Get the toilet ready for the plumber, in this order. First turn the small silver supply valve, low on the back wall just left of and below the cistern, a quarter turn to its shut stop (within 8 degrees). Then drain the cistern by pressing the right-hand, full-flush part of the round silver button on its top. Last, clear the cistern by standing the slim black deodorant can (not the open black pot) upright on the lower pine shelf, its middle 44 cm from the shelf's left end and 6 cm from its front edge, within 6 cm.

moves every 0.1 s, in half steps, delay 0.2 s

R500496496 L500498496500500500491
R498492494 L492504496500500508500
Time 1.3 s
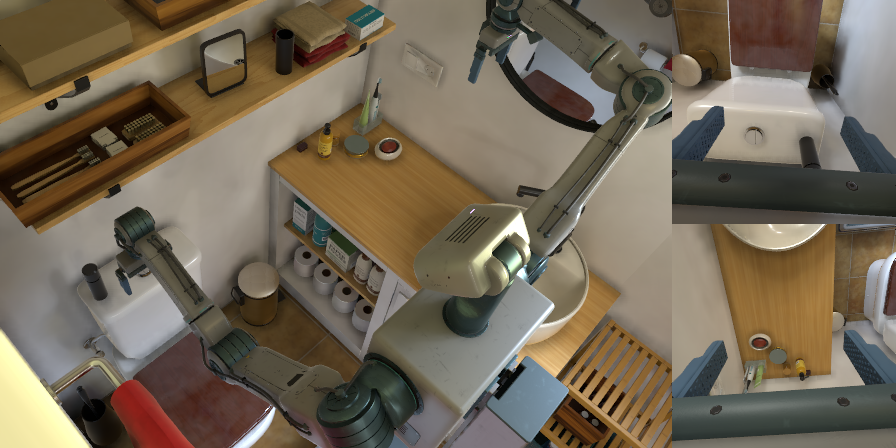C552 R623725551500600500430500429110e680680480 L421823449500600500430500429110e480802389

R496484490 L478514497499502520482
R487472482 L456530500497502538500
R479458473 L434542500494504558474
R471442465502500500500 L418548501491508572500
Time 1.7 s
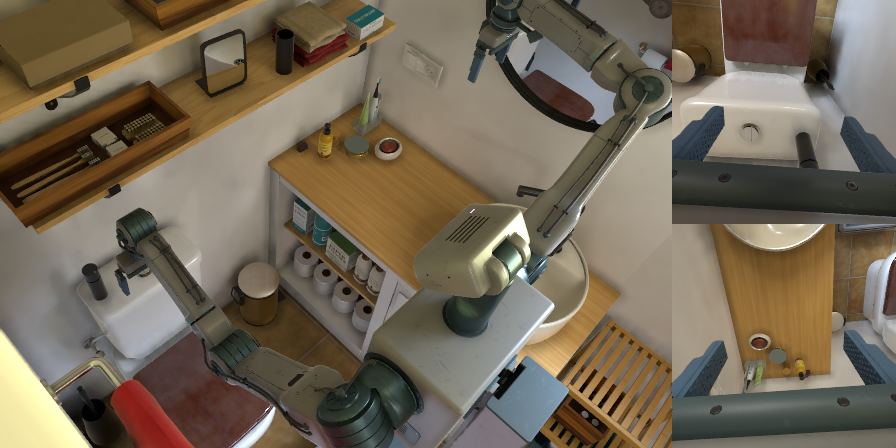C552 R622724551500600500430500429110e679679480 L419825449494600500429495429109e481803389

R462432457502498502500 L410546499489510582491
R456424452 L408542499489514586500
R452422448 L410538497489516588491
R450424444 L416530497487522589500
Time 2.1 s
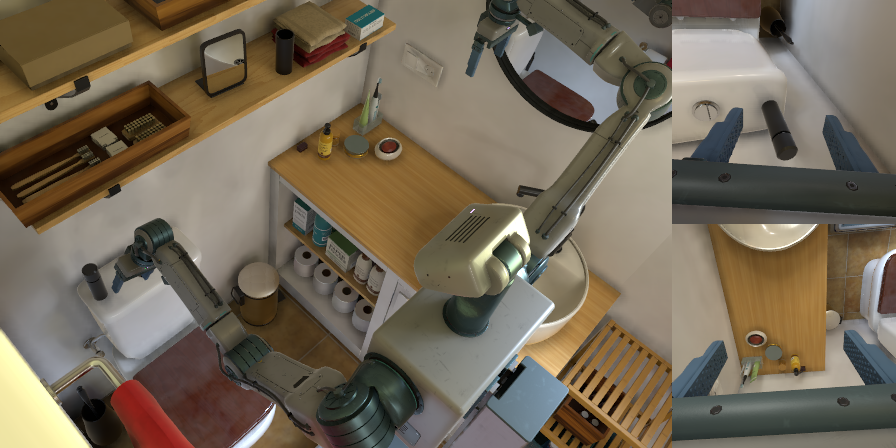C552 R617715546500600500430500429110e676672476 L405833449455589495435464433075e489809389

R448428444 L420526495487526589491
R450436446502498502500 L426520495487532585500
R454444450 L432516495489536580491
R462456459 L436510494489542574500
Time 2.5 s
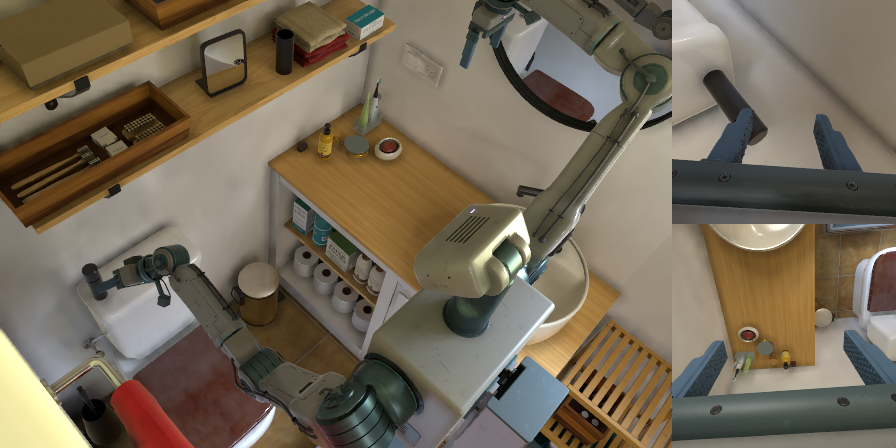C552 R609703537500600501430500428110e669661468 L391839449417556497455431444057e497817385

R473468469 L442506492486548567492
R483480481 L448502494484554557500
L452498498484558545500
R498494494 L456494502481562533500
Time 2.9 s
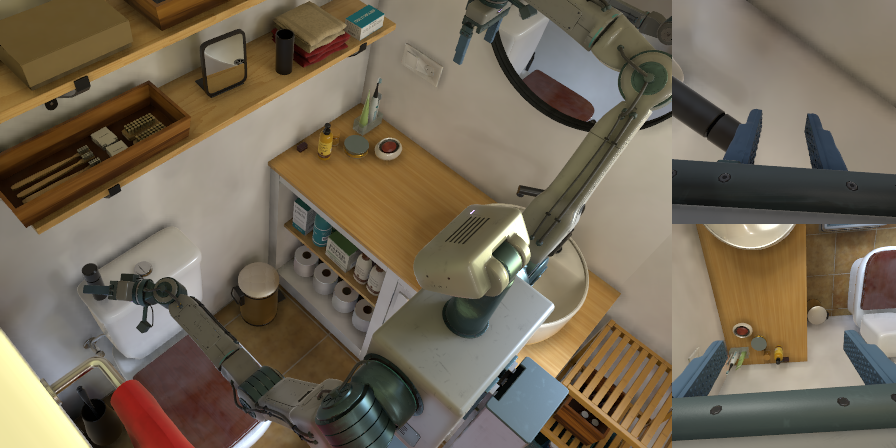C552 R603696531499600502431501428110e663654462 L380840448403518516477412458040e497822376

L460488503481562519500
L462484503480562507500
L466480503480562497500
L470474505478560491500
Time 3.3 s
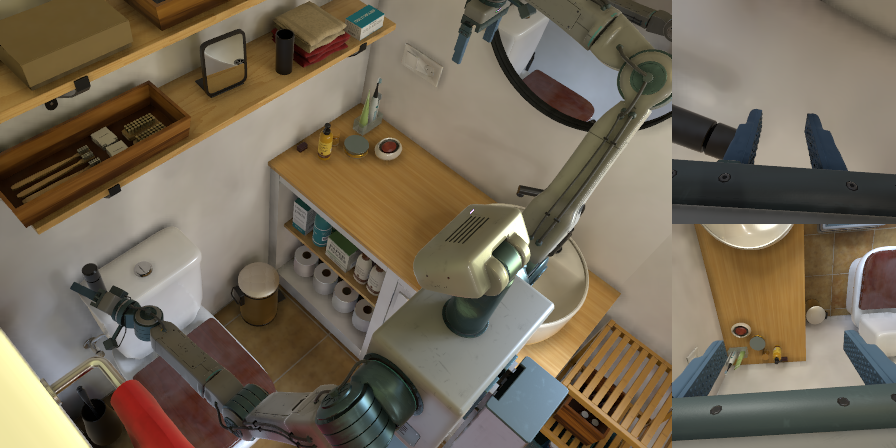C552 R602696530499600501431500428110e662654461 L373840449412504547482405475040e490823366

L476470505473558487500
L482464505465552483500
L488464502457544482500
L492462498453534482500
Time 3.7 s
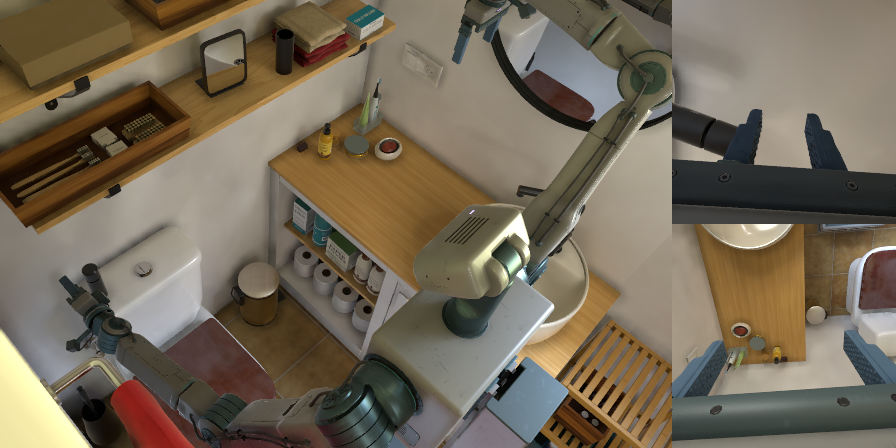C552 R602695530499600501431500428110e662654461 L367836451433516573472404496040e479819358

L494466494453524484500
L496472490459516485500
L496478488470510489500
L498486490482504493500
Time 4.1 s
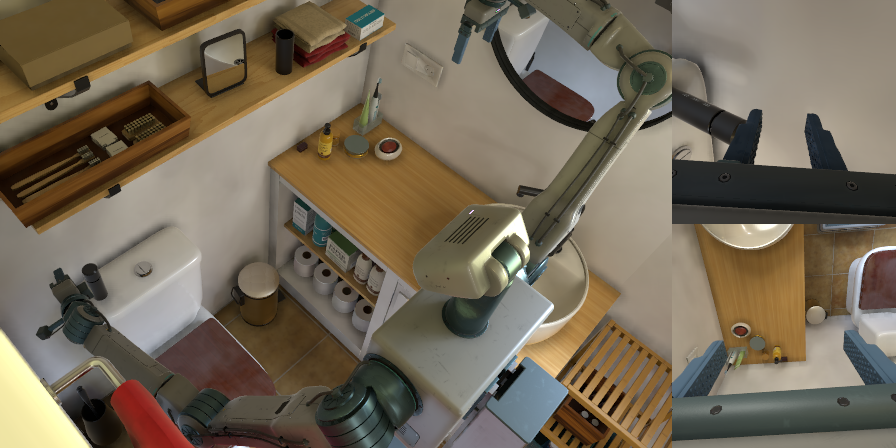C552 R602695530499600501431500428110e662654461 L366831451451542577465410526040e469811358

hold
L500496496
hold
hold
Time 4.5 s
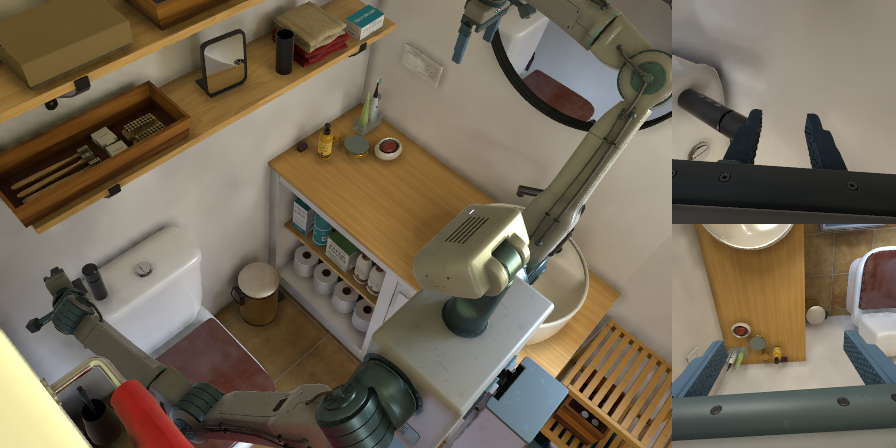C552 R602695530499600501431500428110e662654461 L365829450455552573462415537040e466807359

hold
hold
R502496496 L502496498
R504494494 L504494496
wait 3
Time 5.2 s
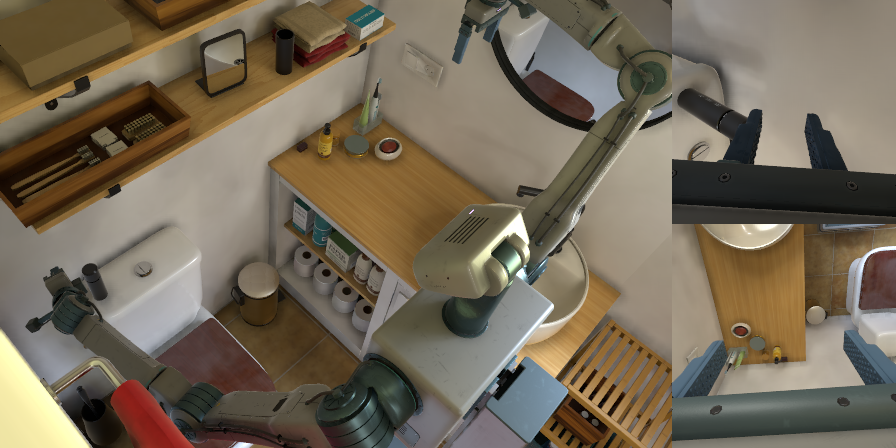C552 R602695530499600501431500428110e662654461 L365828449455552573462415537040e466807359

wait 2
R500500498 L500498498
R502504496e494506502 L500504498e498502504
R502512496e494514502 L500510498e498510504
R502522496e494524502 L502520498e498520504
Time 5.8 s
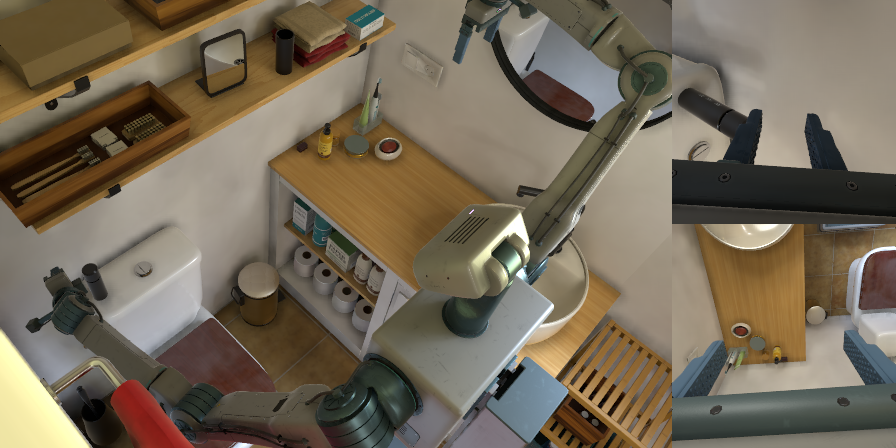C552 R602695530499600501431500428110e662654461 L365828449455552573462415537040e466807359

R502530498e492532502 L502528498e498530504
R500538498e492540502 L502538498e498538504
R500546498e494546502 L502546498e498546504
R500552496e496550504 L502554500e498548504
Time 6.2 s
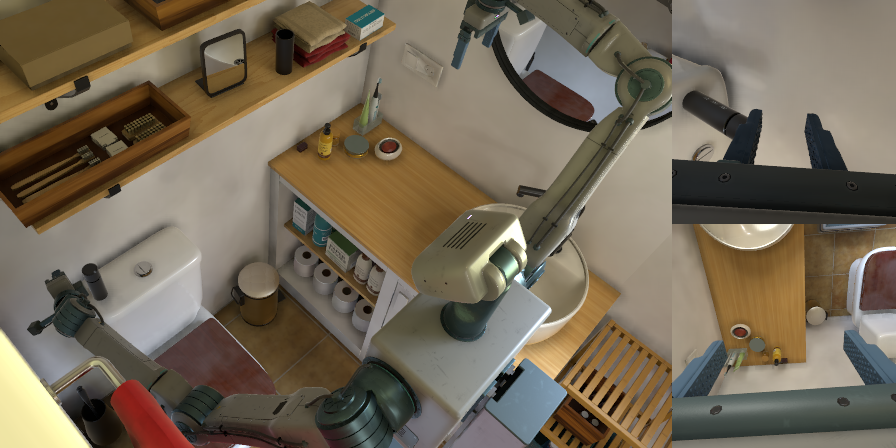C552 R603699530499600502431500428110e662657461 L365832449455552573462415537040e466810359

R502560496e500554506 L502560498e500550506
R502560496e500554506 L502560498e500548506
R502554498e496552504 L502554498e498548504
R502550498e494550502 L502548498e498548504
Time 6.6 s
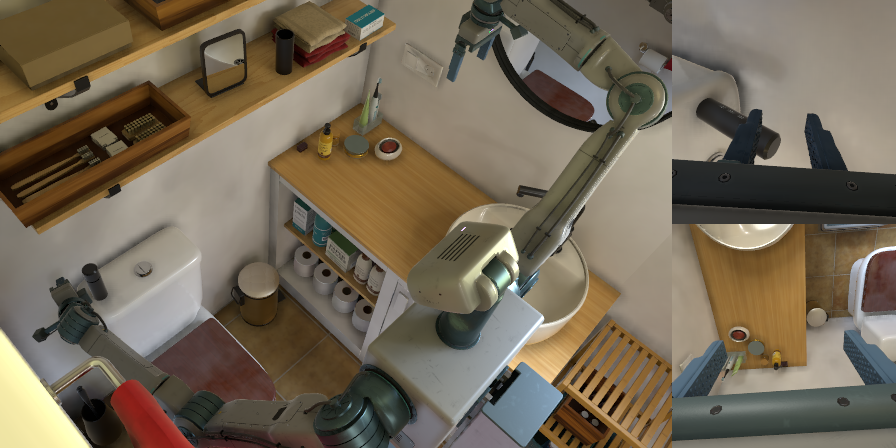C552 R602709530499600501431500428110e663665461 L365842449455552573462415537040e466818359

R502548498e492550502 L500548498e498548504
R502548496e494552502 L500548498e498548504
R502550496e494552502 L500550498e498550504
R502548496e492552502 L502548498e498550504
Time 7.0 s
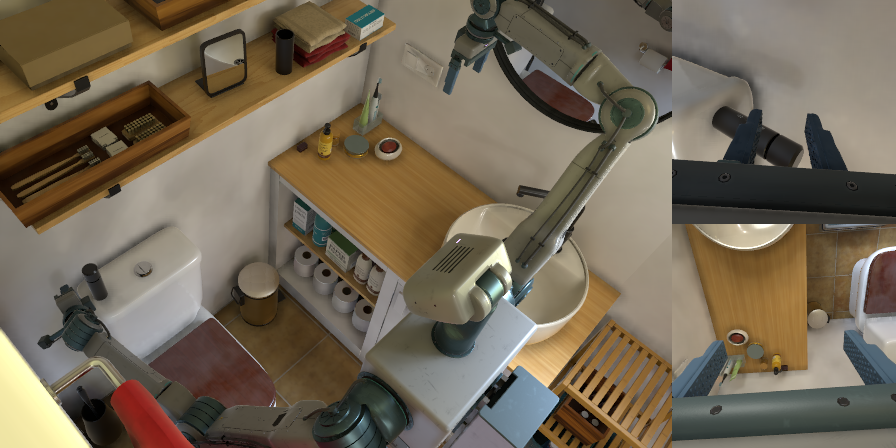C552 R602718530499600502431500428110e663674461 L366851449455552573462415537040e466827359

R502550496e494552502 L502550498e498550504
R502550498e492550502 L502548498e498550504
R500550498e492550502 L500548498e498550504
R500552498e494552502 L500550498e498550504
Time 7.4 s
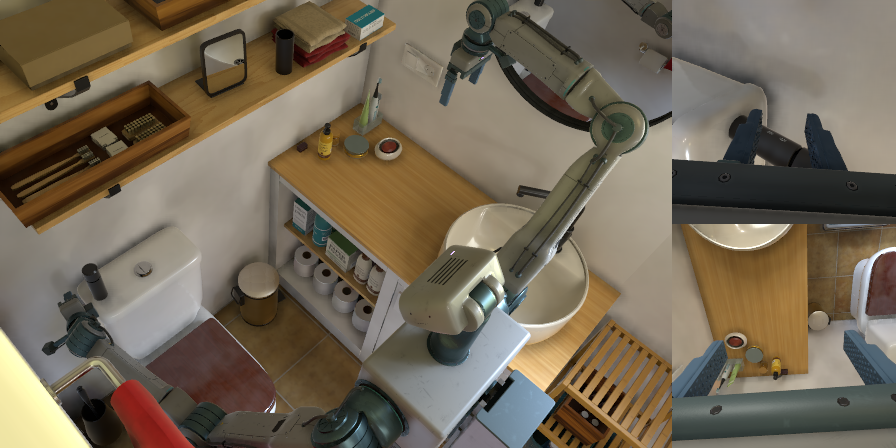C552 R603727530499600501431500428110e663683461 L366860449455552573462415537040e466836359

R500550496e494552502 L500550498e498550504
R502550496e494552502 L502550498e498550502
R502548496e494550502 L502548498e498550502
R502548498e494550502 L502548498e498550504
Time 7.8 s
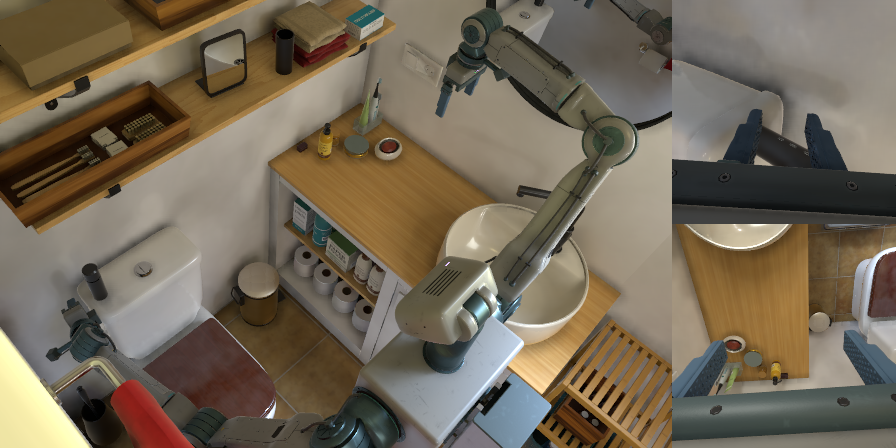C552 R602736530499600501431500428110e663692461 L365869449455552573462415537040e466845359

R502552498e494552504 L502552498e498550504
R502552498e494552504 L502552498e498550504
R502550498e494552502 L502550498e498550504
R502548498e494550502 L500548498e498550504
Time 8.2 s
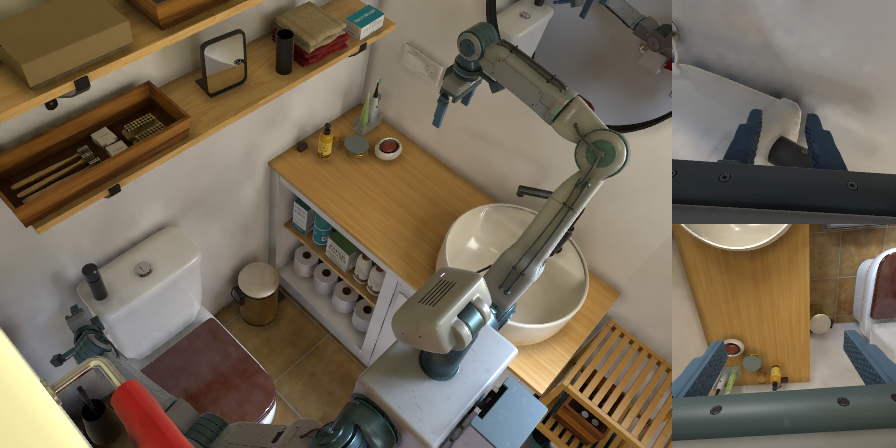C552 R602745530499600501431500428110e663701461 L366878449455552573462415537040e466853359

R502546496e492550502 L500546498e498550504
R500550496e494552502 L500550498e498550504
R500550496e494552502 L502550498e498550504
R500552498e494552504 L502552498e498550504
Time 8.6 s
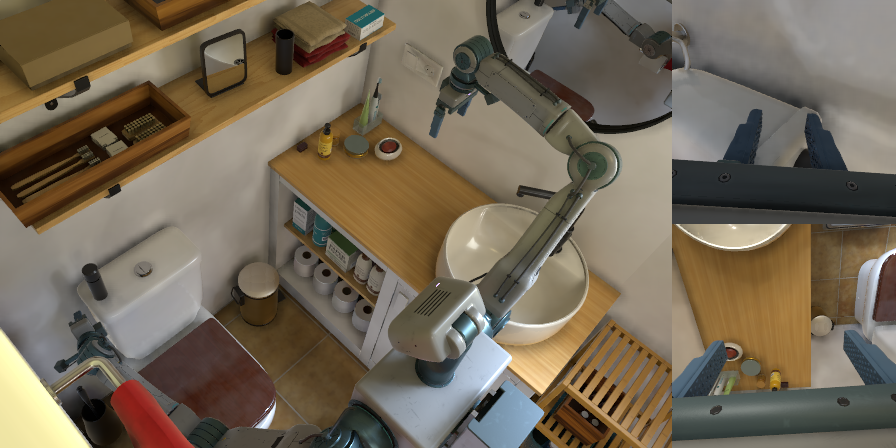C552 R603753530499600501431500428110e663710461 L365886449455552573462415537040e466862359

R502550498e494550502 L502548498e498550504
R502550498e494552502 L502548498e498550504
R502550498e494552502 L502548498e498550504
R502548498e494552502 L500550498e498550504
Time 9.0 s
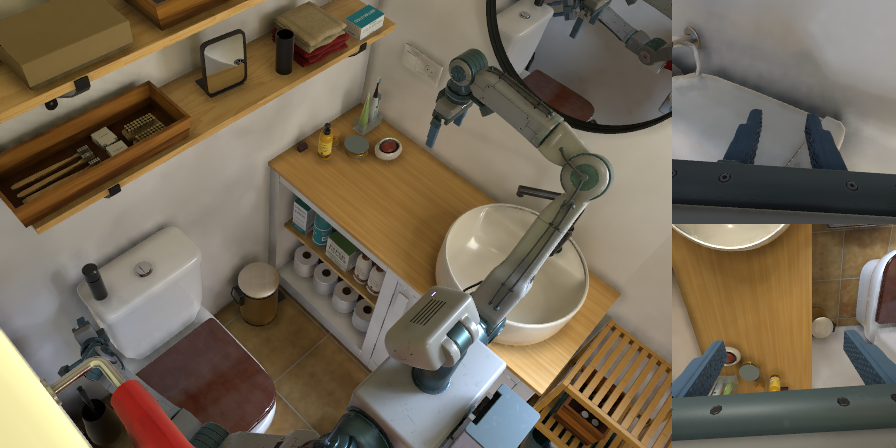C552 R602762530499600501431500428110e663718461 L366895449455552573462415537040e466871359

R502550498e494552502 L500552498e498550504
R500552496e496552502 L500552500e498550504
R500552496e496552502 L502550500e498550504
R502550496e494550502 L502548500e498550504
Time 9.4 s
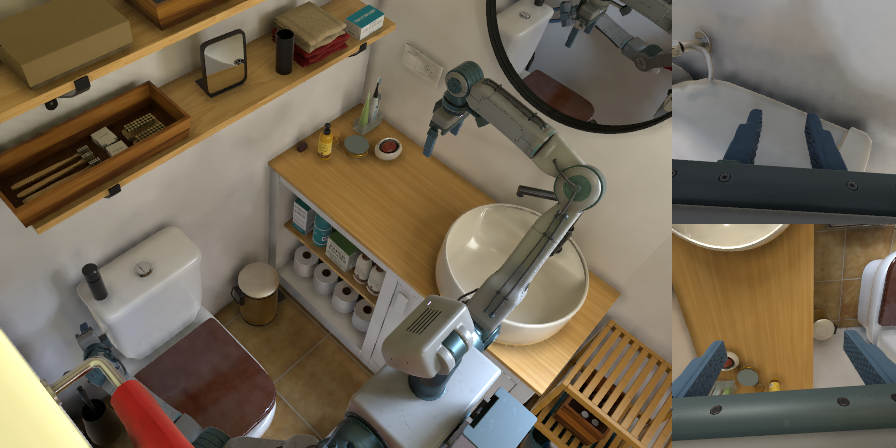C552 R603771530499600501431500428110e663727461 L365904449455552573462415537040e466880359

R502548498e494550502 L502548498e498550502
R502548498e494550502 L502548498e498550502
R502548498e494550502 L500548498e498550502
R500544498e492550500 L500544498e498550502
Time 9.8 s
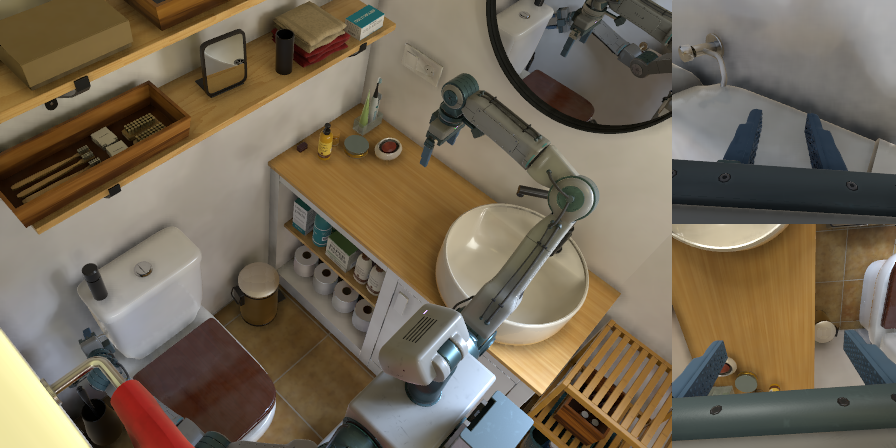C552 R603780530499600501431500428110e663736461 L366913449455552573462415537040e466889359

R500538498e488548498 L500538498e496550502
R500530498e490540500 L500530498e498540502
R502522498e492528500 L502520498e498528502
R502512498e494516502 L502510498e498514502
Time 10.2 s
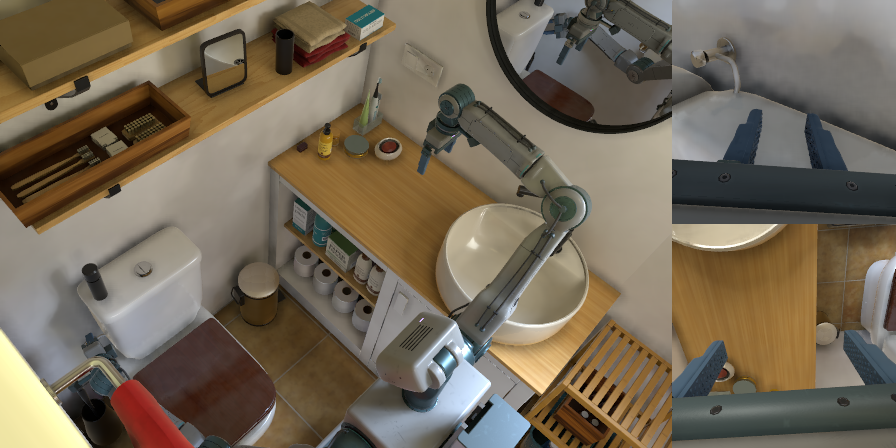C552 R602788530499600501431500428110e663745461 L366921449455552573462415537040e466897359

L502504500
hold
hold
hold
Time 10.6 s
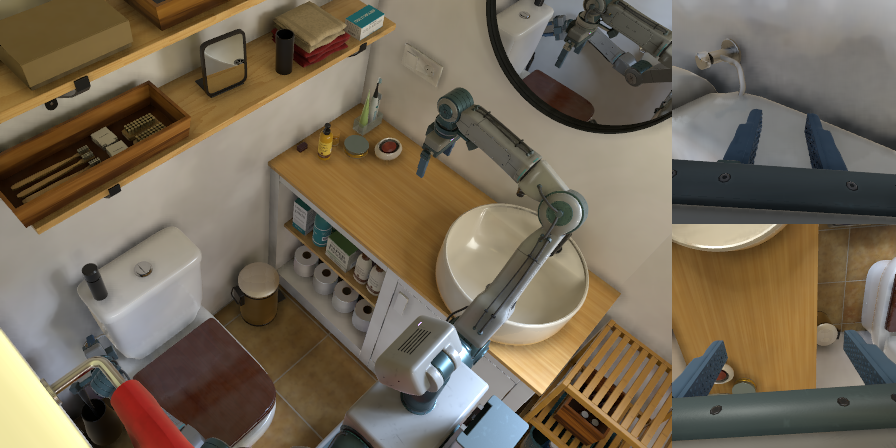C552 R602790530499600501431500428110e662748461 L366923449455552573462415537040e465902359

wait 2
R502504496 L500504498
R502516496e496516502 L500514498e498514502
R502530498e496532502 L502530498e498532502
R502546498e494548502 L502546498e500546502
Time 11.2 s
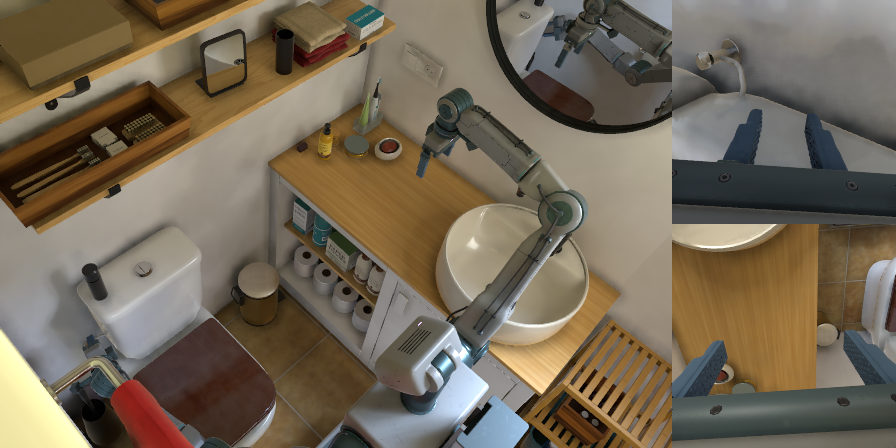C552 R602790530499600501431500428110e662748461 L365924449455552573462415537040e465901359

R500558500e498554504 L500558498e500552502
R500560498e498556504 L500560498e500552504
R502560498e498556504 L502560500e500552504
R502552496e496552502 L502552500e500552504
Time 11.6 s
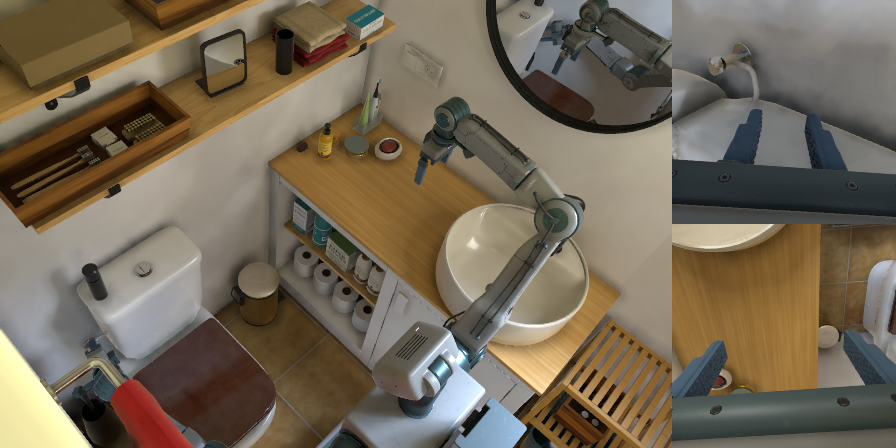C552 R602799530499600501431500428110e662755461 L365932449455552573462415537040e466908359

R502550496e496552502 L502550498e498550502
R500550498e494550502 L500548498e498550502
R500550498e494552502 L500550498e498550502
R500552498e494552502 L500552498e498552502
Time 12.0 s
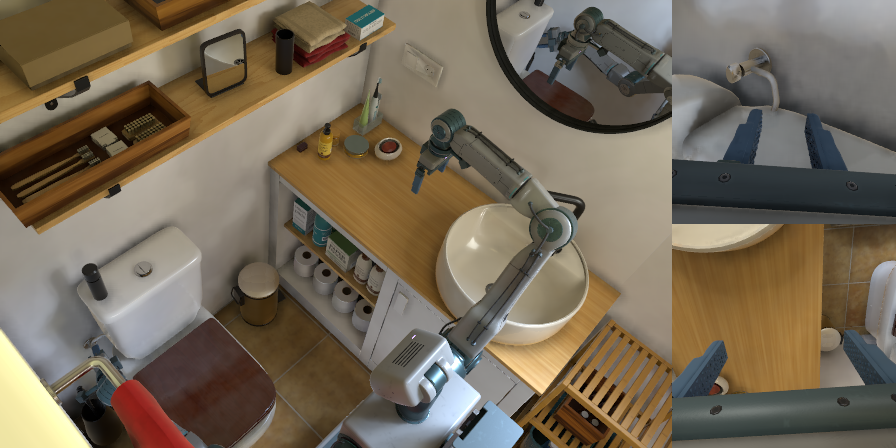C552 R603808530499600501431500428110e663764461 L366941449455552573462415537040e466917359

R502550498e494552502 L500550500e498552502
R502550498e494552502 L500550500e498552502
R502550498e496554502 L502550498e498552502
R500550498e496552502 L502550498e500552502
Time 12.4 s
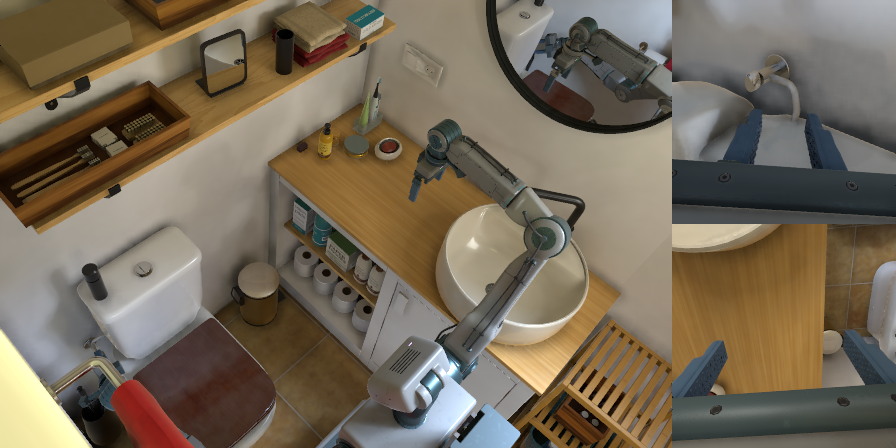C552 R602817530499600501431500428110e663773461 L365950449455552573462415537040e466926359

R500550498e494550502 L502548498e500550502
R500542498e492548500 L500542500e498548502
R502530498e490540498 L500530500e496542502
hold
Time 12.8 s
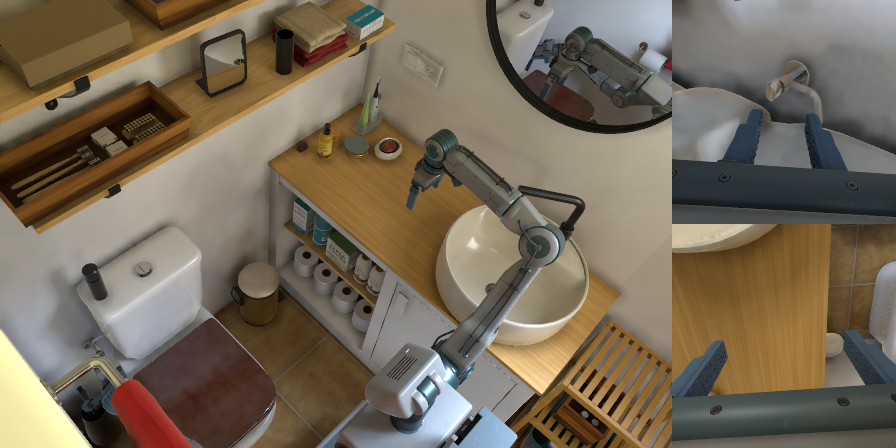C552 R602826530499600501431500428110e663782461 L366959449455552573462415537040e466935359

hold
hold
hold
R500500498
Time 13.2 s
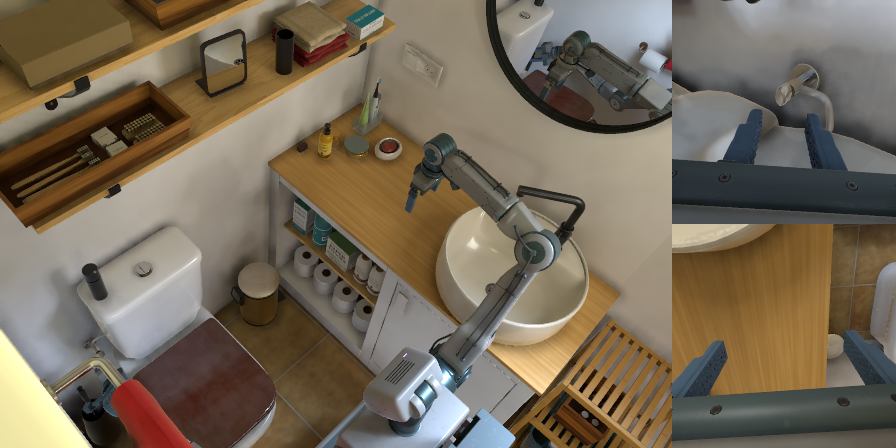C552 R603829530499600501431500428110e662787461 L365962449455552573462415537040e465940359

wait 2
L496504504500500502500
L491512516504498506500
L481522531508496512500
L472530543513494518500
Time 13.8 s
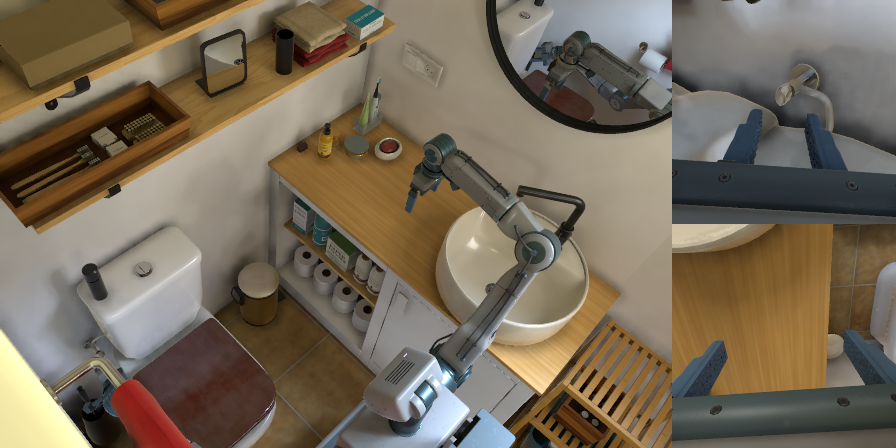C552 R602829530499600501431500428110e662787461 L365962449455552573462415537040e465940360

L468532545513494520500
L470530543511494518500
R502498498 L475524535509494514500
L481518527506494512500
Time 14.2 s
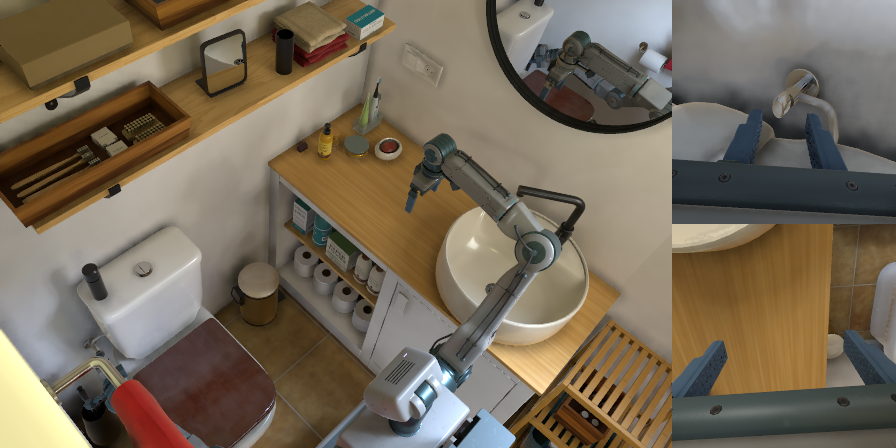C552 R602829530499600502431500428110e662787461 L361967456450544574468410531040e465937366

L489512516
L494506508502498504500
hold
L500496498502500500460
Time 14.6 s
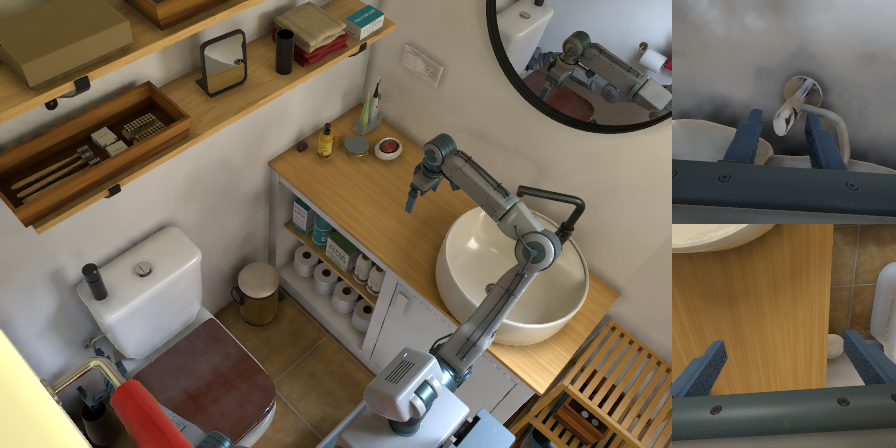C552 R603829530499600501431500428110e662787461 L357971461444536575474407526040e463930373

L502496498
hold
hold
hold
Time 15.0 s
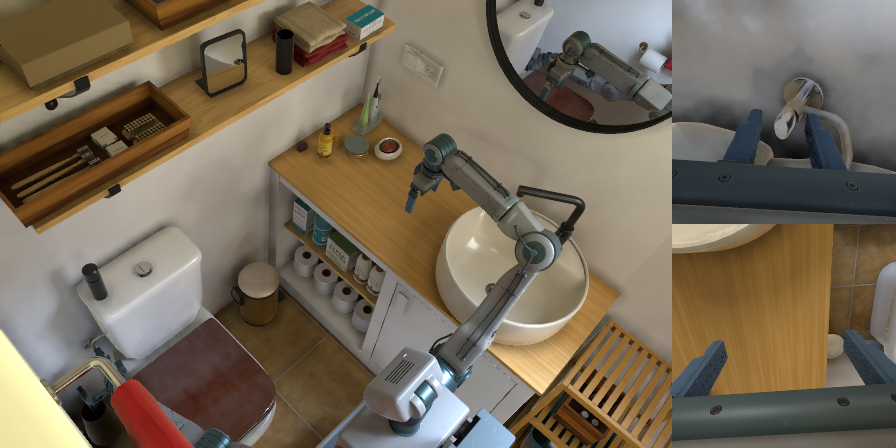C552 R603829530499600501431500428110e662787461 L357971462444536575474407525040e462929374

hold
hold
hold
hold
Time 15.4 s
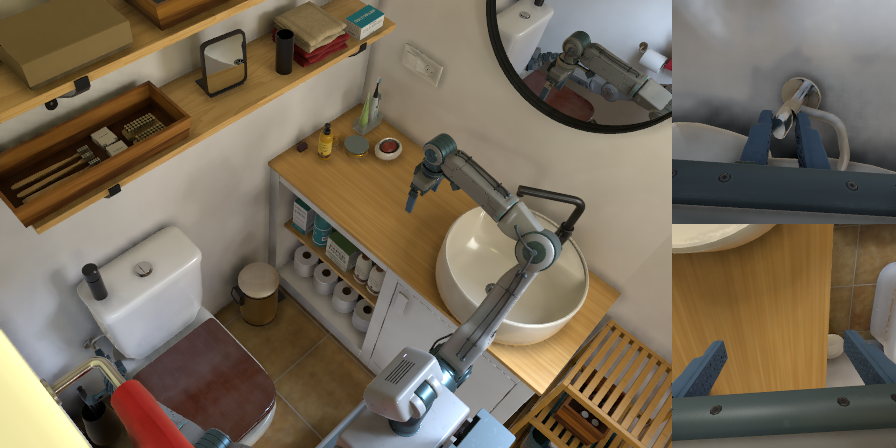C552 R603829530499600501431500428110e662787461 L357971462444535575475406525022e462929374

hold
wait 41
L502502498492502506500
L502502498487508517500
L502502498481512529500
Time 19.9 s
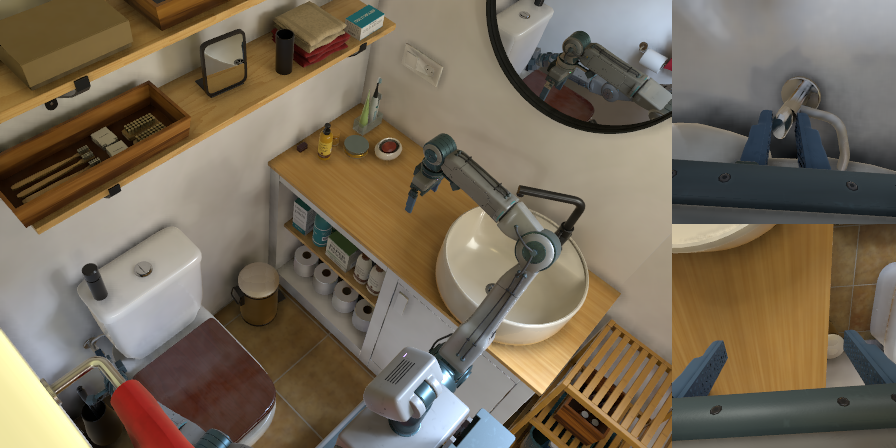C552 R603829530499600501431500428110e662787461 L357971462443534575476406524021e462929374

L504500498477516535500
L504500498475518539500
L502500500473518539500
L502500500473518539500
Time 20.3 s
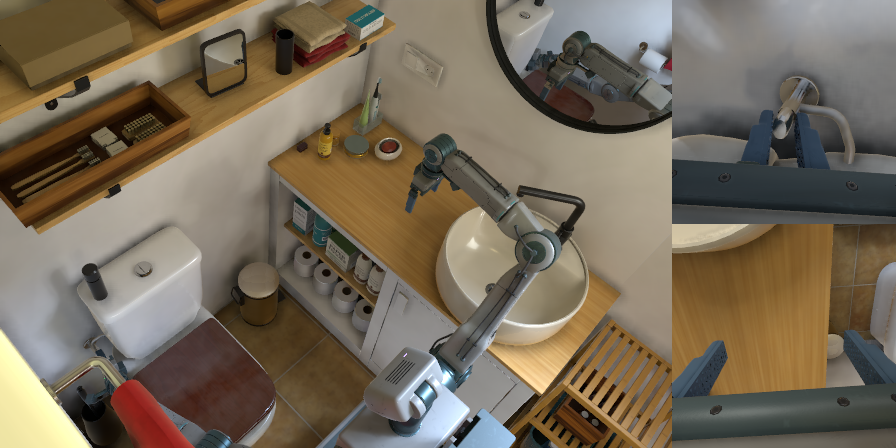C552 R602829530499600501431500428110e662787461 L357971461442531575490406531020e463930373

L502500502473516539500
L502500502473516539500
L502500502473514539500
L502500502471514537500
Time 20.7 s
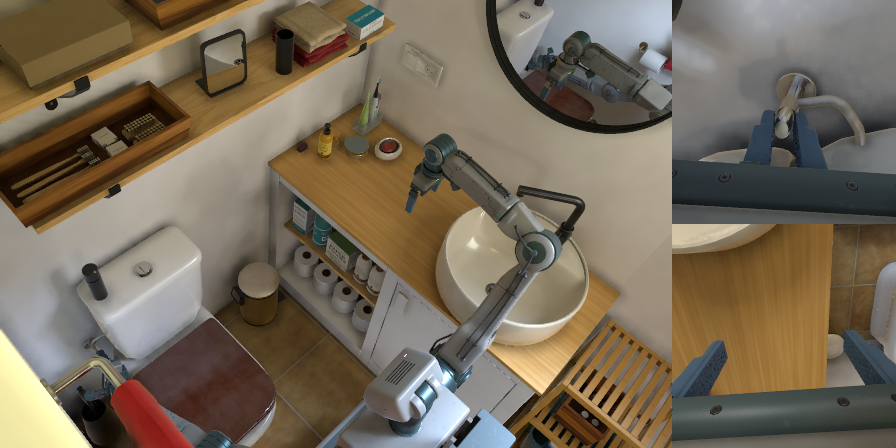C552 R603829530499600502431500428110e662787461 L357971461442529576515412545017e463930373

L500500502471514537500
L500500502471514537500
L500500502471514539500
L502500502471514539500
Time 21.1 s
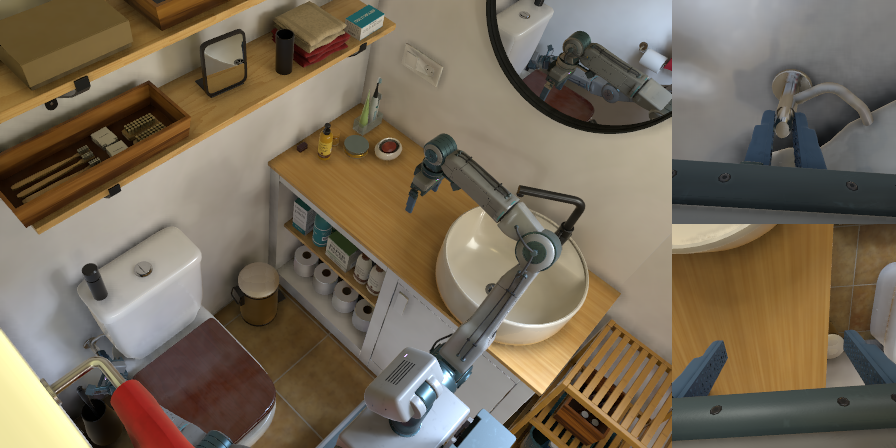C552 R603829530499600502431500428110e662787461 L357971461442528576537425555017e463930373

L502500502469514539500
L502500502469514537500
L502500502469514537500
L502500502471514537500
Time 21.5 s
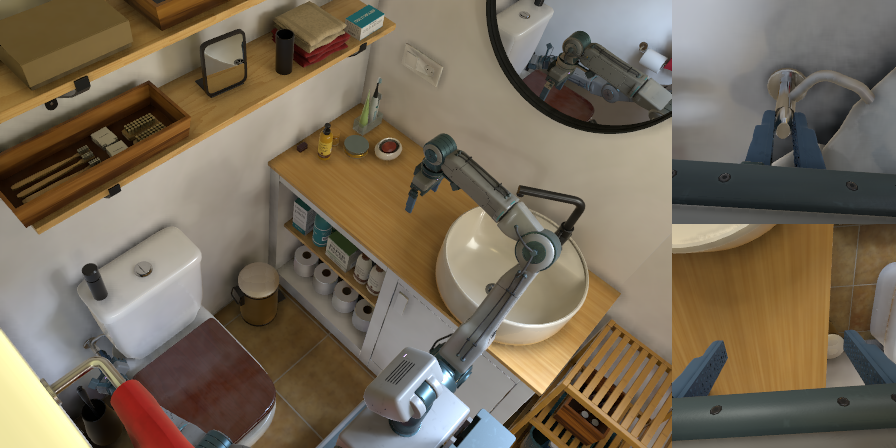C552 R603829530499600501431500428110e662787461 L357971461442527577559448562015e463930373

L502500502471516539500
L502500502473516539500
L502500500472518541500
L502502500471518539500
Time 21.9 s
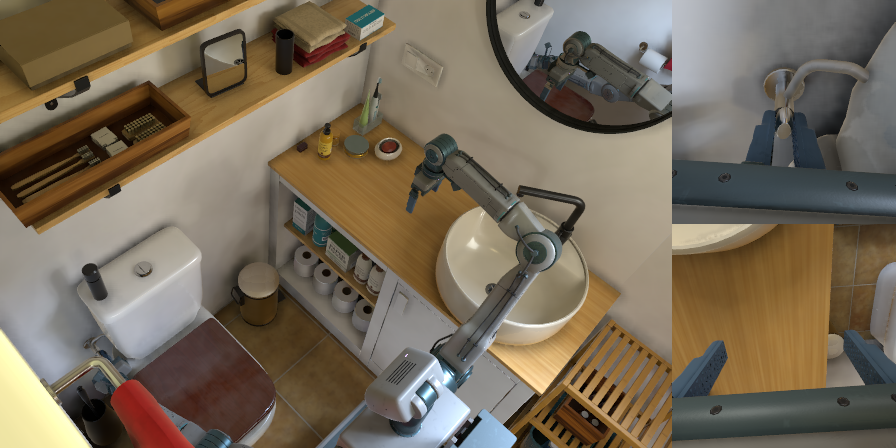C552 R603829530499600502431500428110e662787461 L357971461441528576570470565016e463930374

L502502500471518539500
L502502500477514531500
hold
hold
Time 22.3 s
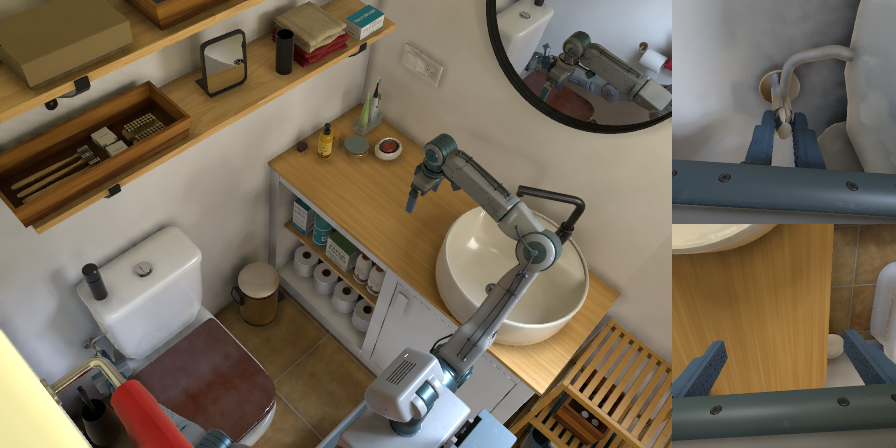C552 R603829530499600502431500428110e662787461 L357971461441527576578496562016e463930374

L502500500
hold
hold
hold
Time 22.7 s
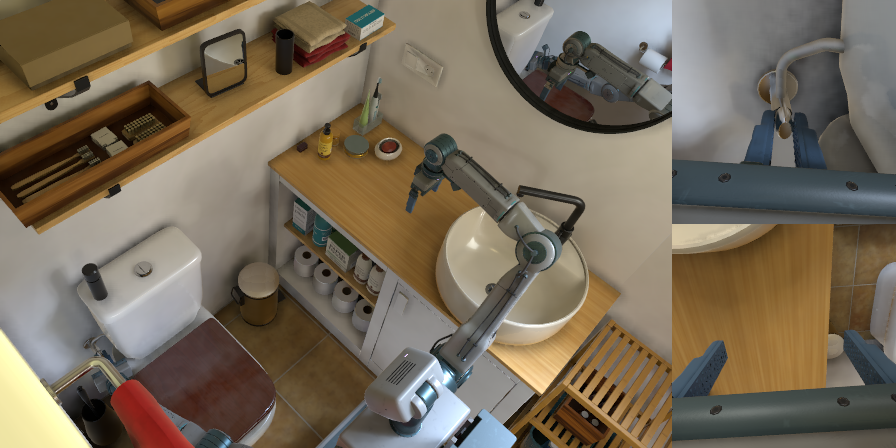C552 R603829530499600502431500428110e662787461 L357971461441527576580505560017e463930374

L500498498500500500500
hold
hold
hold
L502498498500500500500
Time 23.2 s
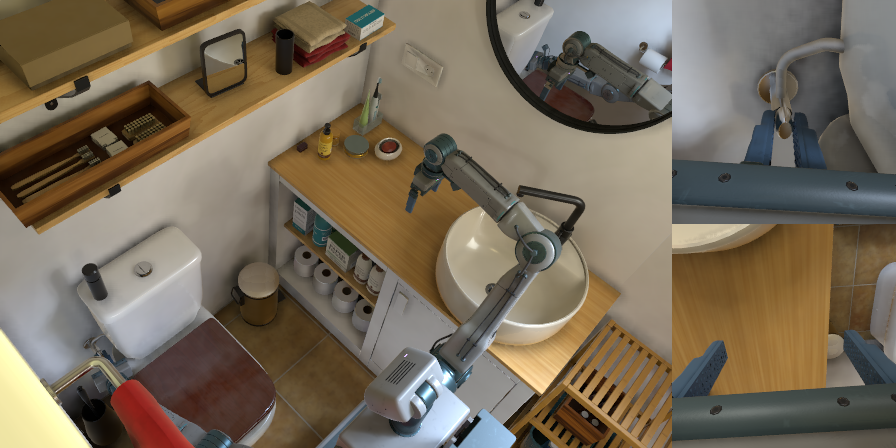C552 R603829530499600501431500428110e662787461 L357971461441527576580505560017e463930374

hold
hold
hold
L502496498500500500500
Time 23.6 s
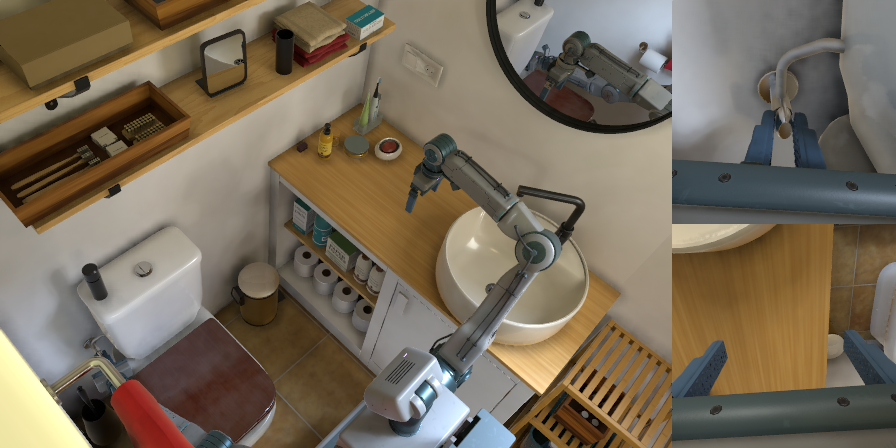C552 R603829530499600501431500428110e662787461 L357971461440527576579505561017e463931373

hold
hold
hold
hold
L502496498500502500519
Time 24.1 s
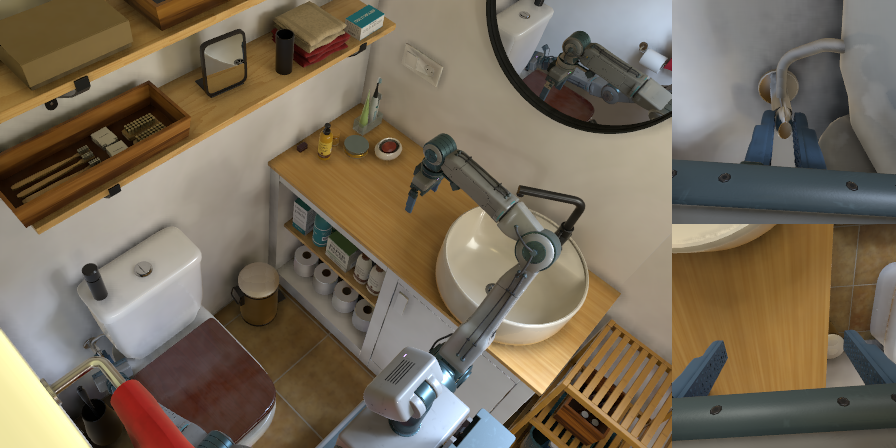C552 R603829530499600501431500428110e662787461 L357971461440527575579505561017e464931373

hold
hold
hold
hold
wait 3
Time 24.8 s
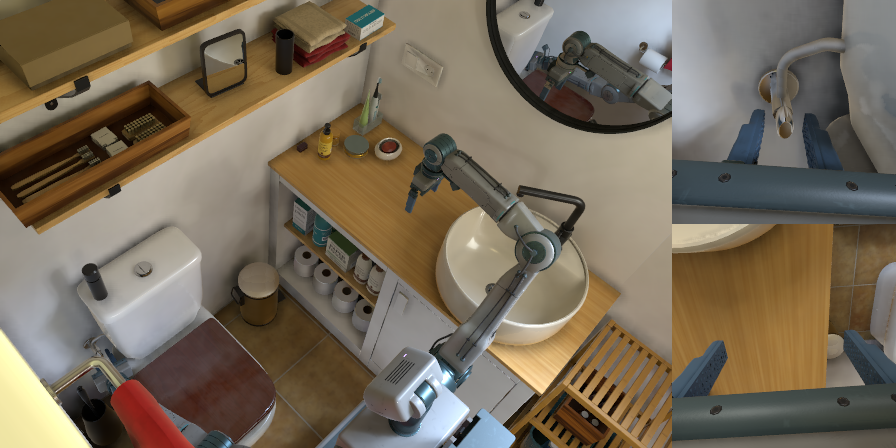C552 R603829530499600501431500428110e662787461 L357971461440527576579505561036e464931373

L506494496496504498500
L512488488490508492500
L519480475483510483500
L525472461479508473500
L536462447477504469497
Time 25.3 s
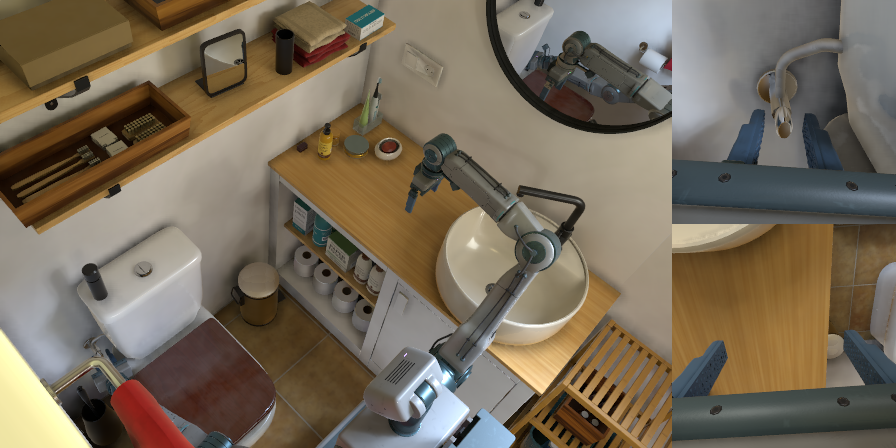C552 R603829530499600501431500428110e662787461 L358971461442529576581505559036e464932372

L550450436477502471500
L565438430481500481493
L577428431486500491500
L592426441492500496487
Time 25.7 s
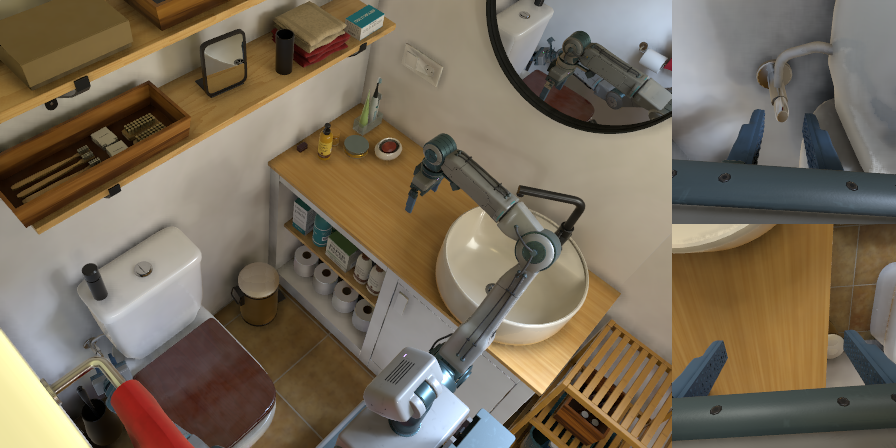C552 R603829530499600501431500428110e662787461 L363965454451547574583500555032e466939363

L602428456494502498500
L607436472496502498492
L601444482496502498500
L586456491498502498495
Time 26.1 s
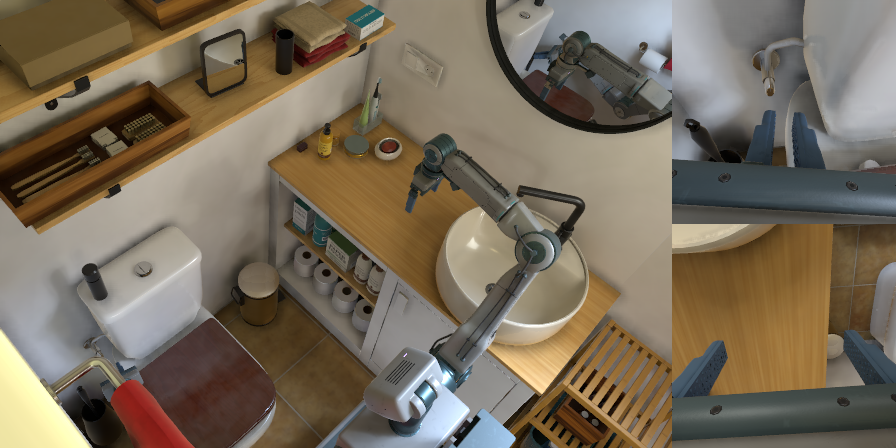C552 R603829530499600501431500428110e662787461 L377953443453554570583500556016e471949351

L568466493498502498500
L546478496
L526486499
hold
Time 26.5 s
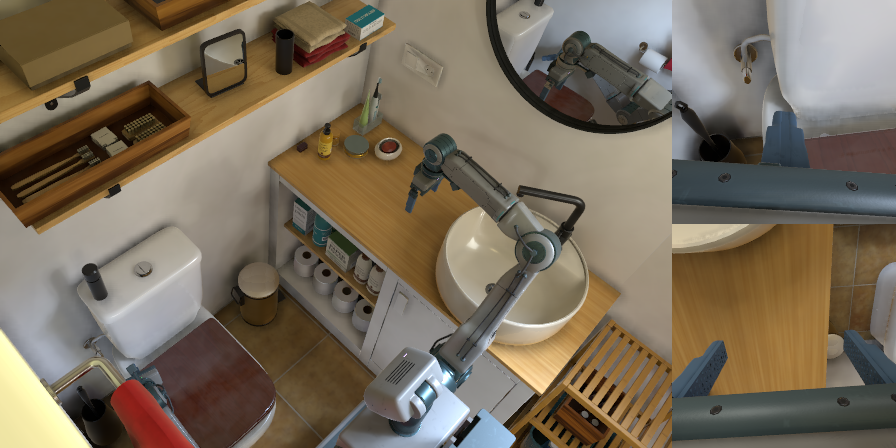C552 R603829530499600501431500428110e662787461 L392945441454556569583500555000e477954347

hold
L502498500500500500500
hold
hold
hold
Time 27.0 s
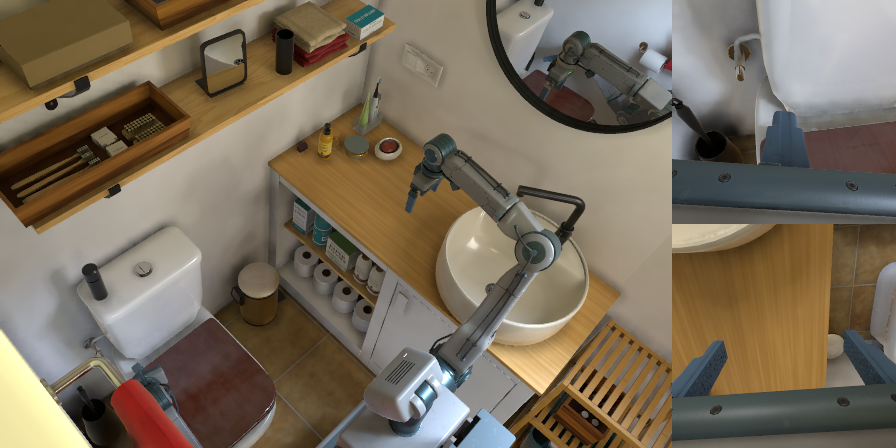C552 R603829530499600501431500428110e662787461 L396944441454556569584500555000e478955347

R500494498 L500492500
R500486498e496488502 L500486500e500488502
R500476498e496476502 L500474500e500476502
R502464498e498466502 L500466498e500466500
R502456498e498458502 L500456498e500458500
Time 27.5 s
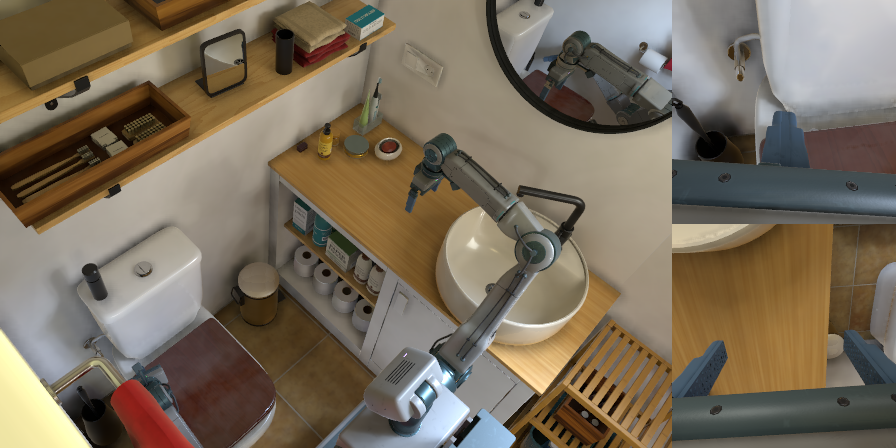C552 R602829530499600501431500428110e662787461 L396944441454556569583500555000e478954347

R502446498e496450502 L500448498e498452500
R500438498e492444500 L500438498e498446502
R500432496e490442498 L500432498e496442504
R500438496e492444500 L500436498e498444502
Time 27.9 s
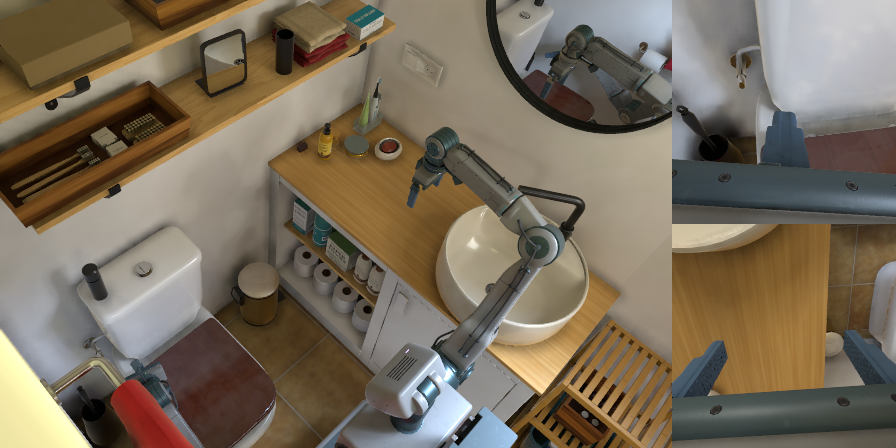C552 R603822530499600501431500428110e662781461 L396937441454556569583500555000e478948347

R500442498e496446502 L500442500e498446502
R502446498e498448502 L502446500e500448502
R502446498e496448502 L502446500e500448502
R502448498e498448502 L502446498e500448500
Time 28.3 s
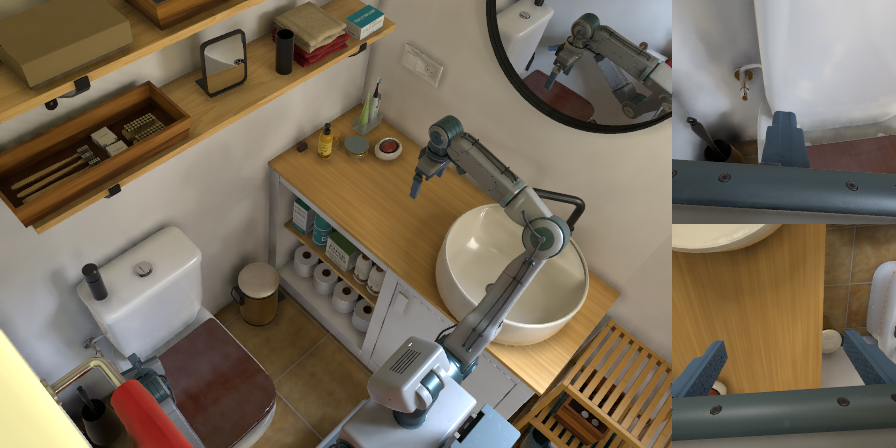C552 R602812530499600501431500428110e661771460 L396927441454556569583500555000e477938347

R500446498e496446502 L500446498e500446500
R500442498e496444502 L500444498e500446500
R500444498e496444502 L500444498e500446502
R502446498e496446502 L500446498e500446502
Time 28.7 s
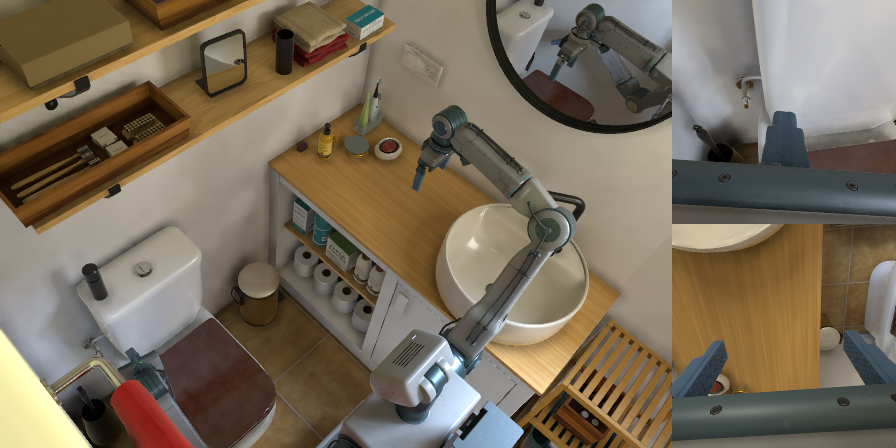C552 R603803530499600501431500428110e661762460 L396918441454556569583500555000e478930347

R502444498e496446502 L500444498e500446502
R502444498e496446502 L500446498e500446502
R500444498e496446502 L502444498e500446502
R500444496e496446502 L502444498e500446502
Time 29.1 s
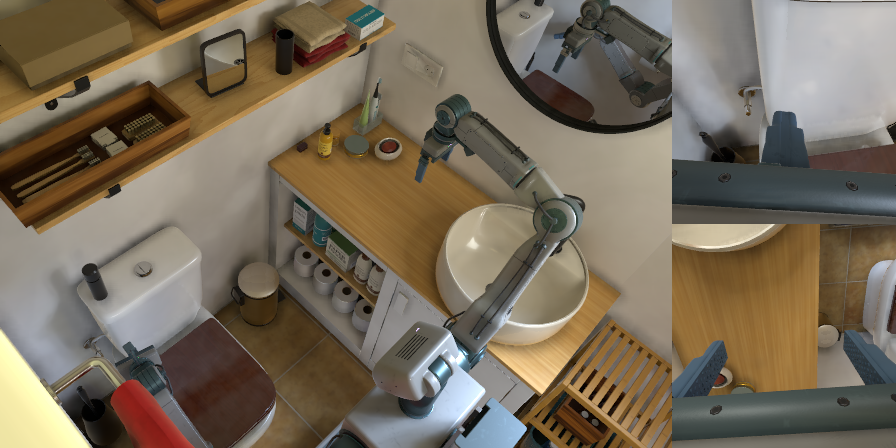C552 R603794530499600501431500428110e661753461 L396909441454556569583500555000e478921347

R500446496e496446502 L502444500e500446502
R502444498e496446502 L500444500e500446502
R502446498e496446502 L500446500e500446502
R502444498e496446502 L500444498e500446502
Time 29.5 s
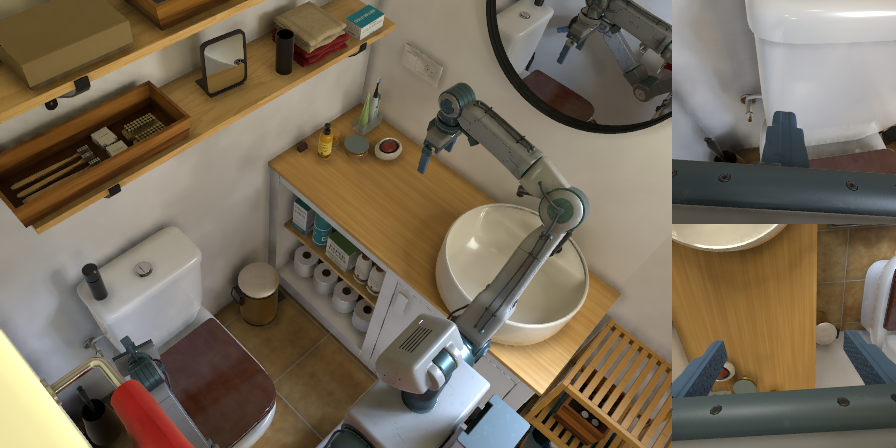C552 R602785530499600501431500428110e661744460 L396900441454556569583500555000e478912347

R500444498e496446502 L500444498e500446502
R500442496e496446502 L502444498e500446502
R500444496e496446502 L500444498e500446502
R502444496e496446502 L502444498e500446502
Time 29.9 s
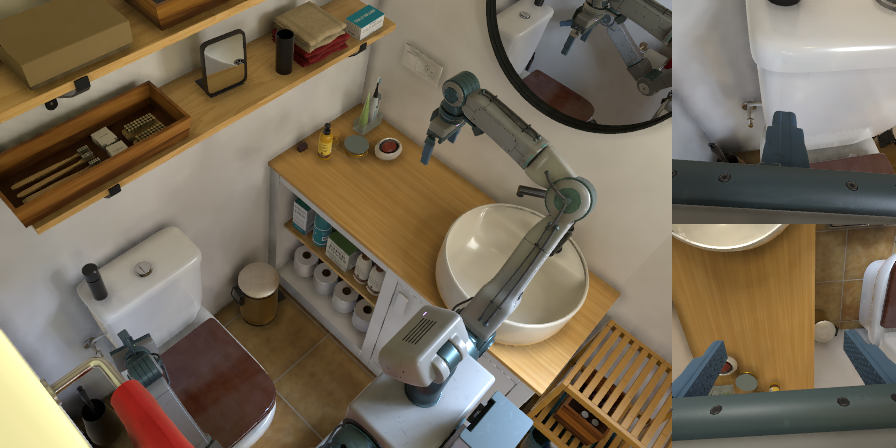C552 R603776530499600501431500428110e661735461 L396891441454556569583500555000e478903347

R502444498e496446502 L500444498e500446502
R502444498e496446502 L500444498e500446502
R502446498e496446502 L500446498e500446502
R500444498e496446502 L500444498e500446502
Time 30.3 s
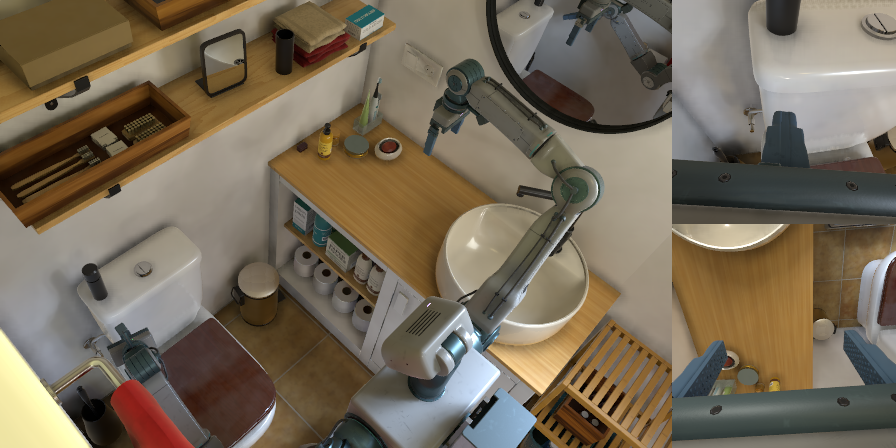C552 R602767530499600501431500428110e661726460 L396882441454556569583500555000e478894347

R500446498e496446502 L502446498e500446502
R500450498e498448504 L502450498e502448500
R502460496e502452506 L502460498e504452500
R502470496e502464506 L500470498e504464500
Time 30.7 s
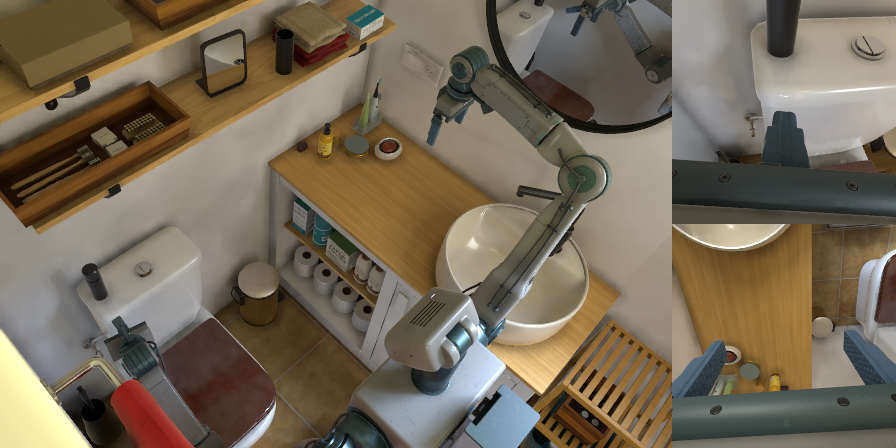C552 R602758530499600501431500428110e661717460 L396873441454556569583500555000e478885347

L500480500
R502490498
L500494500
R500494498 L500496498
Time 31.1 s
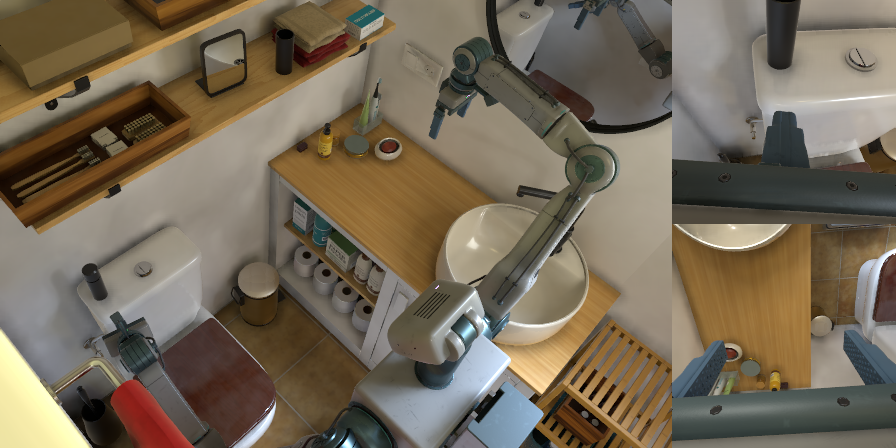C552 R603753530499600501431500428110e662711461 L396868441454556569583500555000e478878347

hold
hold
hold
L507496526498504498500
L514494554494510496500
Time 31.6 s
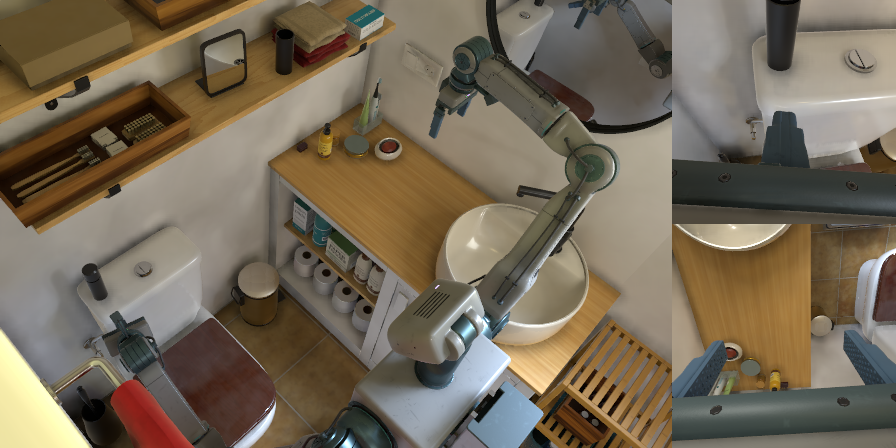C552 R602753530499600501431500428110e662711461 L396868441454556569583500555000e478878347

L523492591490518494500
L530492613486522495500
L535492629484526493500
L535492633484526493500
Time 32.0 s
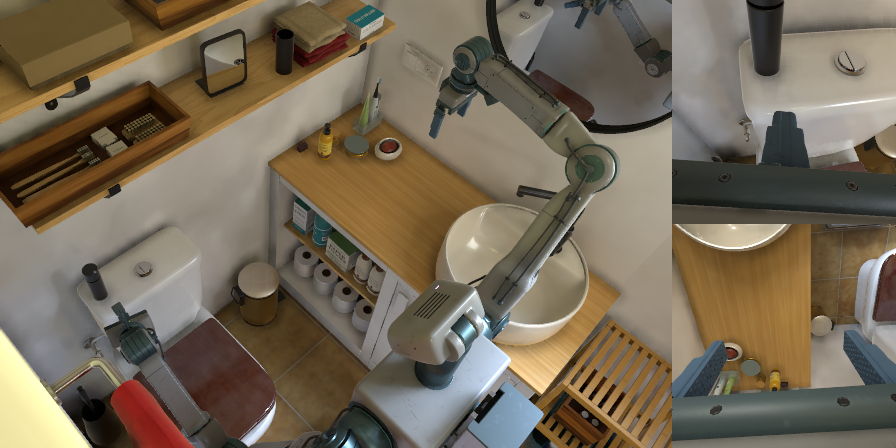C552 R602752530499600502431500428110e662711461 L397867448458559569586500551000e478876355

L533494633484526493500
L527500629486522493500
L512514618490516494500
L498530602494510496500
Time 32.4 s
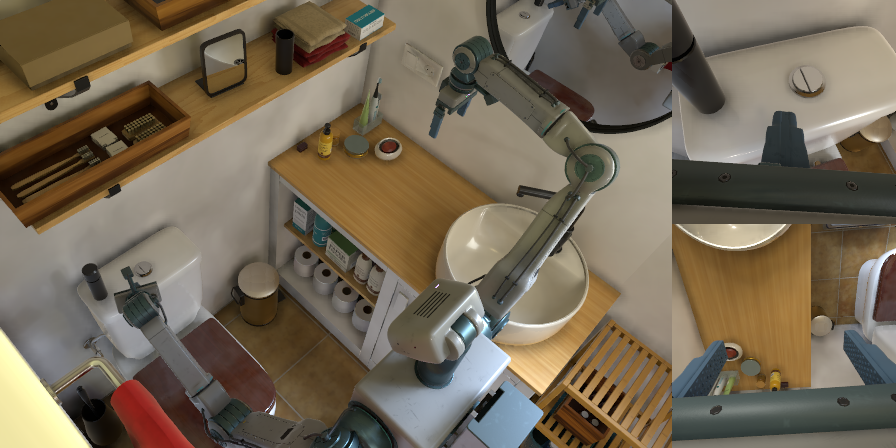C552 R602753530499600501431500428110e662711461 L402867471471567569593501538000e478867376

L489538580
L486538559
L489534532
L492530512
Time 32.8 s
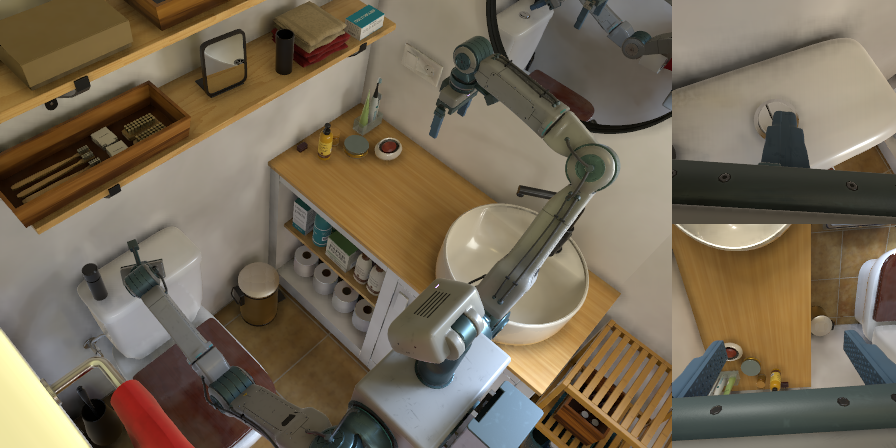C552 R603753530499600501431500428110e662711461 L403871490479571567595500530000e477855391

L496528500
L498526498
L500524496
L500520496
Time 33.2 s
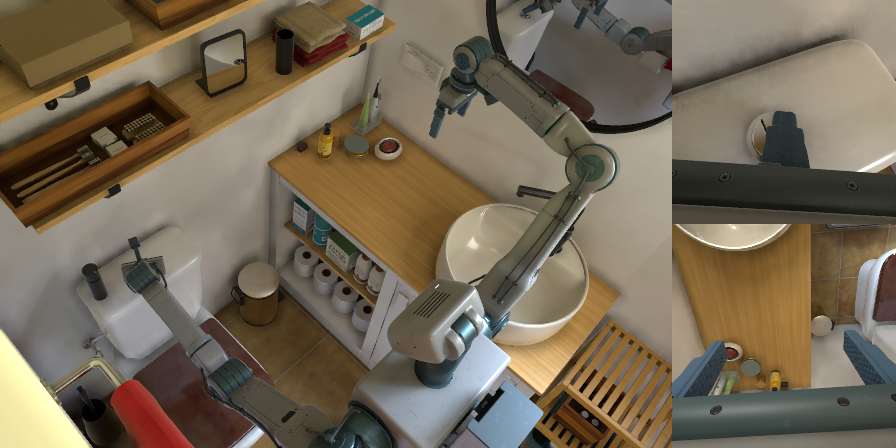C552 R603753530499600501431500428110e662711461 L402877494479571567595500530000e477852394

L500522498
L500522498
hold
hold
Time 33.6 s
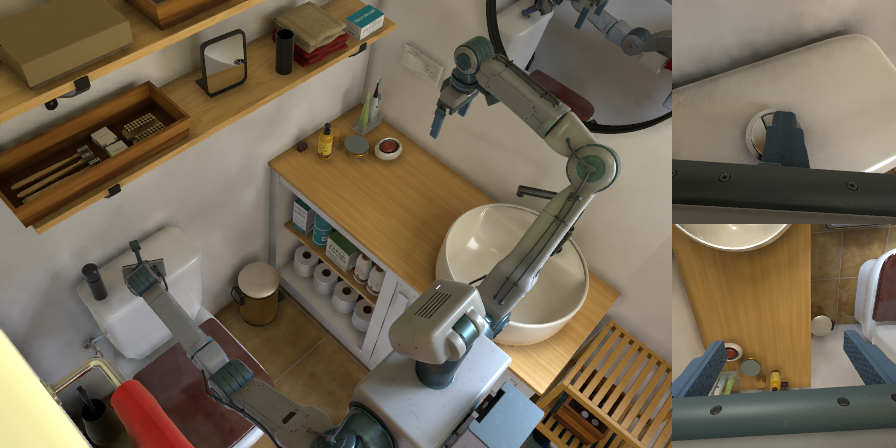C552 R603752530499600502431500428110e662711461 L402879494478570568595500530000e477853393

hold
L500506496
L500490494498500498514
L505468480498500498507
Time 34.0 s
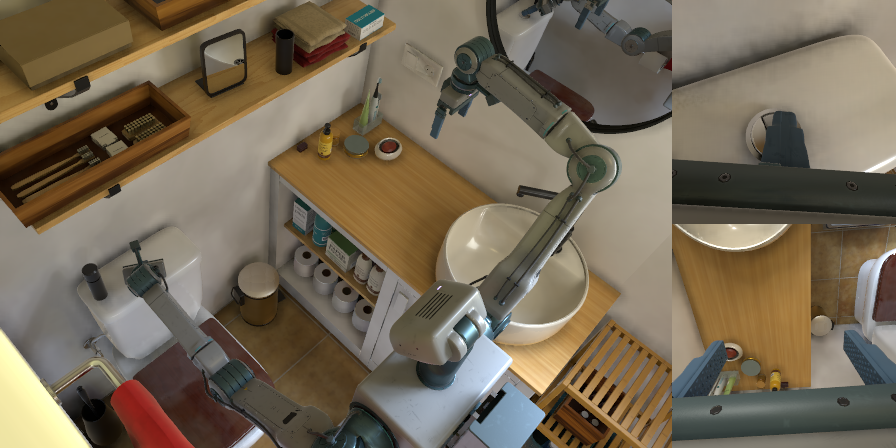C552 R603752530499600502431500428110e662711461 L402879494478570568595500530000e477853393

L509444460500500500521
L501428430506494502500
L491420408514490505527
L470428395522484509500
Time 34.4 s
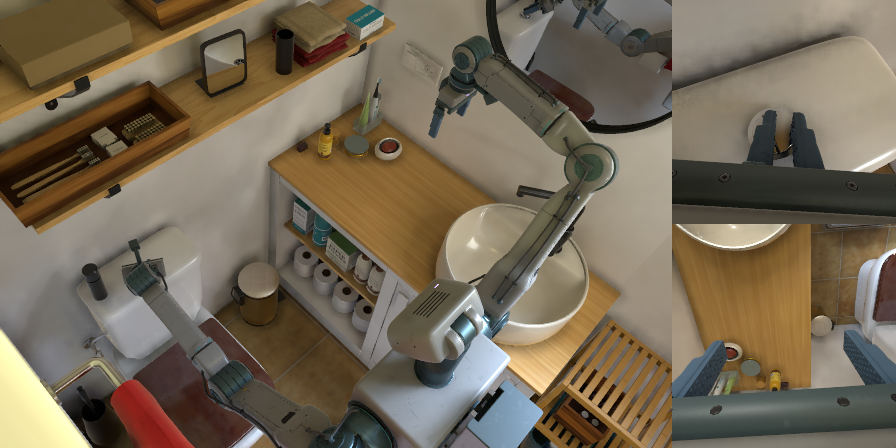C552 R602753530499600501431500428110e662711461 L402876492479571568595500530010e477854392

L454438390529478513533
L442446388533476515500
L438448390535474517513
L442450400533476515500
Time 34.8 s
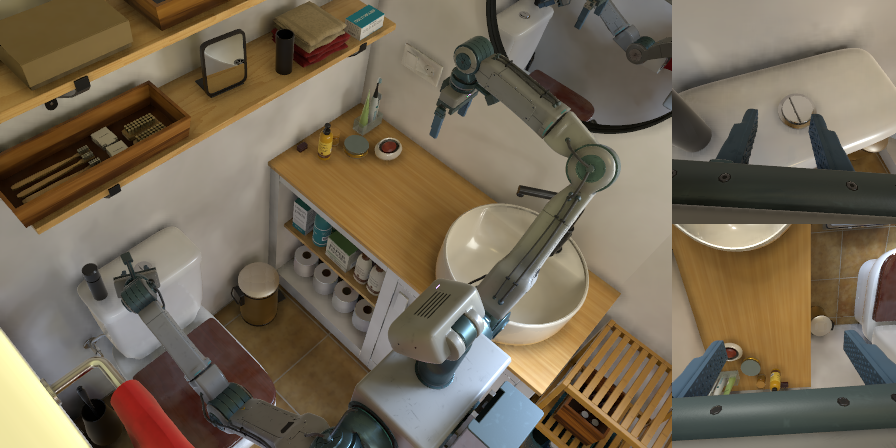C552 R603752530499600501431500428110e662711461 L399863476470562572593501538054e477864380

L449456414529480513512
L454464438522484511500
L459474462516488507500
L471484483510492506500
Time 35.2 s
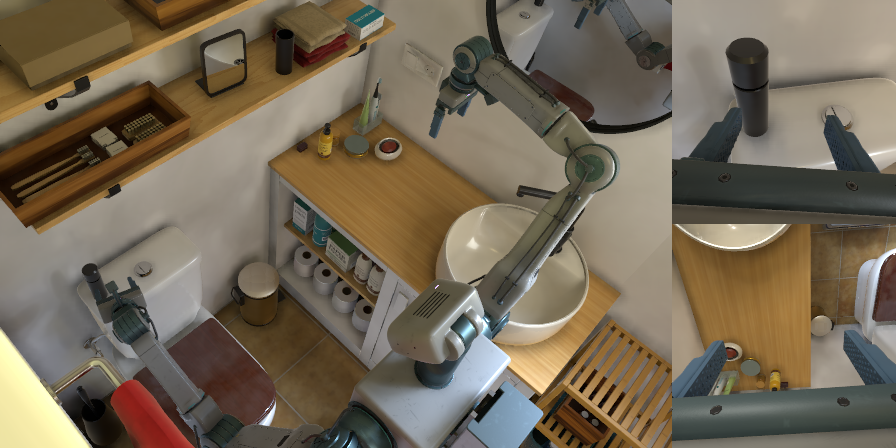C552 R603752530499600501431500428110e662711461 L389856459455545577586500551079e474871363

L486492493
hold
hold
hold
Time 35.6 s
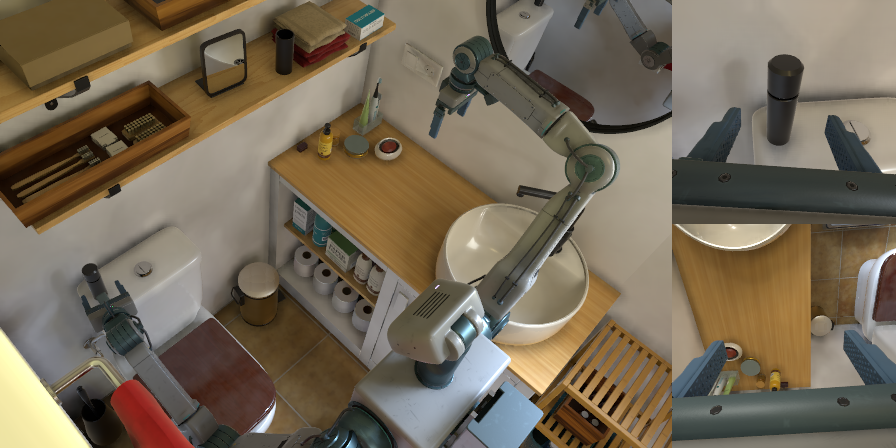C552 R602752530499600501431500428110e662711461 L384853455449537577583500555079e473871358

L500498498
L494502506
L485510521
L475518539
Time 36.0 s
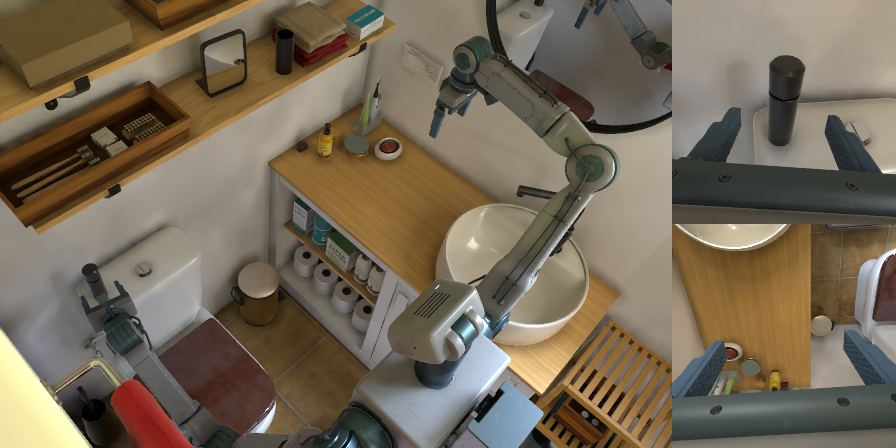C552 R602752530499600501431500428110e662711461 L384852455449537577583500555079e473871358

L464526555
L460528564
L460528562
L468522549
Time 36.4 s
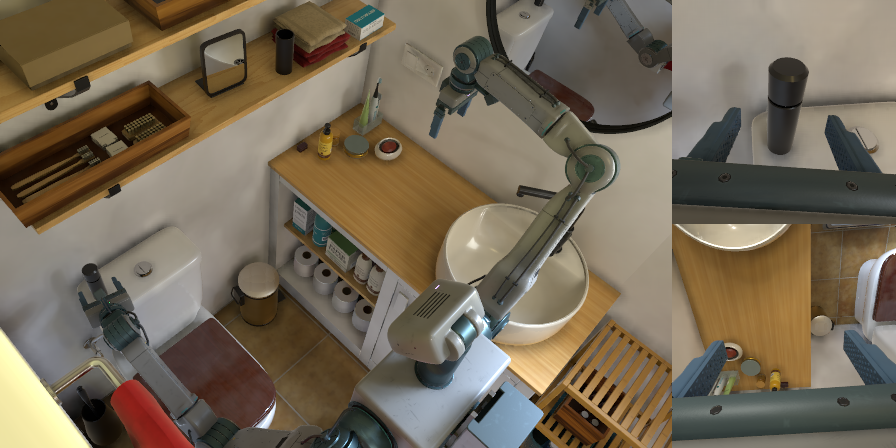C552 R603752530499600502431500428110e662711461 L380855460449537577583500555079e472869363

L477516537
L485508521
L492502510
hold
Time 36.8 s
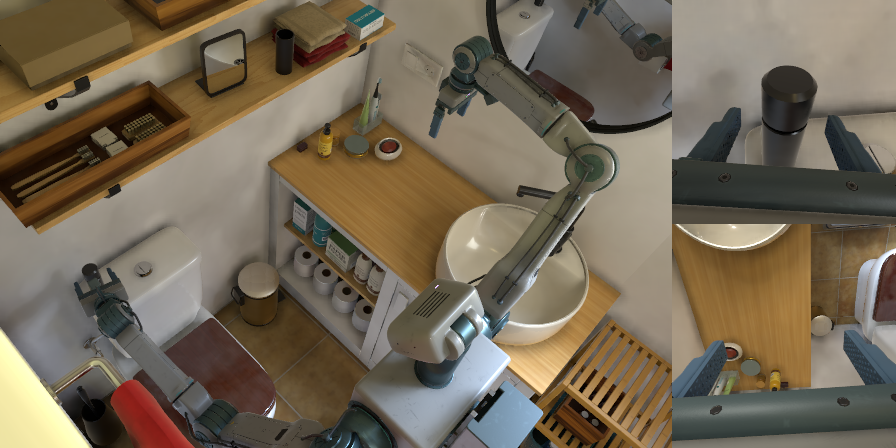C552 R602753530499600501431500428110e662711461 L374860469449537577583500555079e470863372

hold
L500496498500500500460
L500496498500500500460
L500496498500500500460
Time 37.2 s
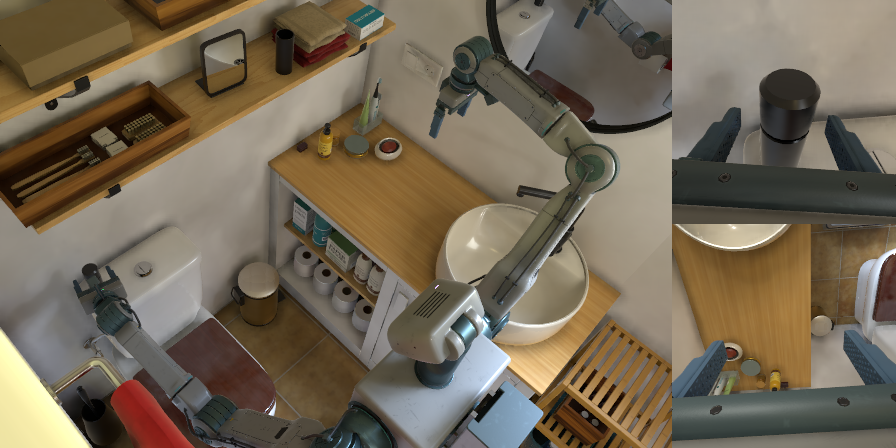C552 R603752530499600501431500428110e662711461 L373861471449537577583500555079e469861373

L502498498500500500460
L502498498500500500460
L502498498500500500490
L502498498500500500490
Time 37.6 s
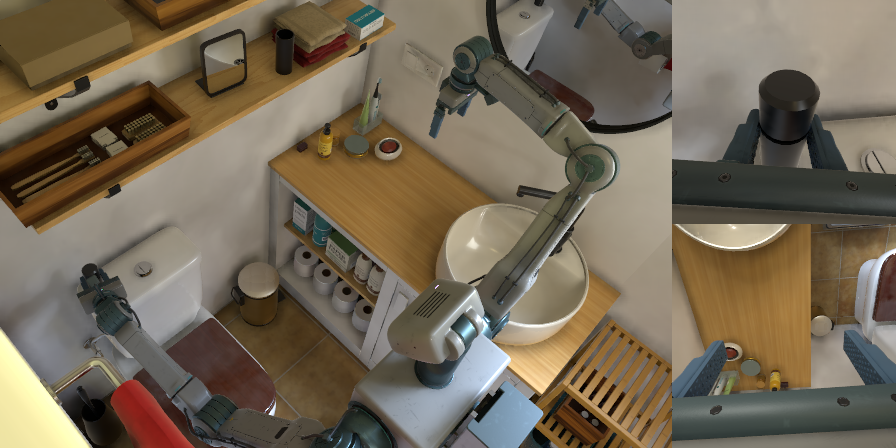C552 R603752530499600501431500428110e662711461 L373861471449537577583500555041e469861373

L500498498500500500490
hold
hold
hold
hold
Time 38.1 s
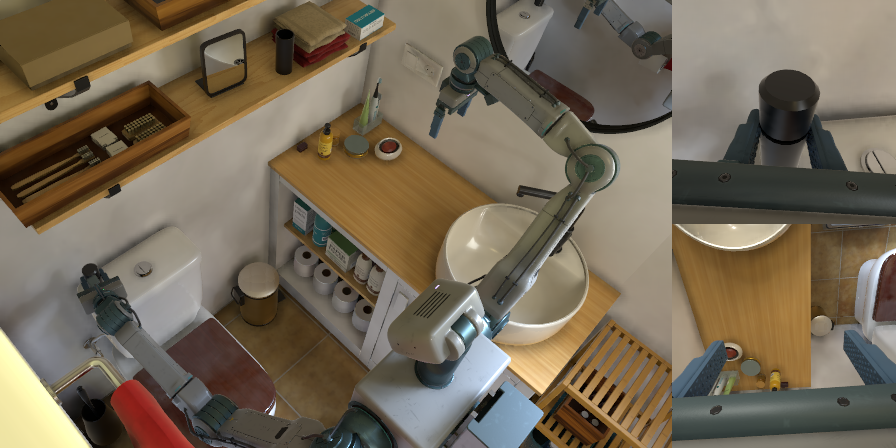C552 R603752530499600501431500428110e662711461 L373861471449537577583500555040e469861373

hold
L506478496
L512458496500502500500
L526426497500504500500
L544406500500508500500
L574388505500512500500
L598382510500514500500
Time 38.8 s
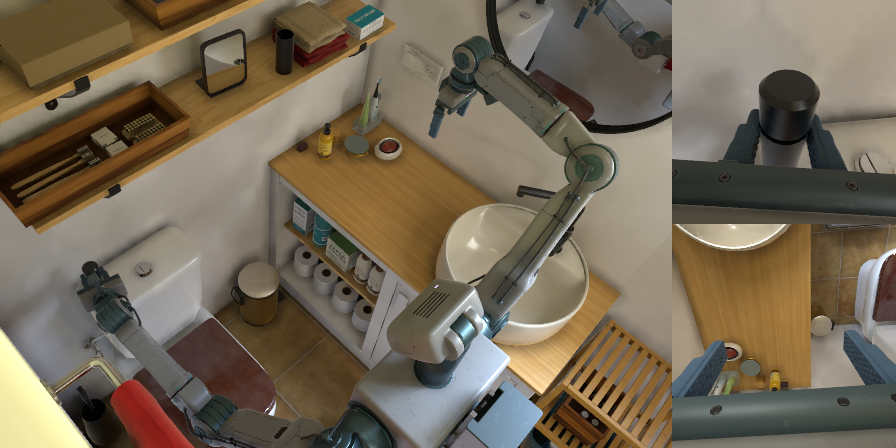C552 R602753530499600501431500428110e662711461 L374856471449538577584500555040e469861373

L617380514500516500500
L625380517502518500500
L627380517502518500500
L627382517500520500500
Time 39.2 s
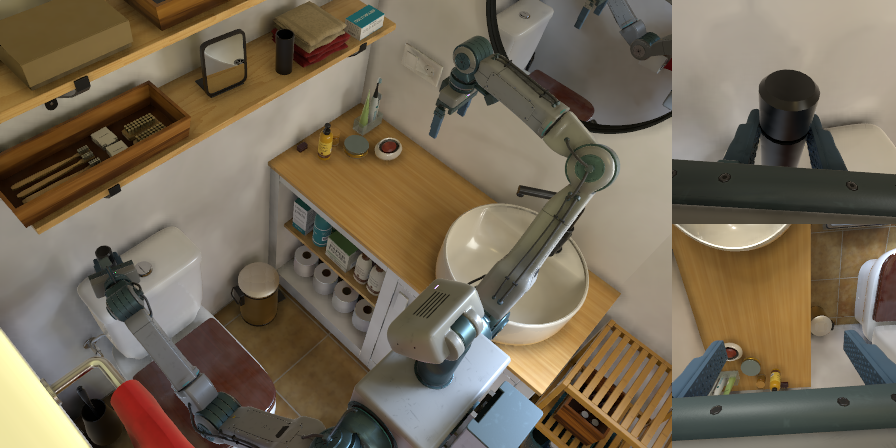C552 R602752530499600501431500428110e662711461 L388837473455538581587500549040e471862376

L629382517500520500500
L629382517500520500500
L629382517500518500500
L629380517500518500500
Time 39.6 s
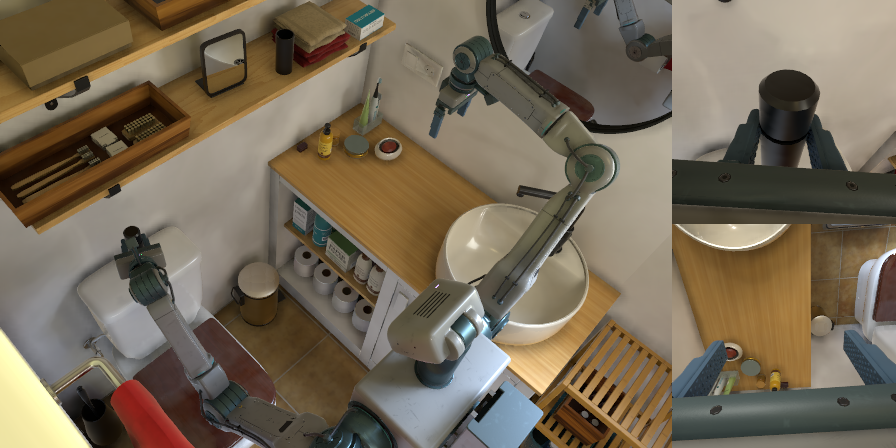C552 R602752530499600501431500428110e662711461 L409818476463538585592500539040e476860384

L627378519500518498500
L621374522500518498500
L605366528500516500500
L589360535500514500500
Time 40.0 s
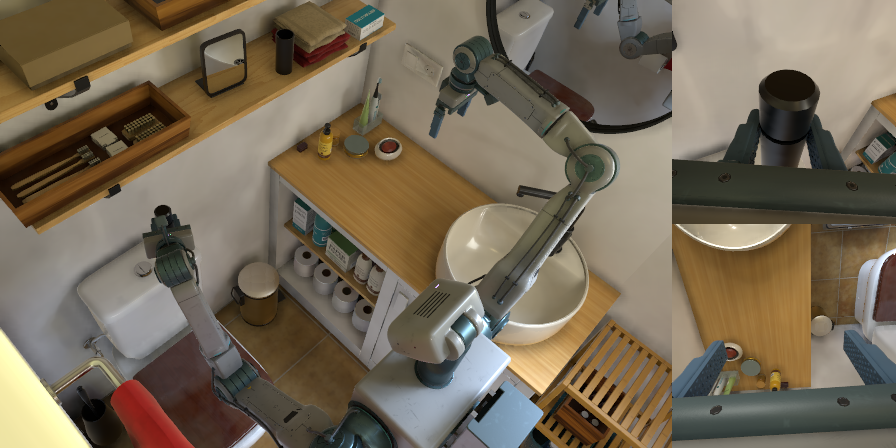C552 R603753530499600501431500428110e662711461 L431799480472538588595500530040e481853396

L572352543502514500500
L560348548502512500500
L554346550502512500500
L554344550502510500500
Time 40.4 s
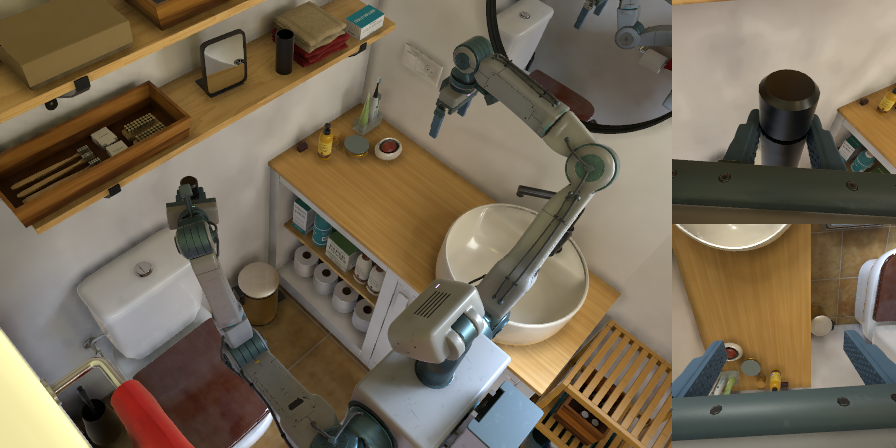C552 R603753530499600501431500428110e662711461 L447776486480538590598500521040e484837411

L554344548500510500500
L554344548500510500500
L550354546502510500500
L544366540502510500500
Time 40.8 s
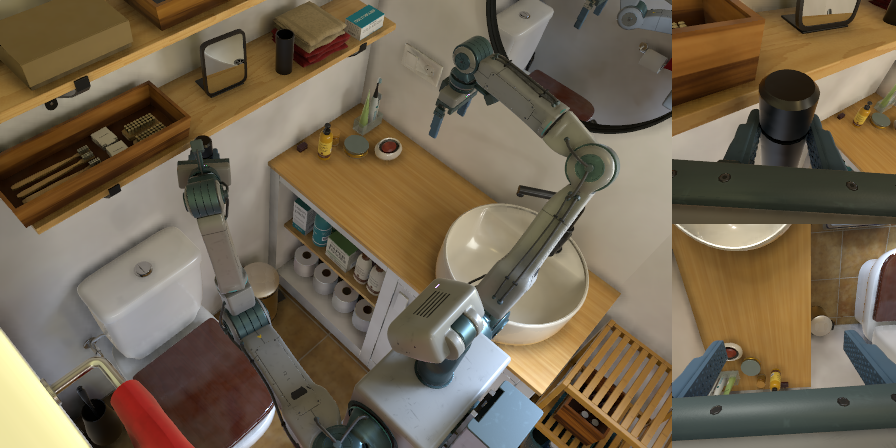C552 R602753530499600501431500428110e662711461 L455751495486538592599500515040e484814419

L535392533
L525416523502506500500
L514450511
L506474504
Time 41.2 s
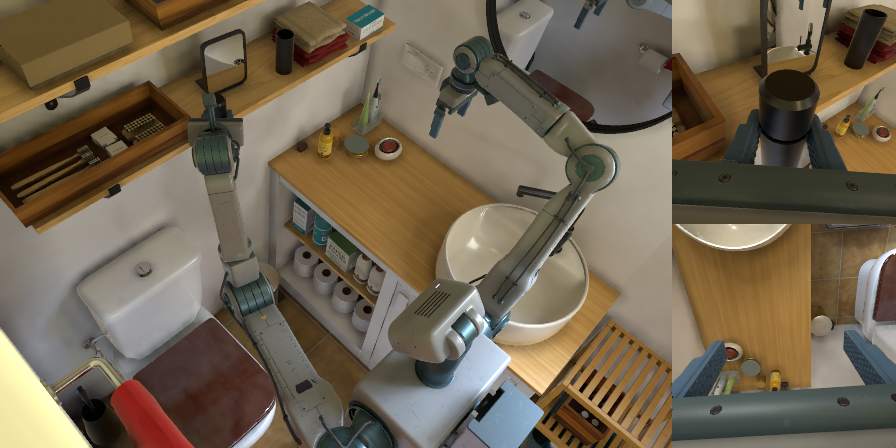C552 R603753530499600501431500428110e662711461 L463728503492538592600500509040e485790422

hold
hold
hold
hold
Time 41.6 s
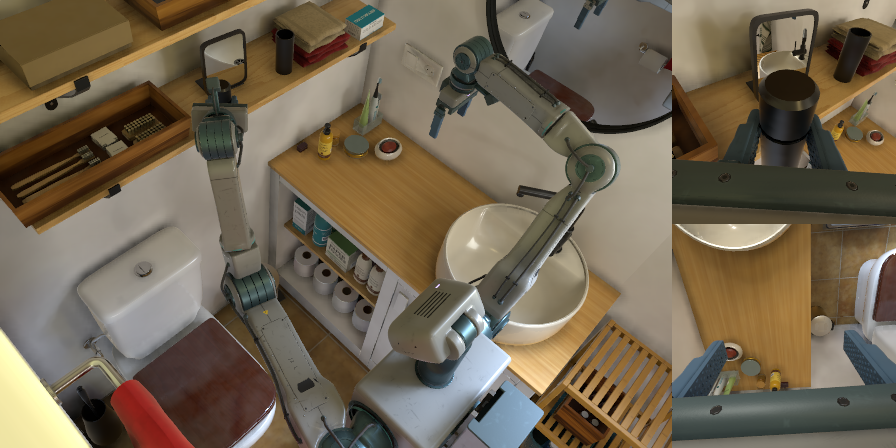C552 R603753530499600501431500428110e662711461 L465722505493538592600500508040e486784422

hold
hold
L500496494
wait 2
L488498506500498500500
L477500519500496502500
L461502537500494502500
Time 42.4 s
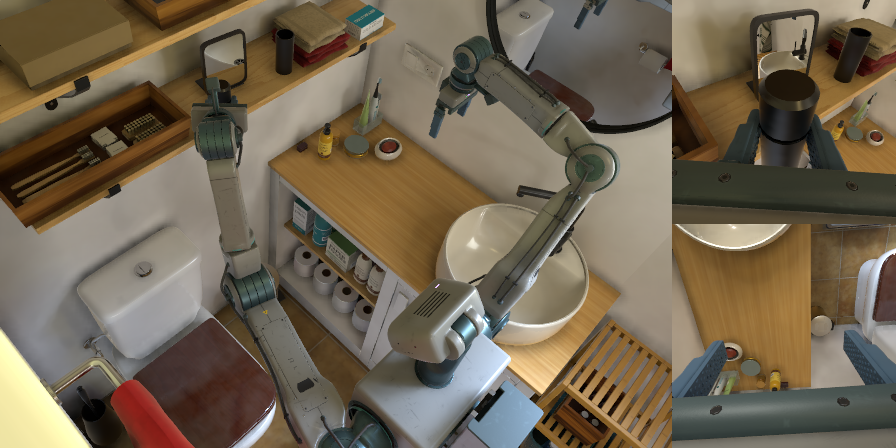C552 R603753530499600501431500428110e662711461 L465722505493538592600499508040e486784422

L452502550502494502500
L446502556502494500500
L444502556502492500500
L444508554500492500500
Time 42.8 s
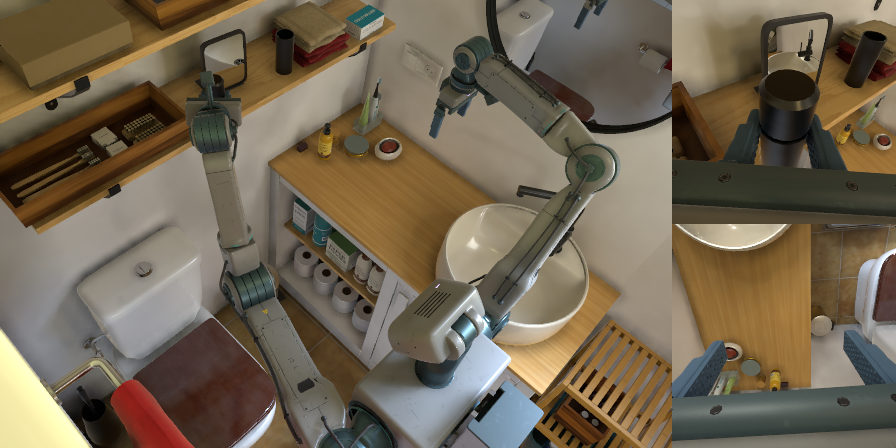C552 R603753530499600501431500428110e662711461 L460723511490538592599500510040e486781421

L446510552502492502500
L452514544502494502500
L459516534502494500500
L473518521
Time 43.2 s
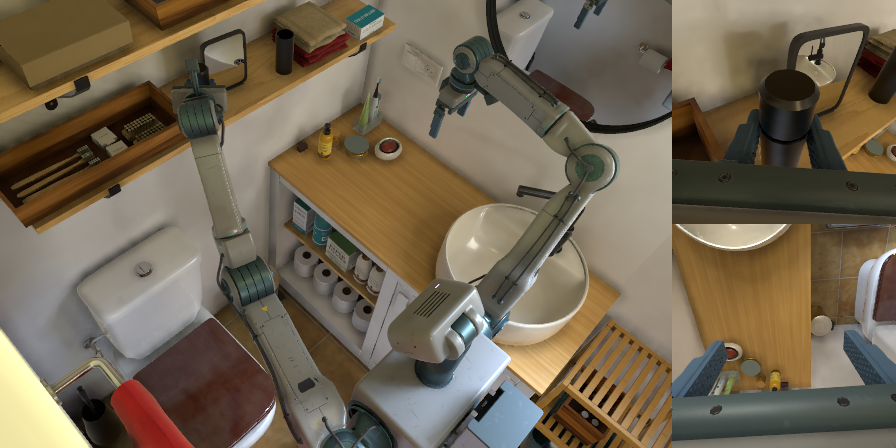C552 R603753530499600501431500428110e662711461 L450725521487538592599500514040e485773419

L484518511
L494516502
L498516498
L500512496
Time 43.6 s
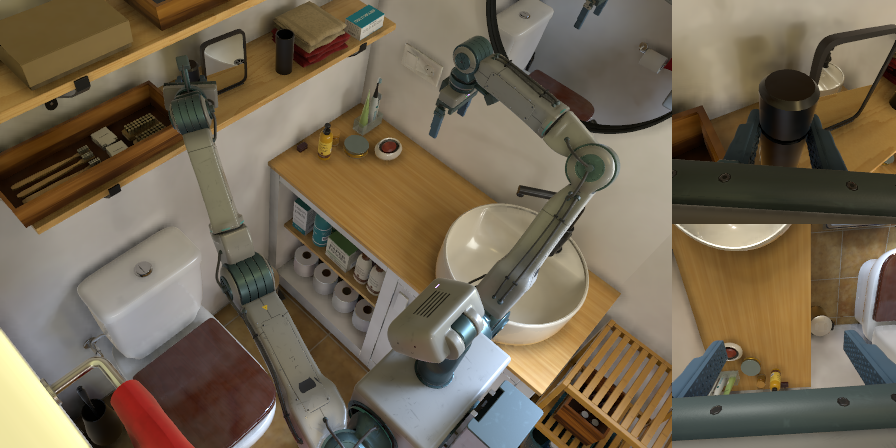C552 R603753530499600501431500428110e662711461 L445728526484537591599500517040e485769418

L500510494
hold
hold
hold
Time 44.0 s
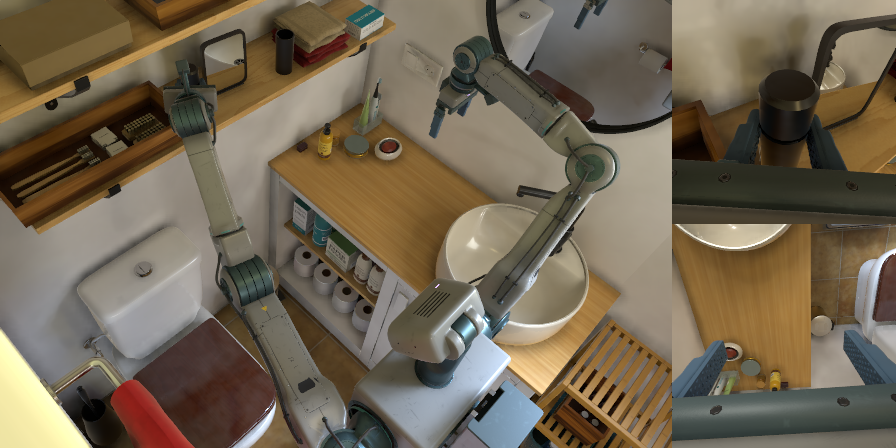C552 R603753530499600501431500428110e662711461 L444731527484537591599500517040e485773419

L502500496500500500514
L500500496500500500511
hold
hold
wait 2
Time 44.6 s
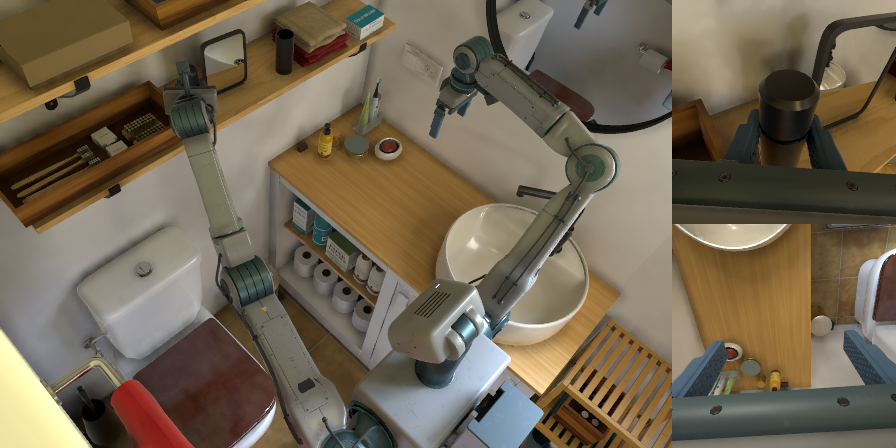C552 R603752530499600501431500428110e662711461 L444731526484537592599500517040e485773419

L502496494
L503492482
L507490468
L508488448
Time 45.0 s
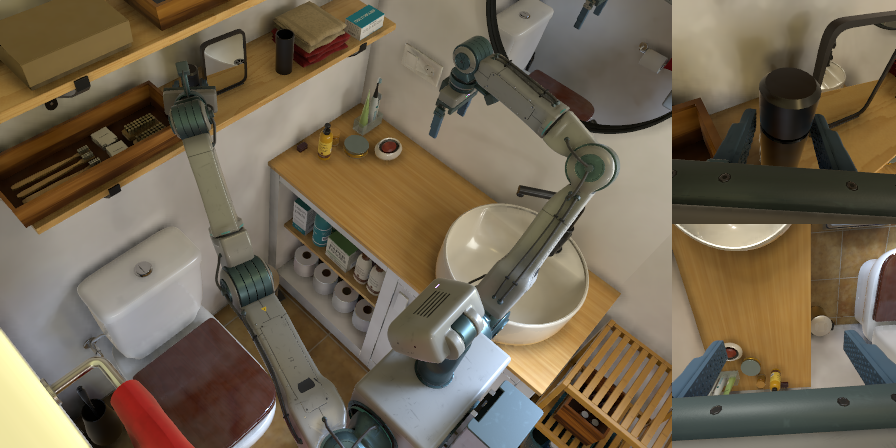C552 R603753530499600501431500428110e662711461 L444732527484537591599500517051e485774419

L511484430500500500518
L515480409
L520478395500500500540
L526478387500500500540
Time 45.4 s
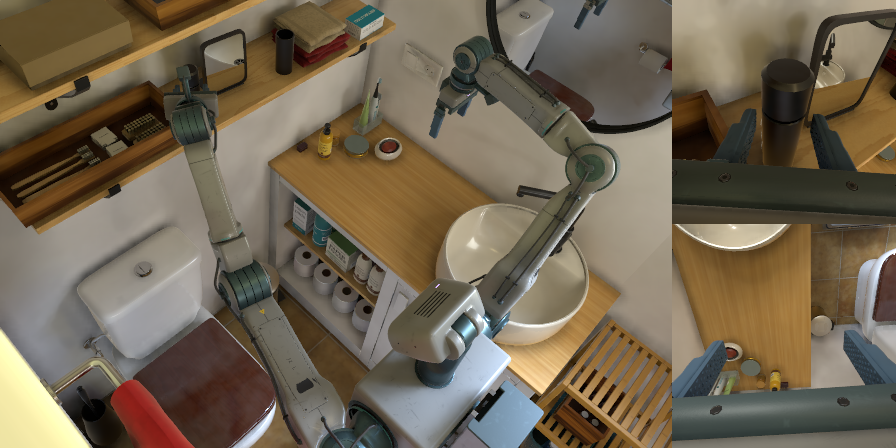C552 R603753530499600501431500428110e662711461 L446730520484537591599500517051e483779419

L528480387500500500540
L524482401498500500527
L519486423
L512490452
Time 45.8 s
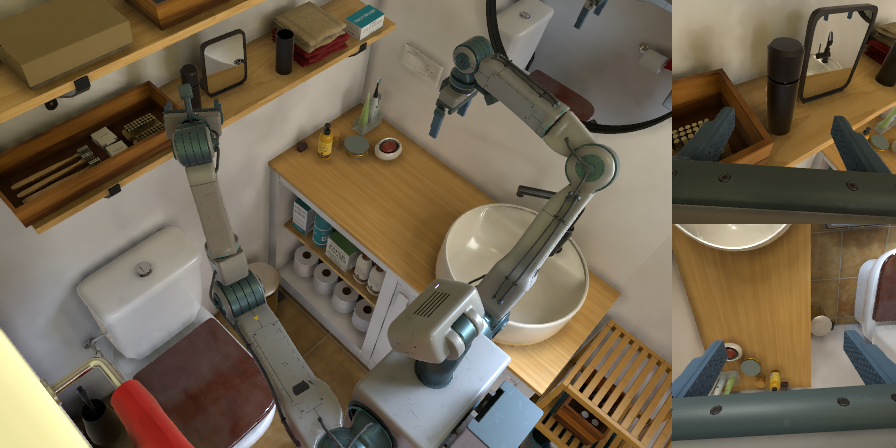C552 R603752530499600501431500428110e662711461 L449727503484537592598500517091e480787418

hold
hold
hold
hold
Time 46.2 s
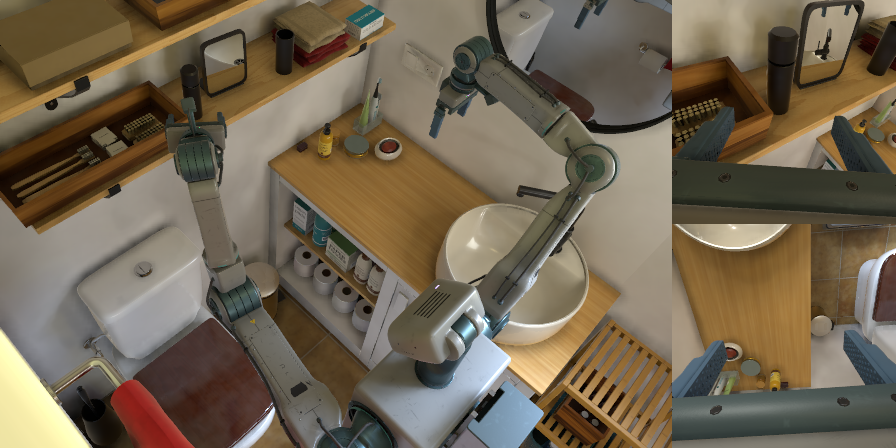C552 R603752530499600501431500428110e662711461 L452725493484537591598501517101e478789417

hold
hold
hold
hold
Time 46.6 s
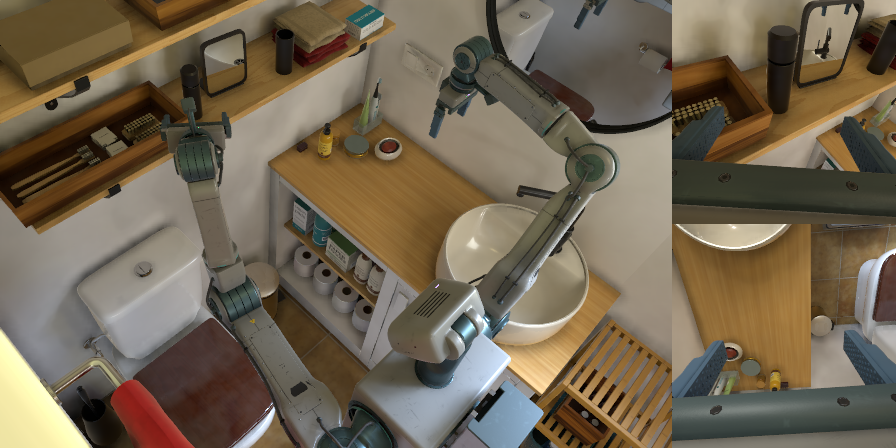C552 R603753530499600501431500428110e662711461 L452725493484538591598500517110e478789417

hold
hold
hold
hold
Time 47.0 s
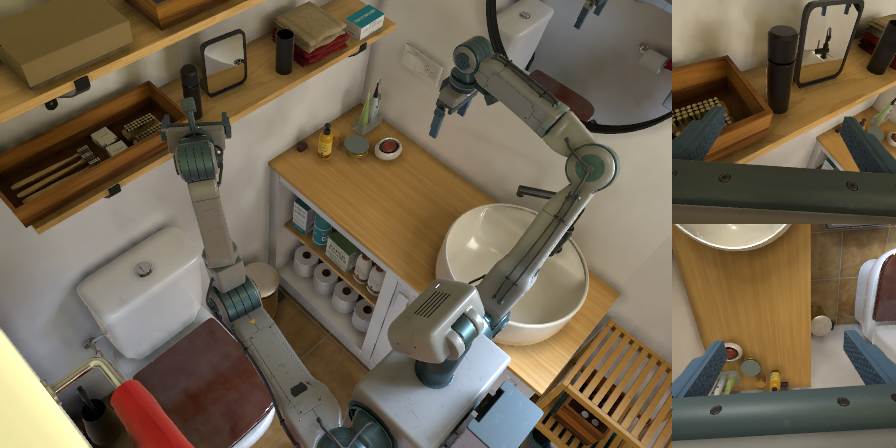C552 R603753530499600501431500428110e662711461 L452725493484538591598500517110e478789417

done
